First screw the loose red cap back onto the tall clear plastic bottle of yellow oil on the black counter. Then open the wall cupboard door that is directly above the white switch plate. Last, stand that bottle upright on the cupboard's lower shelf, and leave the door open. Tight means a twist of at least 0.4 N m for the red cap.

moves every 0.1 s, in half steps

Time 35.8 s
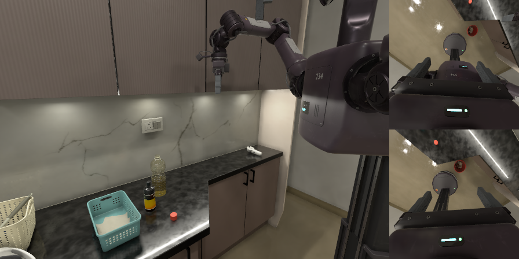C512 R526505461500600500518500598110e597436487 L545449388500600500517500598110e576425316

R503498498 L503500498
R503502498 L503502498
R502512499e496512498 L502512496e497512502
R502524499e495526496 L502524496e497528502
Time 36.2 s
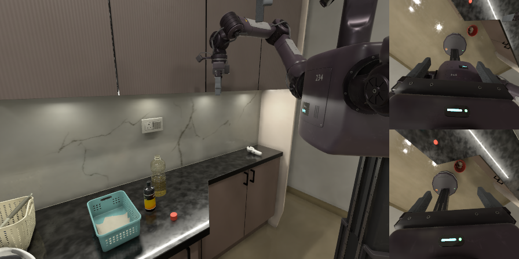C512 R526507461500600500518500598110e597437488 L545452388500600500517500598110e577426315

R502534496e495538496 L502534499e497538502
R502542496e496542500 L502542499e498540504
R502552499e493544504 L503552498e501540502
R502546499e495544503 L503548498e501540502
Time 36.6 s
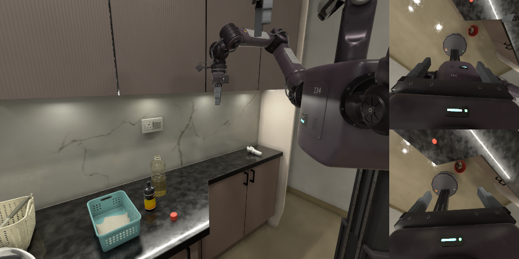C512 R526518461500600500518500598110e597446488 L545462388500600500517500599110e577435316

R503540498e496542498 L503540498e497542502
R503538498e498540497 L503538498e497542502
R503538498e496540498 L502538496e497542502
R502538496e496540498 L502540496e497542502
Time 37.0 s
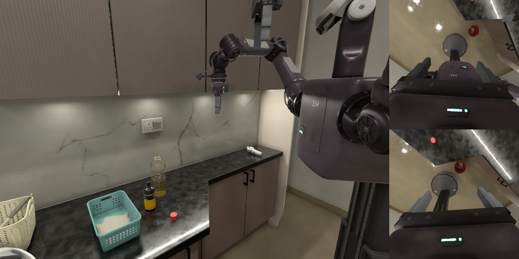C512 R526527461500600500518500598110e597455488 L545471388500600500517500599110e577444316

R502538496e496540498 L503540498e497542502
R503538498e496540498 L503538498e497542502
R503540498e496542500 L503540498e497542502
R503542498e496542500 L503542498e497540502
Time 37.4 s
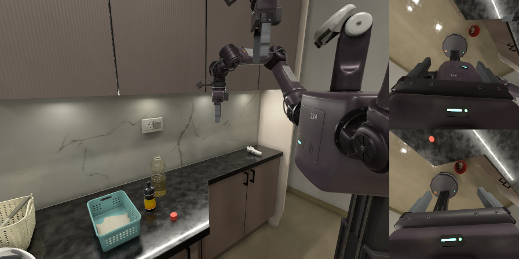C512 R526536461500600500518500598110e597465488 L545481388500600500517500599110e577453316

R502540499e496540498 L503540498e497540502
R502536499e496540498 L502538496e497540502
R503536498e496540498 L502536496e497540502
R502532496e497538495 L503532498e495540503
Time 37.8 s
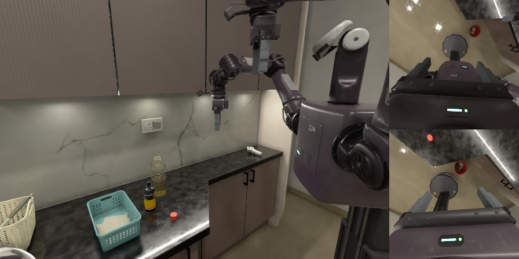C512 R526545461500600500518500598110e597474488 L545489388500600500517500599110e577462315

R501522497e498532492 L502522499e492538502
R502510499e498516492 L502510499e495522503
Le497506502
hold
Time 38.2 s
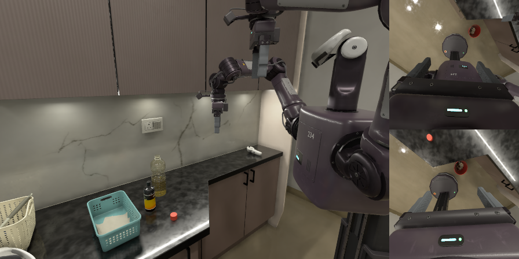C512 R526547461500600500518500598110e597478487 L545491388500600500517500599110e576467316

R503500498
L502502496
hold
R499504503499498503500 L502504499501496497500
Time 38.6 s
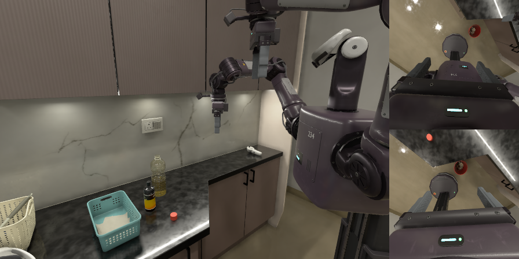C512 R526547461500600500517500598110e597478487 L545491388500600500517500598110e576467316

R495510508498494508500e512508516 L503512501500492493500
R489520516494488517500e528516532 L502526503499482482500e464512498
R482530525490482527500e540536555 L502538508498472473500e451516497
R473542533488478538500 L503554512497464464500e452520494
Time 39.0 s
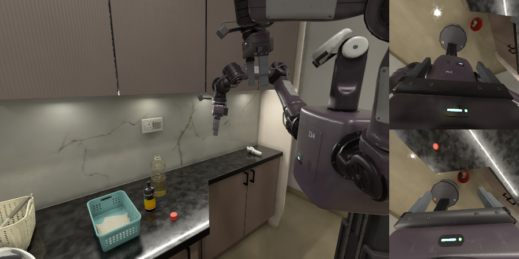C512 R522552465484599494506507600110e603482495 L545498390516599501500499600110e570469315

R466550537486474546500 L502564515497456455500e449524489
R462552534485476549500 L501568518495450449500e442532486
R462552530487480548500 L500568516491448447500
R462552523488484549500 L499570514490450448500
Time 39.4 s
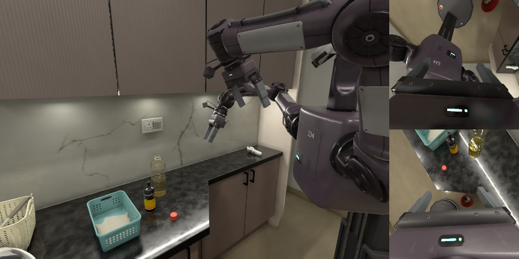C512 R514565473453585478484517597110e615506513 L545514394552585508464513593110e558476311

R459550518488488549500 L497568514490450448500
R457552514488494547500 L498564515489450446500
R456554512490498546500 L496562516486452445500
R455554511491502547500e528668481 L493562516484454447500
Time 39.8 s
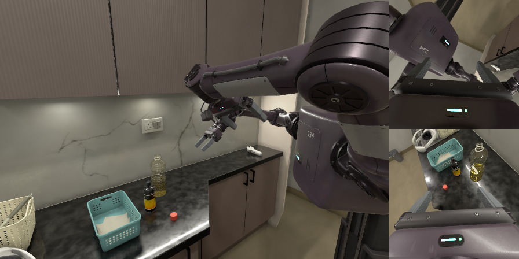C512 R503577476427561468473517595110e623544519 L543528398576559525444542572110e545490305

R455554511492506545500e534634468 L491560517481454446500
R458550511495512543500 L490556515481456446500
R460548510498516539500 L489556513482458448500
R460548510498518536500 L488556514481460449500
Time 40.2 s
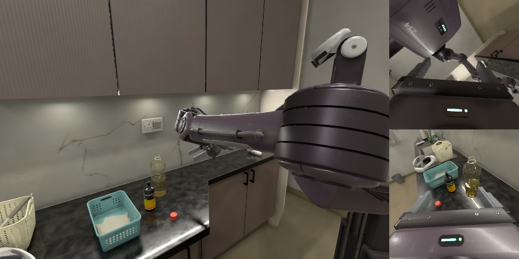C512 R493588479410535474477512597110e630569511 L541541402583530546449574544110e536509298

R458548511500522535500 L485554514480462447500
R455548511503526533500 L483554515480464444500
R451548508506530529500 L483554515480464444500
R448548506507534524500 L482554513479464445500
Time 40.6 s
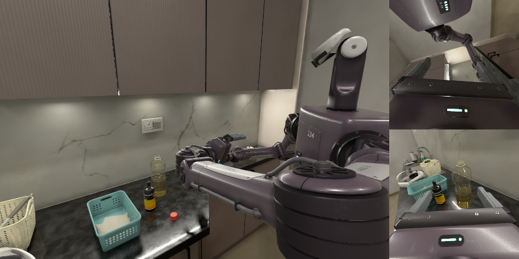C512 R482600481401513495496506600110e628588499 L537554406575505566477595519110e534528292

R447548501508536521500 L479554512479464445500
R452544501509534518500 L478556511479466442500
R459536501510530513500 L478558511481466441500
R471524501507524508500 L477558512481466441500
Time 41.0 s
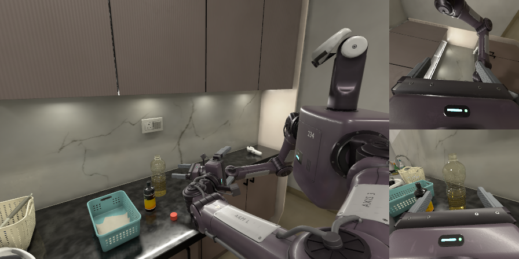C512 R471609481402502519519501598110e616603482 L531567409553487584519598503110e538544286

R484516500503516505500 L477556512480466440500
R494508501502508503500 L477558512480468440500
L476560510482468439500
L476560510483468438500
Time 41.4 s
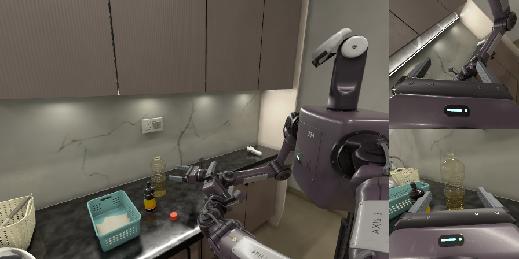C512 R470611481403500524524500597110e612606476 L525580411523482596562578500110e544555282

L475562508485468439500e517532494
L474562507485468439500e515528498
L474564504486468438500e515528498
L476564503488468437500
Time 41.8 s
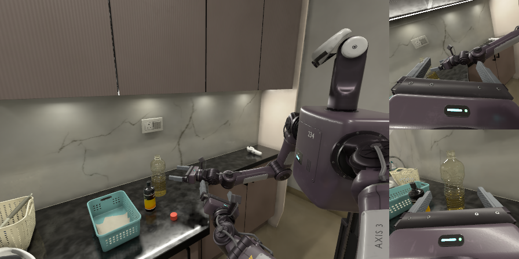C512 R470611482403500524524500597110e612606476 L519595413492490599590541512110e548562281

L479564503489468439500
L482556501490470448500
L486546499493476457500
L490534499495484468500
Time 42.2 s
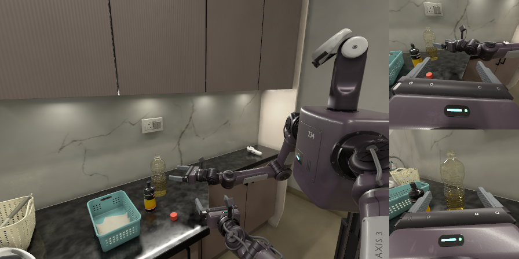C512 R470611482403500524524500597110e612606476 L515606413470503595595506530110e551568281

L495522499495490480500
L498510501497494490500
hold
hold
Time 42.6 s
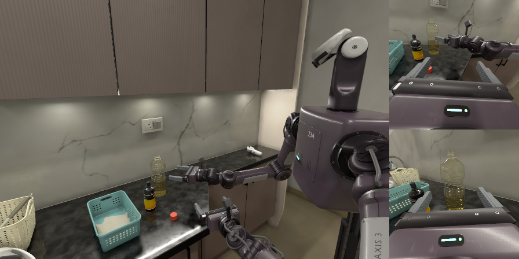C512 R470611482403500524524500597110e612606476 L514609413467507594594500533110e551569282

hold
hold
L503498498
R503496498
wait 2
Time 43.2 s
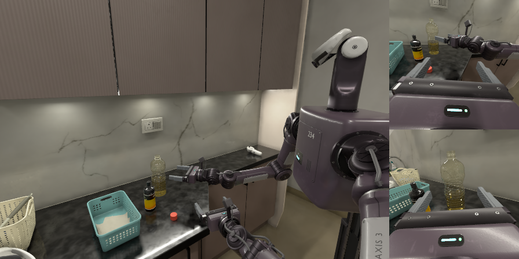C512 R470610481403500524524500597110e612606476 L514608413467507594594500533110e551569282

R493500504 L503498501
R481500507
R463500508
R448500510
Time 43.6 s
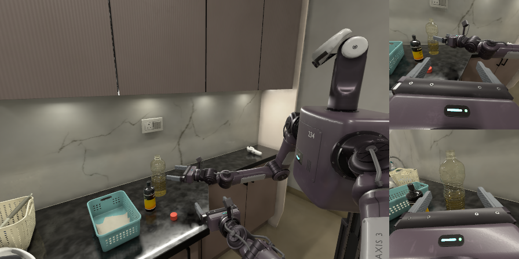C512 R465611483403500524524500597110e608606476 L514608413467507594594500533110e551569282

R437500515
R431502518500500500495
R436502518
R445500514
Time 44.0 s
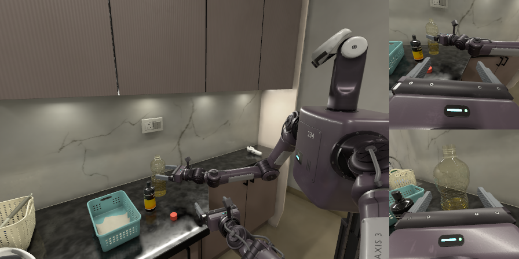C512 R450612486403500524524500597110e593604473 L514608413467507594594500533110e551569282

R460498510
R471498506
R483498506500500500495
R490498503
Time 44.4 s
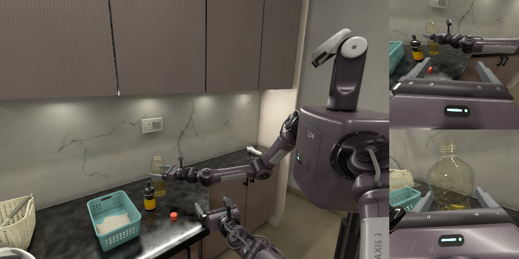C512 R443612488403500524524500597100e586602472 L514608413467507594594500533110e552569282

R496498500500500500495
hold
R504498500500500500495
hold
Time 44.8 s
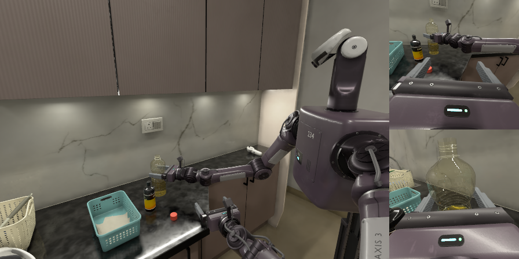C512 R442612488403500524524500597090e585601471 L514608413467507594594500533110e552569282

R503498501500500500495
hold
R502498499500500500495
hold
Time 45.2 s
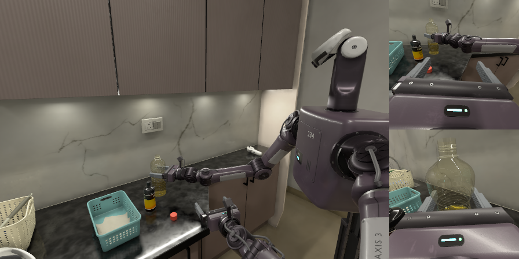C512 R442612488403500524524500597080e585601471 L514608413467507594594500533110e552569282

R502496499500500500495
hold
R503498501500500500495
hold
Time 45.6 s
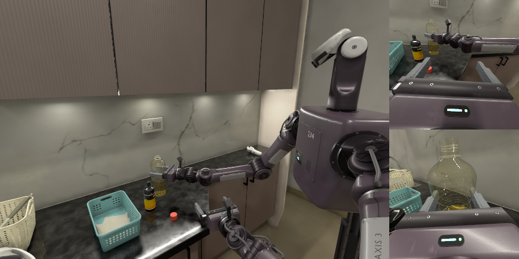C512 R442612488403500524524500597073e585601471 L514608413467507594594500533110e552569282

hold
R503498501500500500495
hold
hold
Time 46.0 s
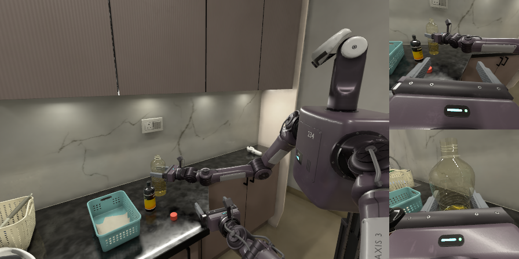C512 R442612488403500524524500597070e585601471 L514608413467507594594500533110e552569282

R503498501500500500495
hold
R503498501500500500505
hold
R503498501501500502505
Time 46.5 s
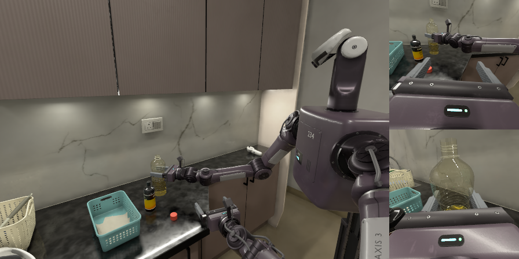C512 R442612488403500524524500597067e585601471 L514608413467507594594500533110e551569282

R504494500
R507488500
R512480497500500500505
R521472492500498500500e514500515
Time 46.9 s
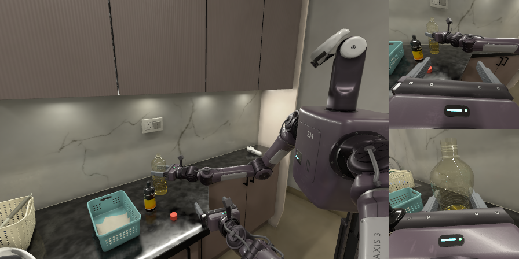C512 R443610488403500524524500597067e586602472 L514608413467507594594500533110e551569282

R534472487500496500500e528502520
R548472483501494502500e542506519
R560478476501492502505e555508521
R569484470501492502500e563506523
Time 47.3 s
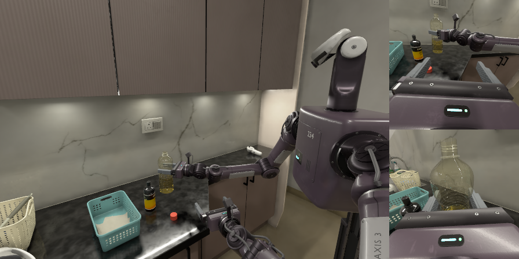C512 R454605483402500519519500598066e597603477 L514608413467507594594500533110e552569282

R576490471500490500500
R579494469498488501500 L502498499
R581496468499488503500
R580498466501490502500
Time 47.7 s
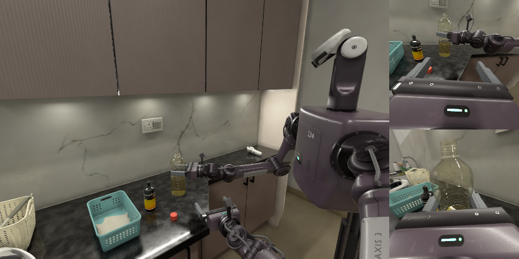C512 R472605476401500511511500599066e614603482 L514608413467507594594500533110e552569282

R573498470501490502500
R566502474501490502500
R555508479500492500500
R541512482
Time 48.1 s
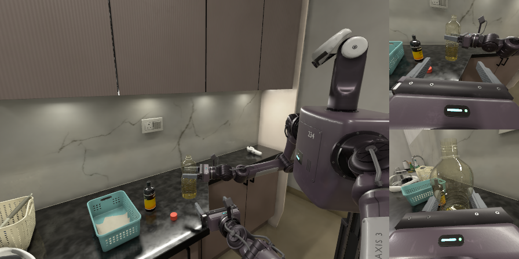C512 R485606471400501504504500600066e627599486 L514608413467507594594500533110e551569282

R526516489501498502500
R516518492
R508518498500498500500
R503514498
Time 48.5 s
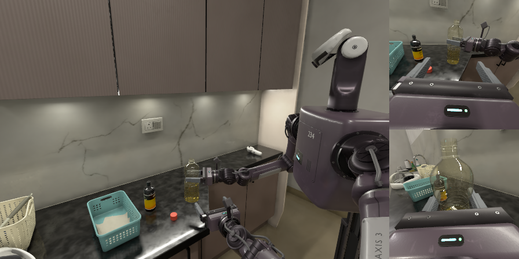C512 R488611470400500503503500600066e631599485 L514608413467507594594500533110e551569282

R502508499
R502504499
hold
hold
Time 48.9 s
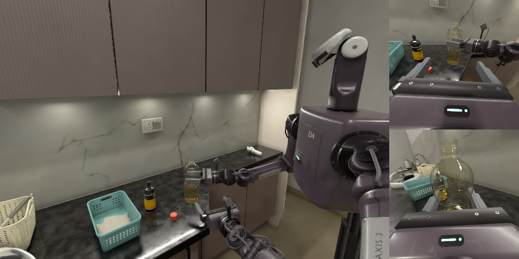C512 R488612470400500503503500600066e630599485 L514608413467507594594500533110e551569282

R503502501500500500540
R503500501500500500540
R503500501500500500540
R504500500500500500540
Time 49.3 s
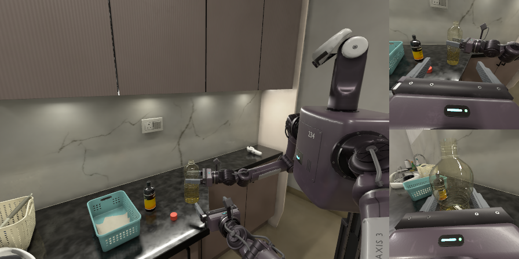C512 R488612470400500503503500600080e630599485 L514608413467507594594500533110e551569282

R503500498500500500537
R502498499
hold
hold
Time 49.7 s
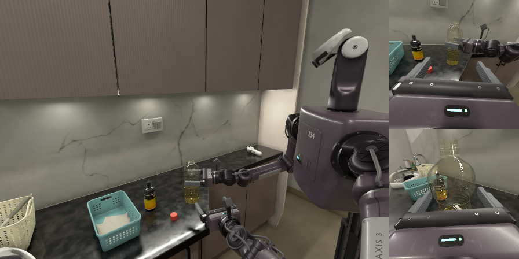C512 R488612470400500503503500600110e631599485 L514608413467507594594500533110e551569282

hold
hold
hold
hold
R506498499
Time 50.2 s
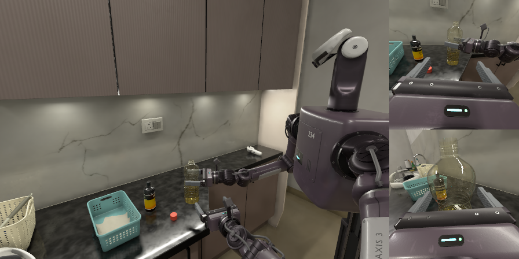C512 R488612470400500503503500600110e631599485 L514608413467507594594500533110e551569282

R515496498
R531494498
R547494497
R560490492504500502500e543474514
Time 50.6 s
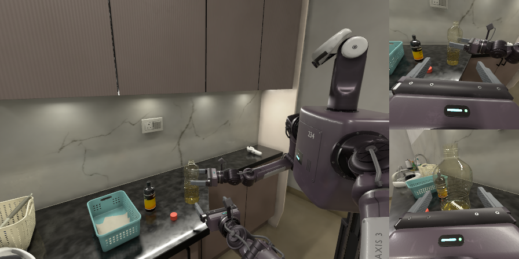C512 R496611469400500503503499600110e636597486 L514608413467507594594500533110e551569282

R569490482509498504500
R564492466517496506495
R549490450524496509500
R530492433532492511500
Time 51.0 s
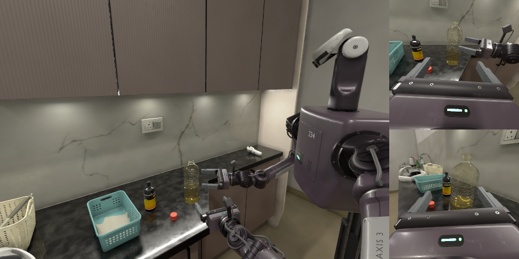C512 R508609460400495499500484599110e645592487 L514608413467507594594500533110e551569282

R509496418540488513500
R488500409547486516500
R469502406550482517495
R454506408551478516500
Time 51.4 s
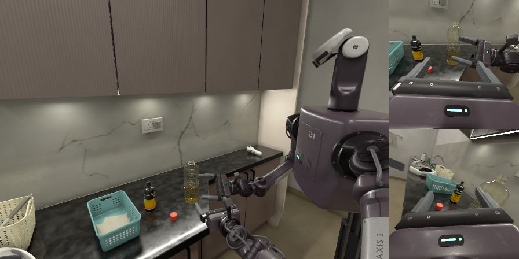C512 R504609440402486484493450586100e639597485 L514608413467507594594500533110e551569282

R444512410551476516495
R433516412553476515500
R426518416552474513495
R424522420552474513500
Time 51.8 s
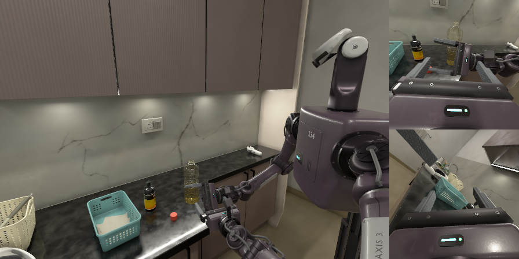C512 R488613421409486460487419557090e619602484 L514608413467507594594500533110e551569282

R421524424554474512495
R423524427557472510500
R427524432559472509495
R433526440561472508500
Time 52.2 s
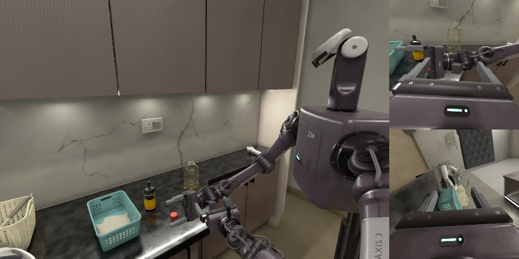C512 R473618407419498441487403521080e595599483 L514608413467507594594500533110e551569282

R441524444561472508495
R452522452562472507500
R462520460562472507495
R473516470562470507500
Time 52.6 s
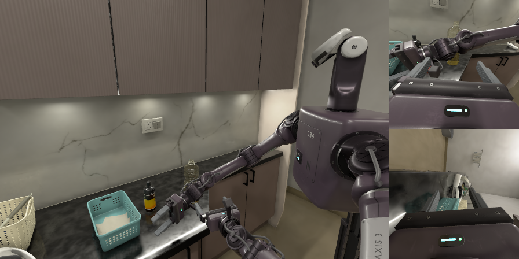C512 R461624394435528429497406466070e573589481 L514608413467507594594500533110e552569282

R482516483561466508495
R492512498560464506500
R500510512559462504496
R508508525555460502495
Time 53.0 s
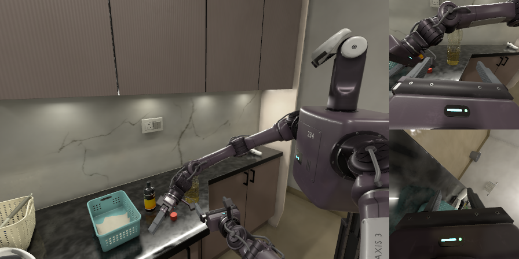C512 R459627394450553432514427433061e558574479 L514608413467507594594500533110e552569282

R515508540554458500500
R521506550555456498500
R525504562554456496500
R532502572552456494500
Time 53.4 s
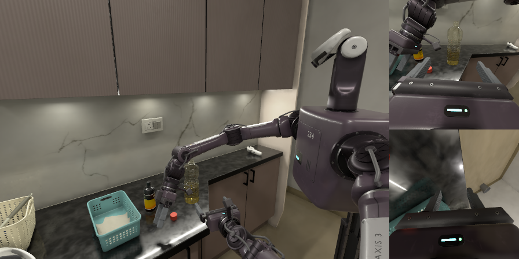C512 R463629407474582449542463417060e548557475 L514608413467507594594500533110e552569282

R534500580553456491500
R536498583554456489500
R536496583551458488500
R535496577547464488500
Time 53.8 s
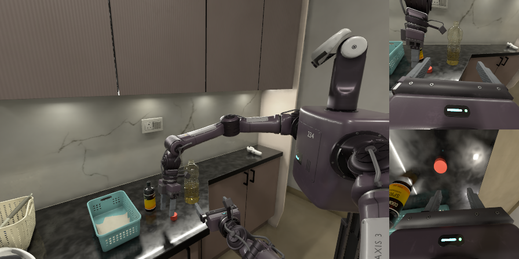C512 R470629426493598480566490426060e543543467 L514608413467507594594500533110e552569282

R530496566538470489500
R523496549528478492500
R518496534520486495500
R513498518511492496500
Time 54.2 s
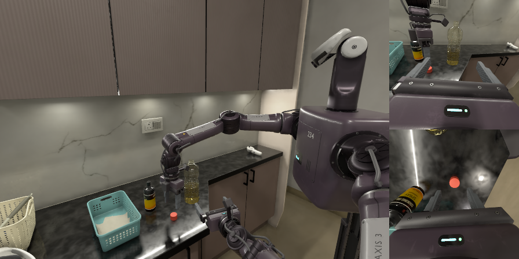C512 R474628435499600498576500435060e541538462 L514608413467507594594500533110e552569282

hold
R505500501
hold
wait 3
R505500501
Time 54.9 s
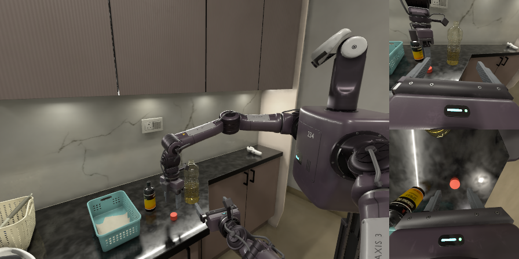C512 R474628436500600500577500436060e541538461 L514608413467507594594500533110e552569282

hold
R505500501
hold
hold
R505510501
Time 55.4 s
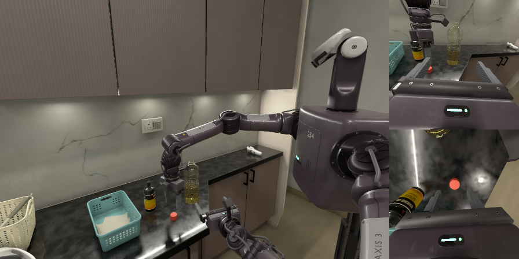C512 R474628436500600500577500436060e541538461 L514608413467507594594500533110e552569282

R505524501500500500497
R504542502
R503554501499500503500
R504552500
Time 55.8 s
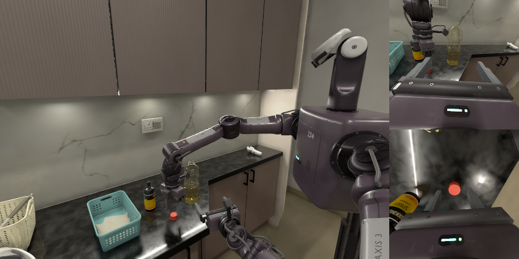C512 R474637436500600500577500436060e541543460 L514608413467507594594500533110e552569282

R505540501
R504526500500500500491
R503512501
R504504500
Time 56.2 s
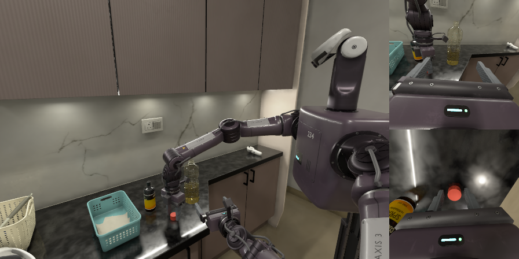C512 R474644436500600500577500436048e541547457 L514608413467507594594500533110e552569282

hold
hold
R504498502500500500460
R504498502500500500460
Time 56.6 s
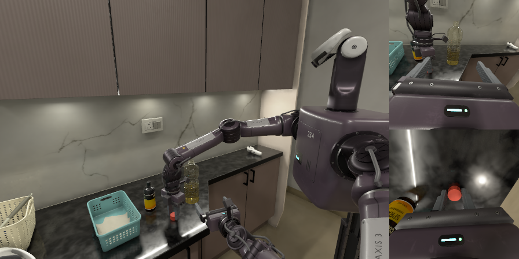C512 R474644436500600500577500436031e541547457 L514608413467507594594500533110e552569282

R505498501500500500466
hold
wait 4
R504496502
hold
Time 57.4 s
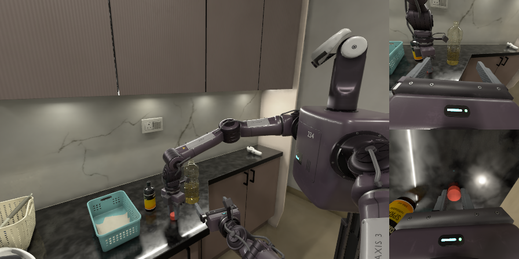C512 R474644436500600500577500436031e541547457 L514608413467507594594500533110e552569282

hold
hold
R503490501498500501505
R503478501
R505460501
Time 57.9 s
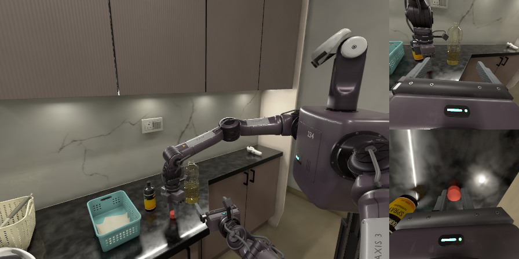C512 R474641436500600499577500436031e541545459 L514608413467507594594500533110e552569282

R507442503 L502498503
R505422504 L498500513
R507410503500498500500e502440511 L495500526503500501500
R511404510500494500500e506424510 L487502548
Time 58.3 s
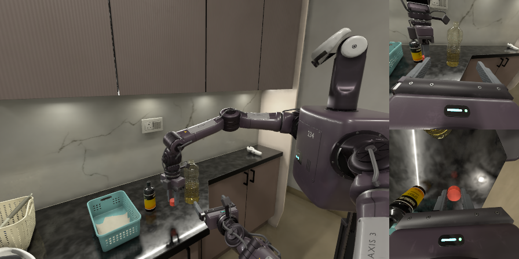C512 R475623436499600500578500437031e542535464 L513609417467506594594500533110e550570284

R514404520502490499500e512424512 L478506569503500501500e462532560
R519406528501486497500e516426516 L473506584504498502500e458534574
R522408533499484498500e522432522 L473506591504498502500
R525410538500480500500e529434525 L472508594503500501500
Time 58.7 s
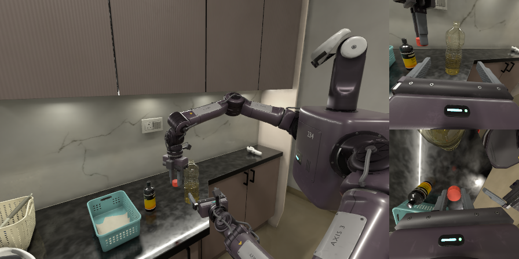C512 R478602443499600500584500446031e546518469 L506611435467503594594500533110e542578299

R529412544500476500500e535432523 L472506594503500501500
R531416547500474500500 L472504589504500502500
R532422549500472500500 L472504589
R534436552499466498500 L471502587
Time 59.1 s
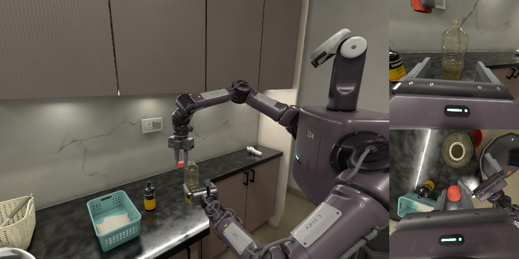C512 R485584453499600499594501465031e555504477 L500612456467500594594500533110e538584319

R538454559501460497500 L472500582500498500495
R538474559502460499500 L476500573
R537488557500462500500 L479500562500500500500e496498575
R532498549500470500500 L482498548500500500495
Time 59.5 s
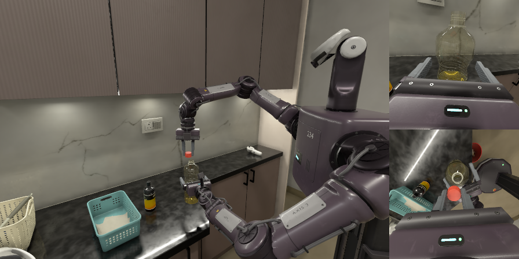C512 R492580467500600499600500494031e564498485 L494612472467500594594500533100e537585336

R523504535501478502500 L487498536
R514504520 L492498521500500500495
R510500508502496499500 L496498509
L499498503500500500495
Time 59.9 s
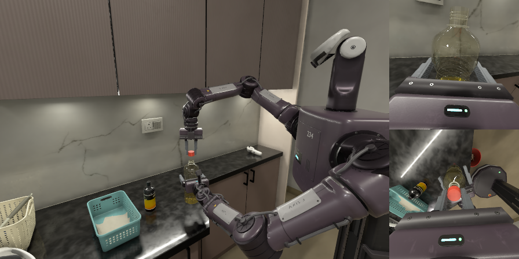C512 R495581471500600500600500502031e568498489 L492612477467500594594500533091e538585343

hold
L503498498500500500495
L503498498
L503498498500500500495
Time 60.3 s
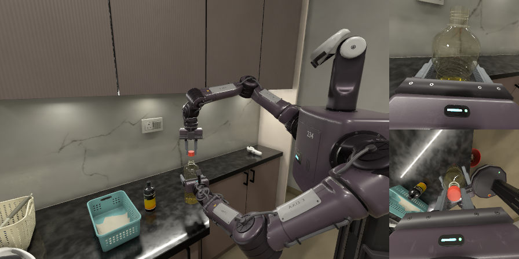C512 R495581471500600500600500502031e568498489 L492612477467500594594500533081e538585344

hold
L501498497500500500495
hold
L502496496500500500495
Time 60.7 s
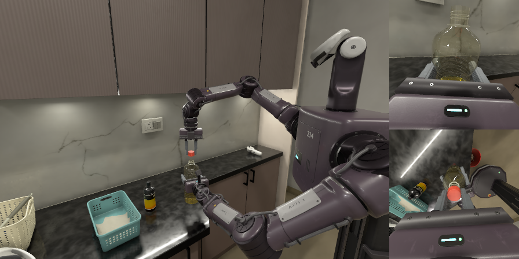C512 R495581471500600500600500502031e568498489 L492612477467500594594500533074e538585344

hold
L503496498500500500495
hold
L503496498501500502495
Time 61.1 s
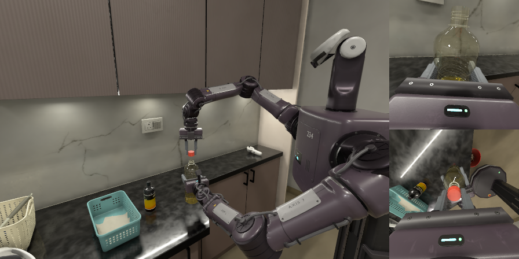C512 R495581471500600500600500502031e568498489 L492612477467500594594500533069e537585343

hold
L501498497
L501498497502500499495
hold
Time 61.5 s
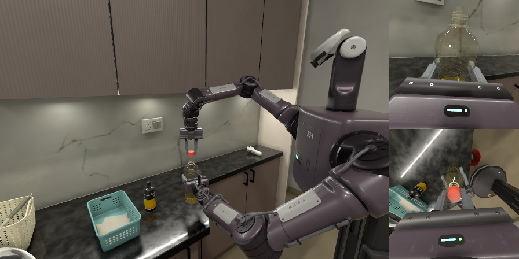C512 R495581471500600500600500502031e568498489 L492612477467500594594500533067e538585344

L503498498500500500505
hold
L502498496500500500505
hold
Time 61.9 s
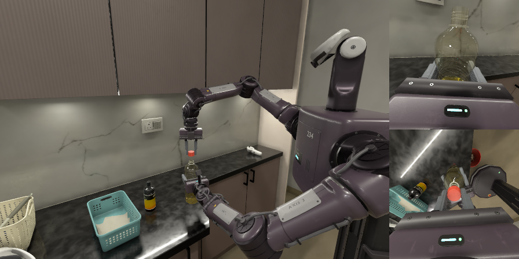C512 R495581471500600500600500502031e568498489 L492612477467500594594500533067e538585344

hold
R501498495
L501498495500500500505
R501498495
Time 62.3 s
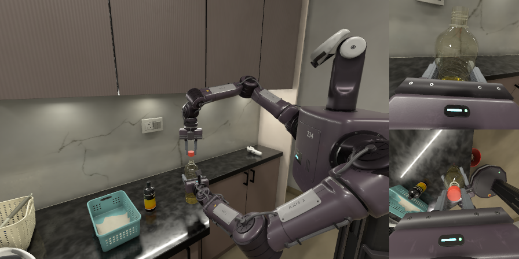C512 R495581471500600500600500502031e567498488 L492612477467500594594500533066e538585343

L502498496
L502498496
hold
R503500498500500500490
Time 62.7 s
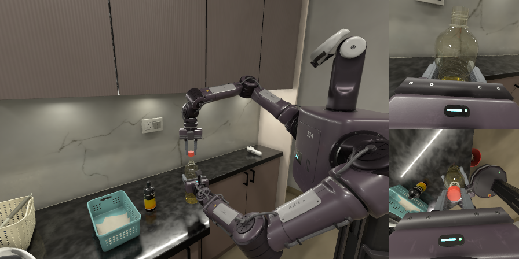C512 R495581471500600500600500502031e567498488 L492612477467500594594500533066e538585343

R504502495
R503506493
R503508493
R503508493
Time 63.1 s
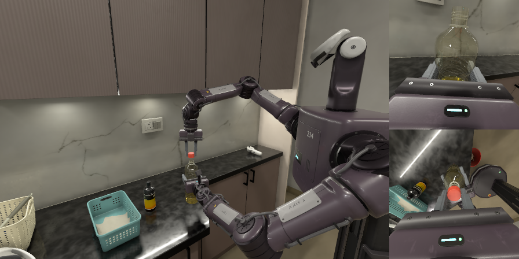C512 R495582470500600500600500502031e567499489 L492612477467500594594500533066e538585343

R504508495
R504510495
R502510496
R502508496
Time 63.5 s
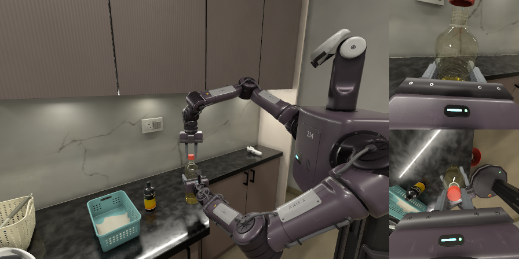C512 R495585470500600500600500502031e567500489 L492612477467500594594500533066e538585343

R503508498
R503508498
R501508497
R501510497
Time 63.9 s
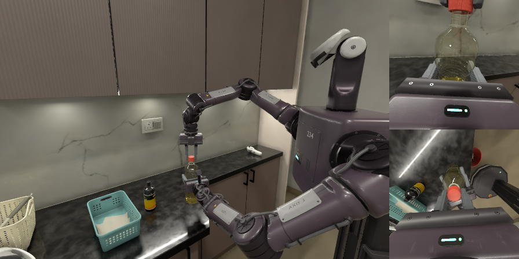C512 R495587470500600500600500502031e566501490 L492612477467500594594500533066e538585343

R503510498
R503508498
R502508496
R502508496
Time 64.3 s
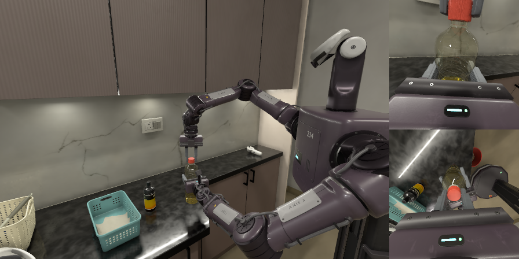C512 R495589470500600500600500502031e566502490 L492612477467500594594500533066e538585343

R502508496
R502498496
hold
hold
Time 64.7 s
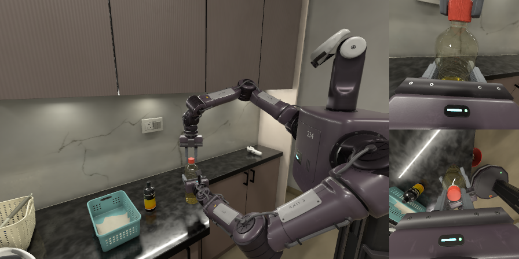C512 R495589470500600500600500502031e566502490 L492612477467500594594500533066e538585343

hold
hold
hold
R503498498500510500500
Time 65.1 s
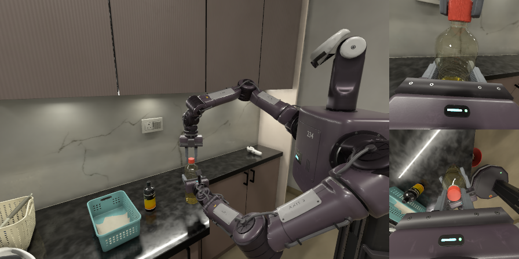C512 R495589470500600500600500501031e566502490 L492612477467500594594500533066e538585343

R503500498500536500500
R502502499500562500500
R502502499500578500500
R502504496500588500500
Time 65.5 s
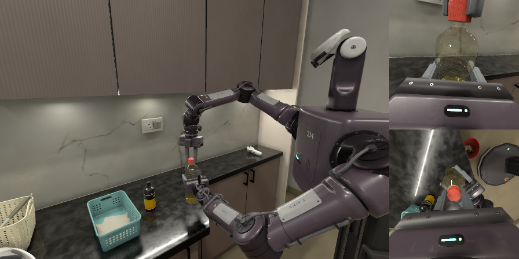C512 R495590470500600500592500461031e565504491 L492612477467500594594500533066e538585343

R502502496500592500500
R502502499500592500500
R502504499498594501500
R503504498498594501500
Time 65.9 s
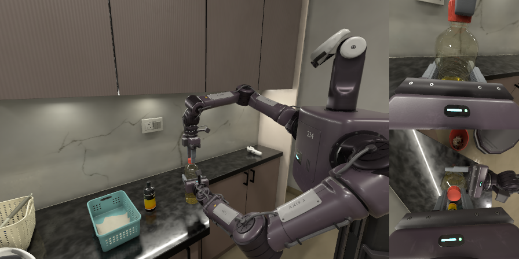C512 R495590470500600500537500407031e565509494 L492612477467500594594500533066e538585343

R502502496500592500500
R501502497499592498500
R501504497497594499500
R502504499498594501500
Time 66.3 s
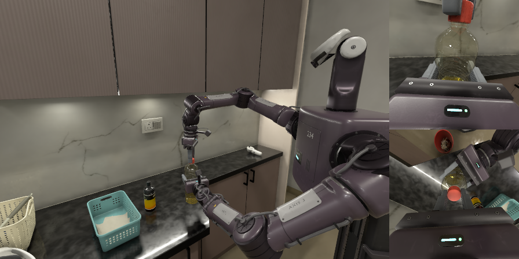C512 R495590470500600500467500406031e564512495 L492612477467500594594500533066e538585343

R503504498498592501500
R501502497498592501500
R501502497500592500500
R501504497498592501500
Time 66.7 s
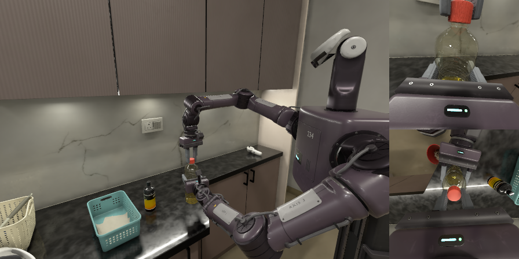C512 R495590469500600501414500449031e564513495 L492612477467500594594500533066e538585343

R502504499498594501500
R502502499498594501500
R502502499498592501500
R501504497498592501500
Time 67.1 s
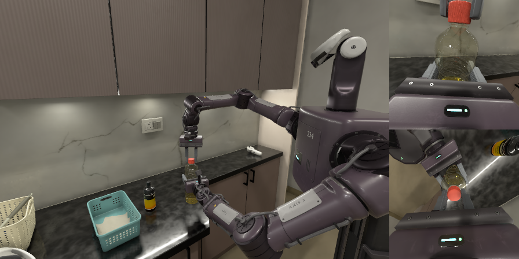C512 R495590470500600500400500508031e564513495 L492612477467500594594500533066e538585343

R501504497498594501500
R502504499498594501500
R502502499498590501500
R502504499500588500500
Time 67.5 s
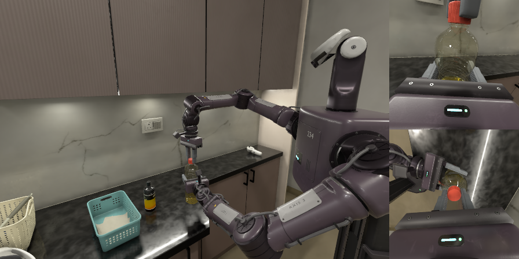C512 R495590470500600500436500577031e564514495 L492612477467500594594500533066e538585343

R502504499500582500500
R502504499499572503500
R502504499499560503500
R502502499500550500500
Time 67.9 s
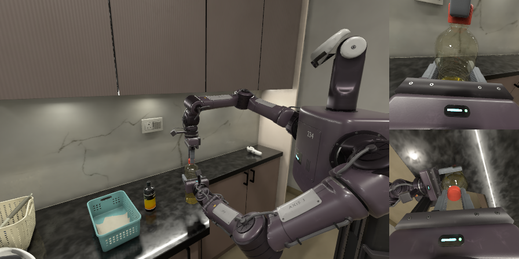C512 R495590470500600500480500598031e564514495 L492612477468500595595500532066e537585343

R503502498500540500500
R503504498500532500500
R502504499500524500500
hold
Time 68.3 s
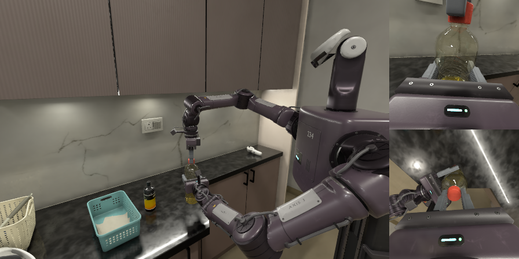C512 R495590469500600500498500600031e564514495 L492612477468500595595500532066e537585343

hold
R503502498500504500522e498490492 L501496497500496500540
R503500498e499484491 L502496499500496500540
Re498490492 L501496497500496500540
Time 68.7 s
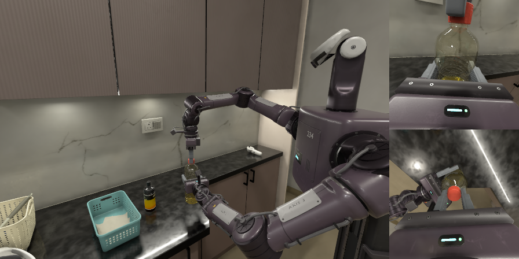C512 R495590470500600500499500600031e564511495 L492612477467500595595500533076e537585343

L501496497500496500540
R503500498e495492491 L502500496500498500527
R503498498e497488490
R502488496e498486489 L505500490
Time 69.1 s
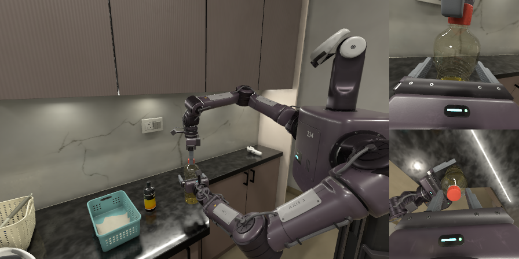C512 R495590470500600500500500600053e565509494 L492612477467500594594500533106e538585343

R501478497e500484488 L509498480
R492466495497494507500e504478491 L512496465
R483458494494488513495e514474496 L518496452
R470454492490482522500e520484509 L525496433
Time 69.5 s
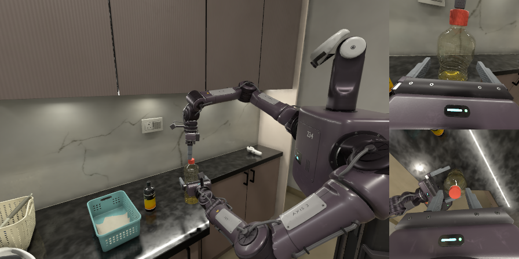C512 R492583469493600496494503600053e567504493 L495612468466500594594500534110e537585335

R454452490486474532490e526500524 L530496421
R439458488481466542500e532516537 L531494416500500500500
R428464485477462551490e534530545 L532492413
R425464484477460556500e534540545 L533492410497500499500
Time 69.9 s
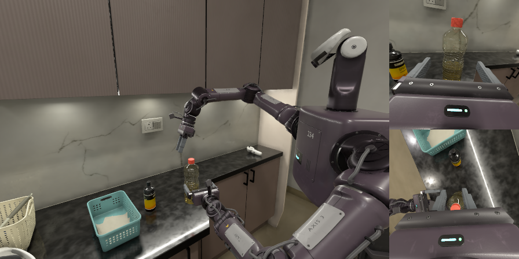C512 R477574466464590476465511593037e575507501 L502611449466501594594500534110e538583317

R425460487478462560495e528544539 L533494410
R427456488479464562500 L533492410497500499500
R431450490482466562495 L534492409497500499500
R436448494484468563500 L533494410497502499500
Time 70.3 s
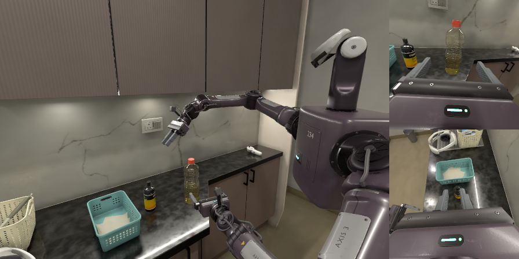C512 R461564464439562451438501578027e581516509 L509609429466504594594500534110e544578297

R440444497484472563494 L529494417497502499500
R443442499487474564500 L526492431497500499500e525466445
R448440503490478564495 L521494445497500499500e519470458
R452438506491484566500 L512496462e514480473
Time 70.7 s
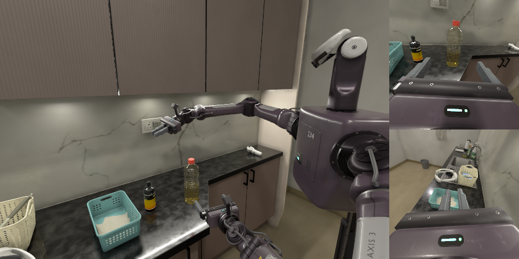C512 R450553465430530435429479567016e579526510 L514608416466507594594500534110e550570284

R456436508491488566494 L509498476
R463436508492492568500 L507498489
R467434508490498569497 L504500495
R471434510488506570500
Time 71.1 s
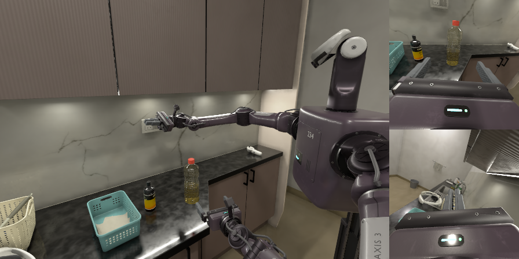C512 R441538467429488430444449565004e570539506 L515608413466507594594500534110e552569282

R478436511486512569495
R486438511482520567500
R493440511478526565500e433568407 L502498499
R503446512475532559500e436558394
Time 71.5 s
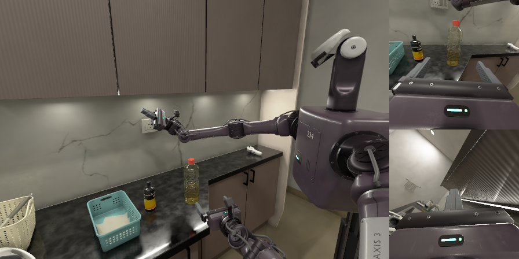C512 R436522471439441447489440579000e557553492 L515608413466507594594500534110e552569282

R510454513470538555500
R517462513466542548500
R524472509464544541500
R531478509461544535500
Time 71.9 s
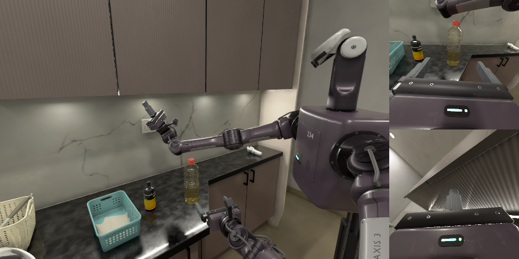C512 R439515474452415477529460587000e547561470 L515608413466507594594500534110e552569282

R537486511459544529500
R537492508461542524500
R535496507466536518500
R529498506474524511500
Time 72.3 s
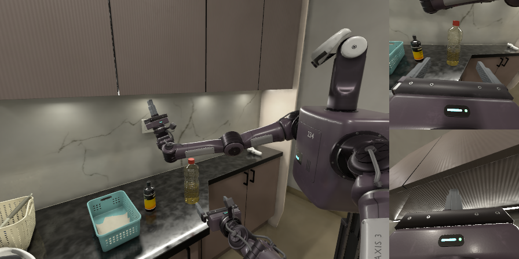C512 R445513476469407518562494578000e543561452 L515608413466507594594500534110e552569282

R522500505483516506500
R516498504490508503500
hold
hold
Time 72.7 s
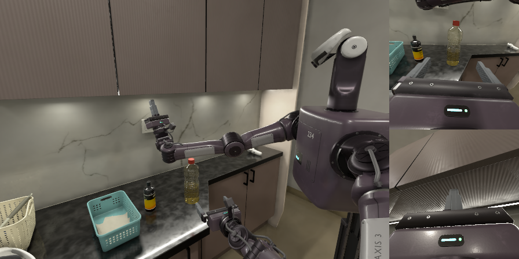C512 R447513476472407525566500575000e543561449 L515608413466507594594500534110e552569282

R507498500500500500500
hold
hold
L503500505
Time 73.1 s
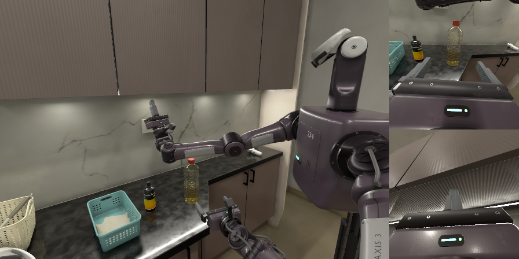C512 R447513476472407525566500575000e543561448 L515608413466507594594500534110e552569282

hold
hold
hold
R508492502
R508486502
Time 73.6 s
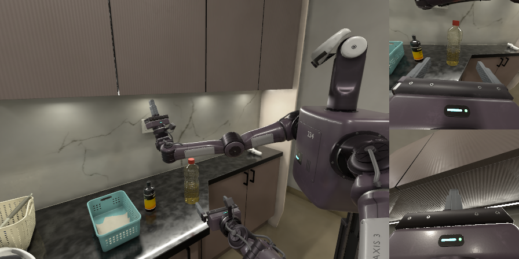C512 R447513476472407525566500575000e543560449 L515608413466507594594500534110e552569282

R508478502 L503498501
R509470504
R509466504500498500500e503506517
R510468501e504510519
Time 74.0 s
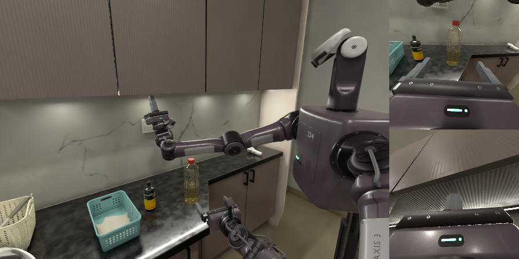C512 R447507477472407524565500576000e543560451 L515608413466507594594500534110e552569282

R512476497e504510514
R515482491501500502500e506514510
R520488483502498503500e511522510
R527492475502496503500
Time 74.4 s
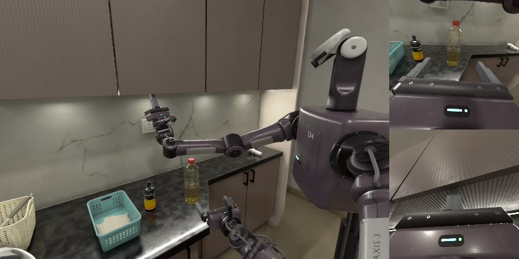C512 R448504475472407524565500576000e545565455 L515608413466507594594500534110e552569282

R536496462505494504500
R548494448507492508500
R561492438507490512500
R571490432508488514500
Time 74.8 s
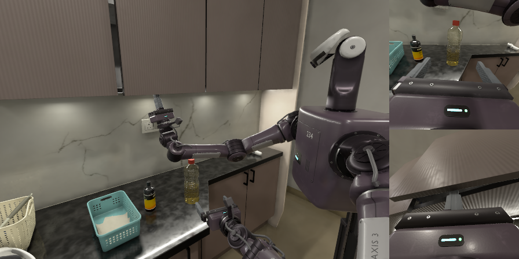C512 R457503464475405519560500580000e550573461 L515608414466507594594500534110e552569282

R576490433510486513500
R581490437510486513500e527534521
R584494442508486514500e527530518
R587494447508486516500
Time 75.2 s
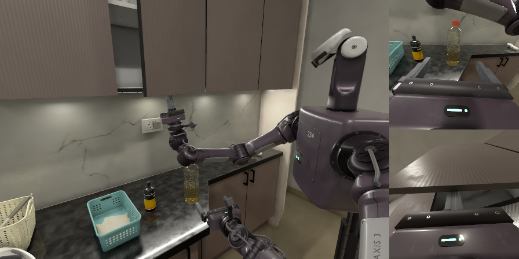C512 R474502450483402510551500586000e557580468 L515608414466507594594500534110e552569282

R592496454509486515500
R595496459509486515500e533528524
R599496466507486515500e534528522
R601496474507486515500
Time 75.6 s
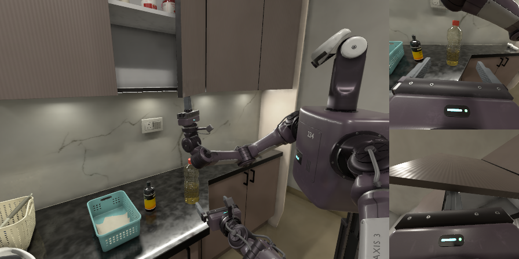C512 R494501440493400503542500591000e565586474 L515608414466507594594500534110e551569282

R602496483508486516500
R600498489506486517500
R596498496505488516500
R590498502504488514500
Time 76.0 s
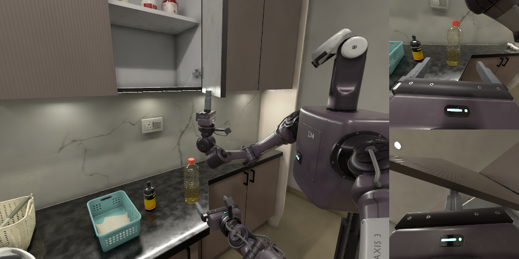C512 R516501438505400498532500595000e573588483 L515608413466507594594500534110e551569282

R581498507504488514500e538512521
R571498509504490511500e535512516
R562498510503492510500e527504518
R554498512501494509500e522500517
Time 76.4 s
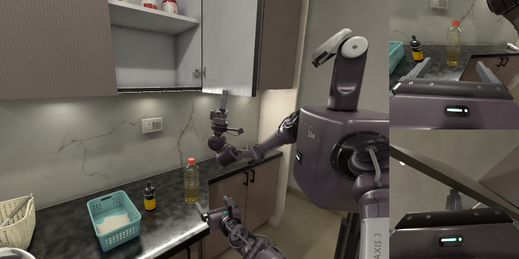C512 R532501439513401496524500597000e581589488 L515608414466507594594500534110e551569282

R548498513501494509500e519498516
R543498514502494508500
R537498511501494506500
R530498508500496504500
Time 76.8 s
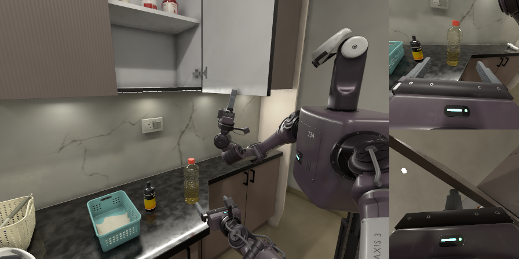C512 R541500442519402496520500598000e586589492 L515608414466507594594500534110e551569282

R520500506500498504500
R514500503e507508496
Re506510494
hold
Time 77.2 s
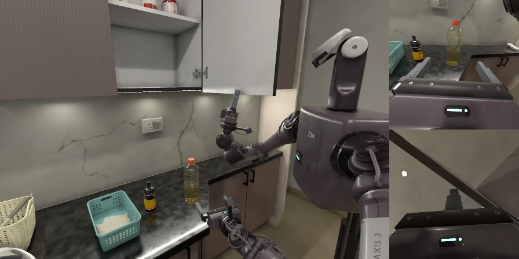C512 R544501443520402496519500598000e588589492 L515608414466507594594500534110e551569282

R503498501
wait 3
R503500501
hold
R503500501
hold
hold
R503508501
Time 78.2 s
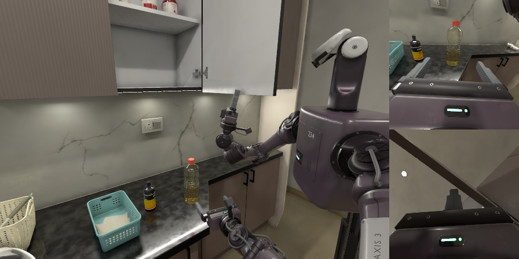C512 R543501443520402496519500598000e588590492 L515608414466507594594500534110e551569282

R503518501500500500510
R498534501500498496507e522526482
R489550502499498491515e534534475
R481566504498500485500
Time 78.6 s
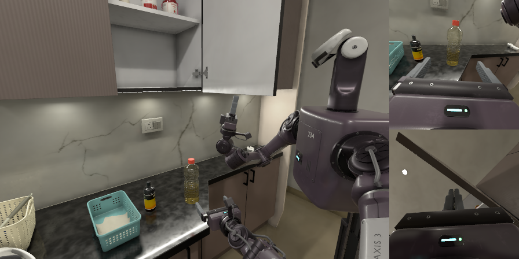C512 R542508444517401497518500598009e593594490 L515608414466507594594500534110e551569282

R472580508497500479523
R460590510496498470500e551532476
R453592512494498464530e553526480
R452594513491498459500e557522478
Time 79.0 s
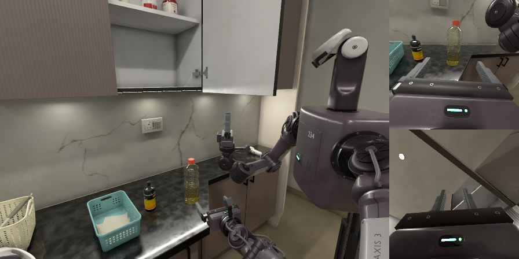C512 R535525445498400499517499598039e604600486 L515608414466507594594500534110e551569282

R451596515492500456522e562520475
R456598517491502454500e557514482
R460600519488502453522
R466602521487504454500
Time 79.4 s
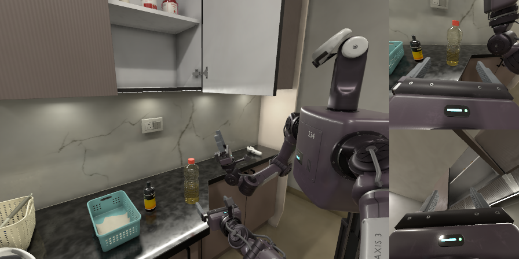C512 R523550449461408507517500598082e617603482 L515608414466507594594500534110e551569282

R471602522487506454518
R477602523486508453500
R479604524485508451509
R485606525485508448500e536492502
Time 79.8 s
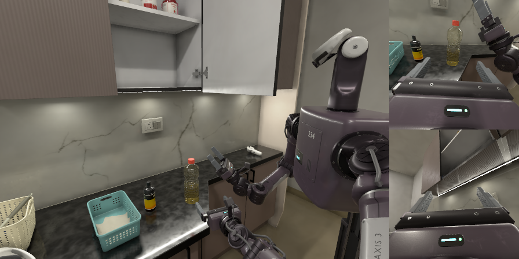C512 R517574454431430519523503597109e627603480 L515608414466507594594500534110e551569282

R490608527487508447500e534490505
R494608525487508447500e533490504
R497604523486508450500e527490502
R502590520489506455500
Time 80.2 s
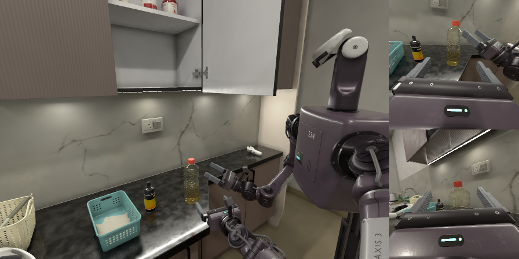C512 R515598460411464529530502595109e634601481 L515608414466507594594500534110e551569282

R502574515492506463500
R502550511493504474500
R501530506495502484500
R504512502498500492500
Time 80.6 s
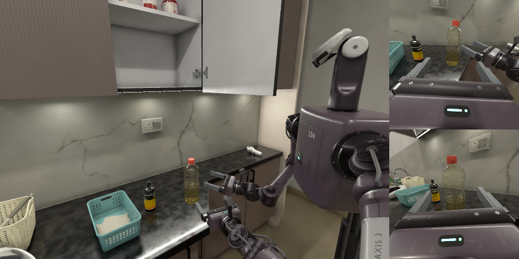C512 R515609462407484533533500594109e637599481 L515608414466507594594500534110e551569282

R503502501
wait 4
R500498500
hold
hold
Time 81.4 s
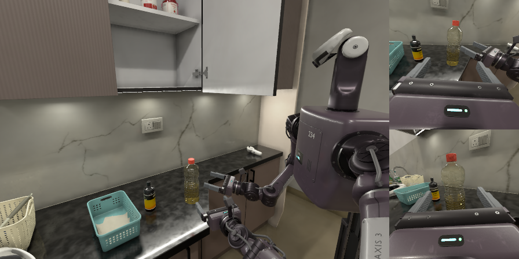C512 R515610463407486533533500594109e637599482 L515608414466507594594500534110e551569282

hold
R490498503
R475500508
R453500514
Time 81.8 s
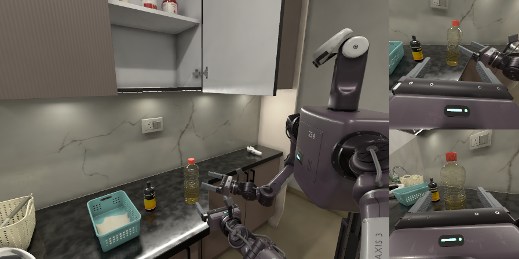C512 R511611464407486533533500594109e636600481 L515608414466507594594500534110e551569282

R435500520500500500496
R428502524
R431500525500500500495e446512500
R444498520
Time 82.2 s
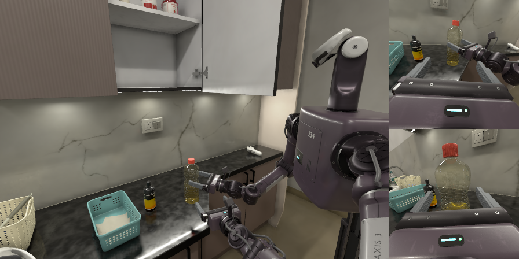C512 R495611469407486533534500594104e625603480 L515608414466507594594500534110e551569282

R459498513500500500495
R475500508
R487498505500500500495
R495498503
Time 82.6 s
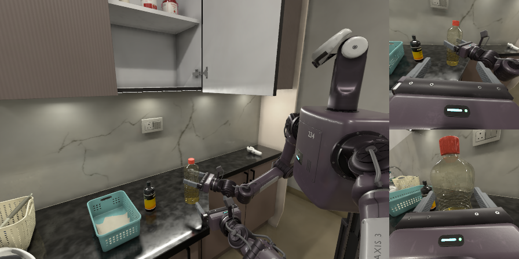C512 R489611471407486533534500594094e620604479 L515608414466507594594500534110e551569282

R500498500500500500494
hold
R503498501500500500495
R503498501
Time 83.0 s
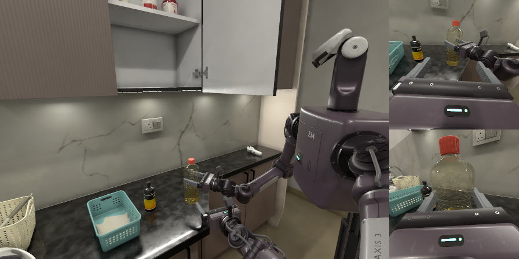C512 R489611471407486533534500594083e620604479 L515608414466507594594500534110e551569282

R503498501500500500495
hold
R502498499500500500495
hold
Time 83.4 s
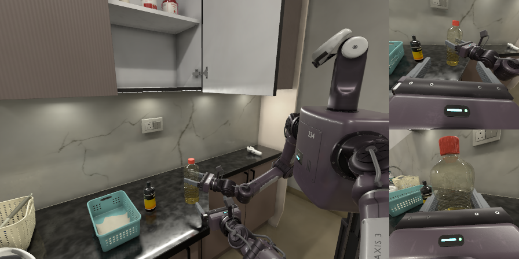C512 R489611471407486533534500594074e620604480 L515608414466507594594500534110e551569282

R502498499500500500495
hold
R502498499500500500495
hold
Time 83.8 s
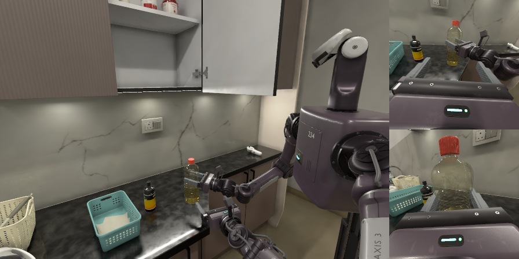C512 R489611471407486533534500594070e620604480 L515608414466507594594500534110e551569282

R502498499500500500495
hold
R502500499500500500495
E500498
R502500499500500500505 E499481
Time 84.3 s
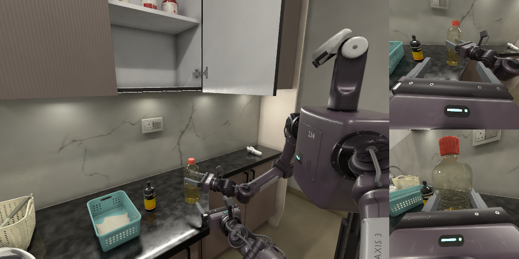C512 R489611471407486533534500594068e620604480 L515608414466507594594500534110e551569282

E498453
R502500499500500500505 E497426
E496416
E497429
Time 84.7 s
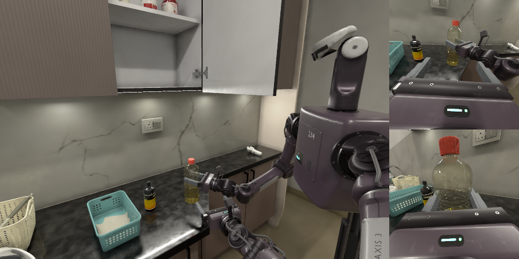C512 R489611471407486533534500594067e620604479 L515608414466507594594500534110e551569282

hold
R503500501500500500505
hold
hold
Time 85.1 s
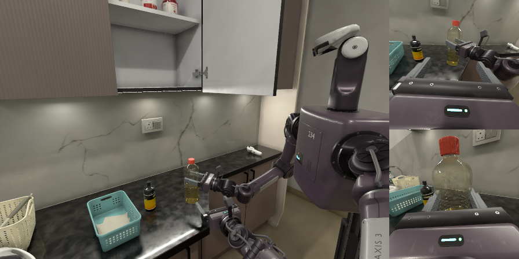C512 R489611471407486533534500594067e620604480 L515608414466507594594500534110e551569282

hold
hold
hold
R502500499 E505499
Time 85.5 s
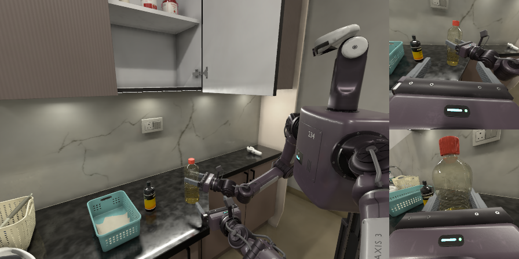C512 R489611471407486533534500594067e620604480 L515608414466507594594500534110e551569282

E526500
E557500
E582500
E588500
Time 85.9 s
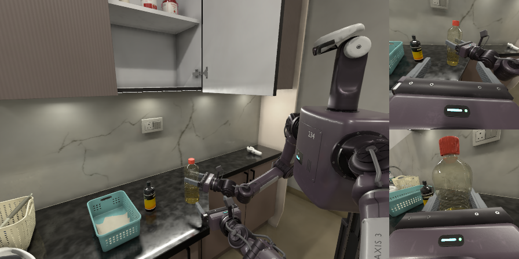C512 R489611471407486533534500594067e620604479 L515608414466507594594500534110e551569282

E570500
hold
hold
hold
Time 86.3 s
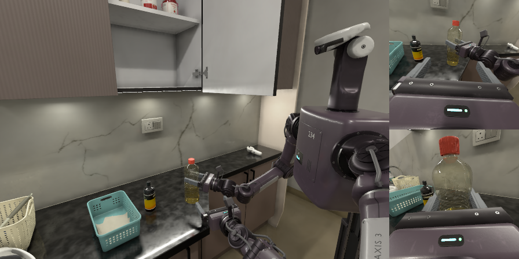C512 R489611471407486533534500594067e620604479 L515608414466507594594500534110e551569282

hold
hold
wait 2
R502494500
R502486500
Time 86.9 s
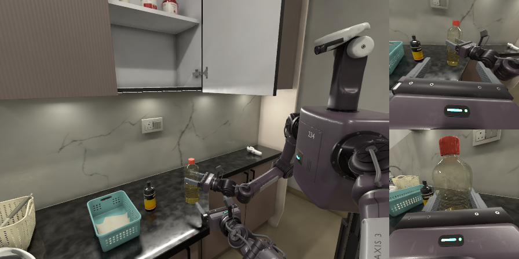C512 R489611471407487533534500594067e620604480 L515608414466507594594500534110e551569282

R502470498
R502456496500504502500
R503440492500508502500
R500428486500512502500
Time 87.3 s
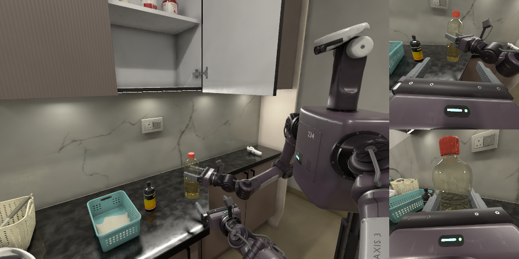C512 R489601470408487537538499593067e619604479 L515608414466507594594500534110e551569282

R500418482500516502500
R499414478498518502500e457518459
R499408476498518502500
R497406476500518500500
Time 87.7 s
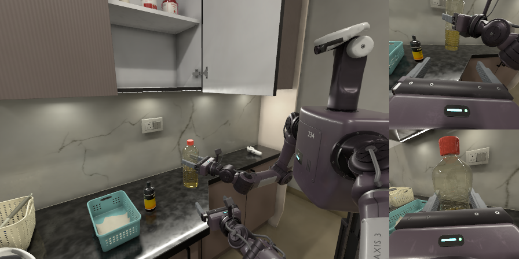C512 R488582465414486549550500587067e611608470 L515608414466507594594500534110e551569282

R495404478500518500500
R492402481500516502500
R490400485500512502500e433500425
R489398489500508502500e436494421
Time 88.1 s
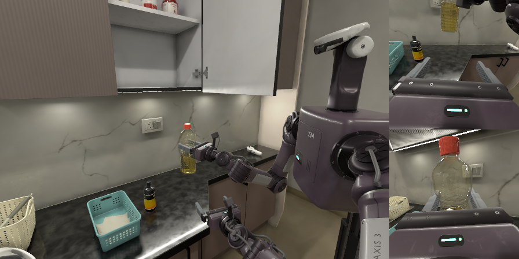C512 R486560461420486559559500581067e596610455 L515608413466507594594500534110e551569282

R487398491500506500500e438486419
R485400496500504500500e431476432
R484400500e426466456
R482400504e424460471
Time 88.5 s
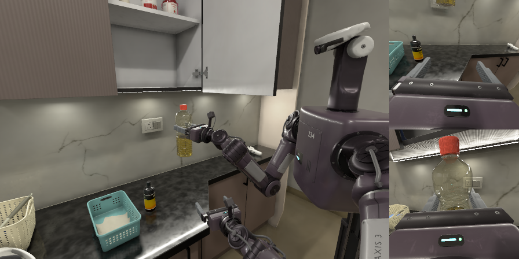C512 R482541460422486561561500579067e581605440 L515608413466507594594500534110e551569282

R483402508e424454475
R485404510e427448479
R485400512500498502500e425440495
R488398514e428436503
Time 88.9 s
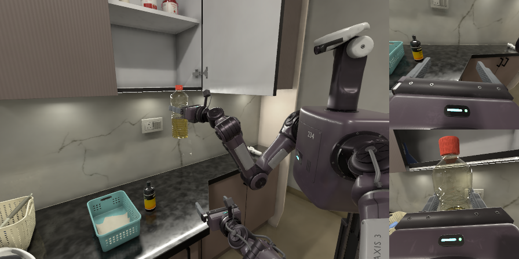C512 R477517462421486560561500580067e565593436 L515608413466507594594500534110e551569282

R490400517500498500500e435432496
R490400519500498500500e443428493
R494400519500498502500e449428494
R498400518e453424496
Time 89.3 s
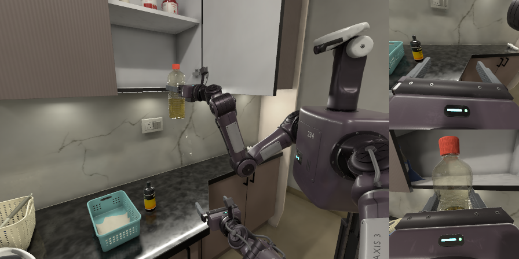C512 R475498466421486559560500580067e552577435 L515608413466507594594500534110e551569282

R502400518e457418497
R506400519500504502500e462414499
R510402519500506502500e468412500
R513406521500508500500
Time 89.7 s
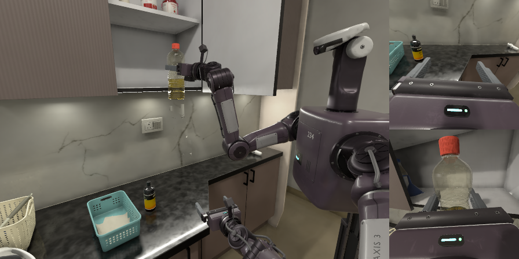C512 R475474470422485561562500578067e543558434 L515608413466507594594500534110e552569282

R507414525500510500500
R498428532500510500500
R481446543500508500500
R468466552498506500500
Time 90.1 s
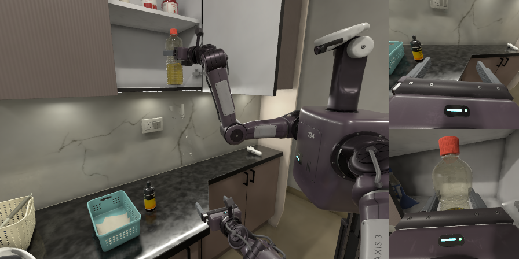C512 R472460478427486567567500574067e540542436 L515608413466507594594500534110e552569282

R453482558e495476541
R441492561e496486551
R439500566e499492540
R443502561
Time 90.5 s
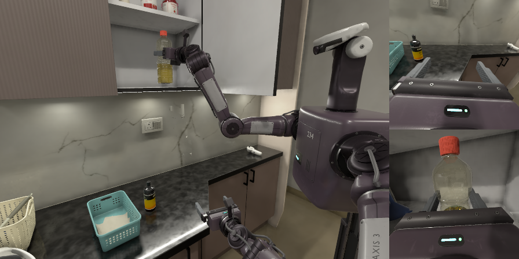C512 R458459492427487568568500573067e539537444 L515608414466507594594500534110e551569282

R450504552
R457504543
R468508534
R477510525
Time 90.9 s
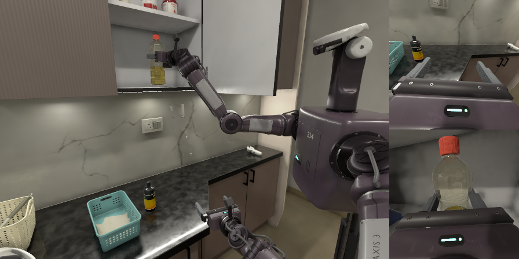C512 R449461500427487567568500573067e539534448 L515608413466507594594500534110e552569282

R486512516
R495510509
R500508504
R504504502
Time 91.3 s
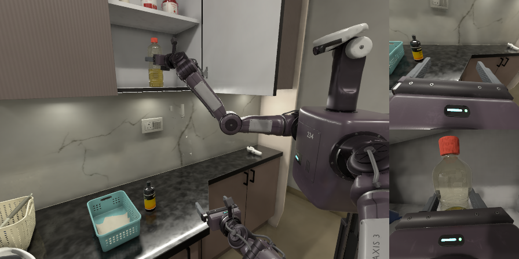C512 R446463502427486567568500574067e539535449 L515608413466507594594500534110e552569282

R506502501
R504504502
hold
hold
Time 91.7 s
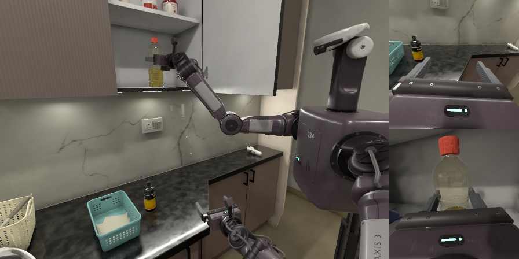C512 R446463502427486567568500574067e539536449 L515608413466507594594500534110e552569282

R502504502500500500540
R504502502500500500540
R504502502500500498540
R504502502500500498540
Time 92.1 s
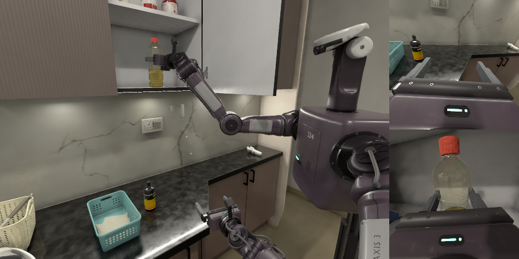C512 R446463502427486567568500574067e539536449 L515608413466507594594500534110e551569282

R504502503500500500540
R506498501500500500532
R511498495
R520498485
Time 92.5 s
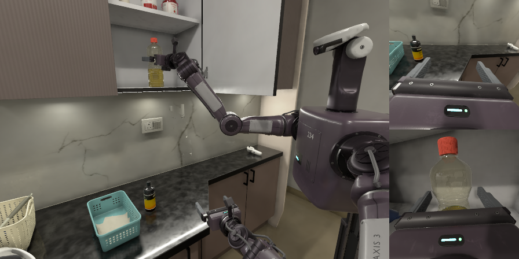C512 R447464502427486567568500573110e539536449 L515608414466507594594500534110e552569282

R535498472
R547498458
R558496447
R565496440
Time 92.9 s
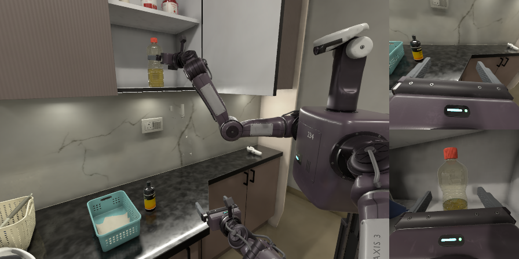C512 R458463491427486567568499574110e539541446 L515608413466507594594500534110e552569282

R567498436
R565500434
R557500441
R548500450
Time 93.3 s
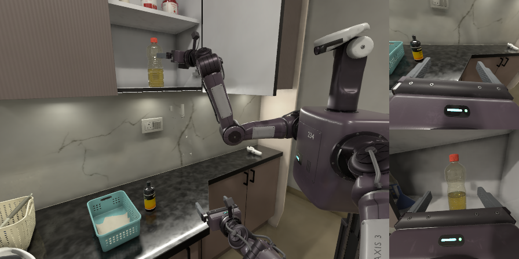C512 R471463477427486567567499574110e540544440 L515608413466507594594500534110e552569282

R534500466
R522500479
R513500492
hold
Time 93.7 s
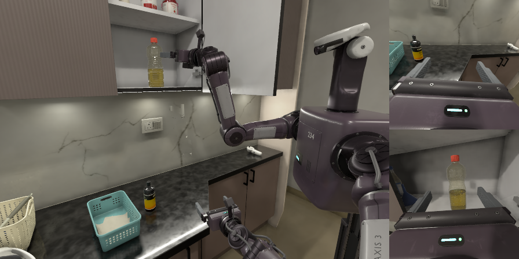C512 R474464473427486567568499574110e540544437 L515608413466507594594500534110e551569282

hold
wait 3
R504498503
R507498505
hold
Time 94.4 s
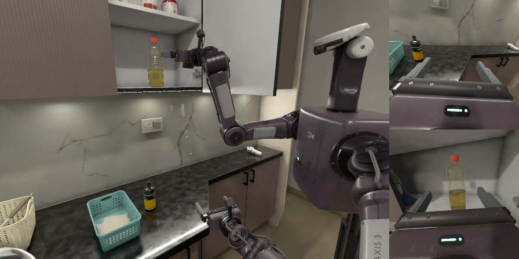C512 R475463473427486567568499574110e540544437 L515608413466507594594500534110e551569282

hold
hold
hold
hold
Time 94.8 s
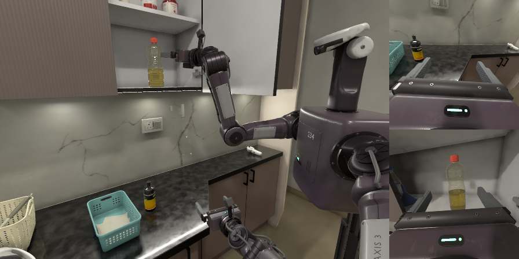C512 R475463473427486567568499574110e540544437 L515608413466507594594500534110e551569282

hold
hold
hold
hold
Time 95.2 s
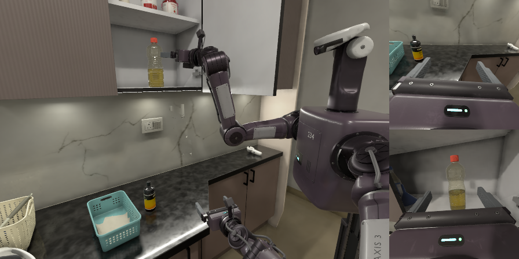C512 R475464473427486567568499574110e540544437 L515608413466507594594500534110e551569282

done
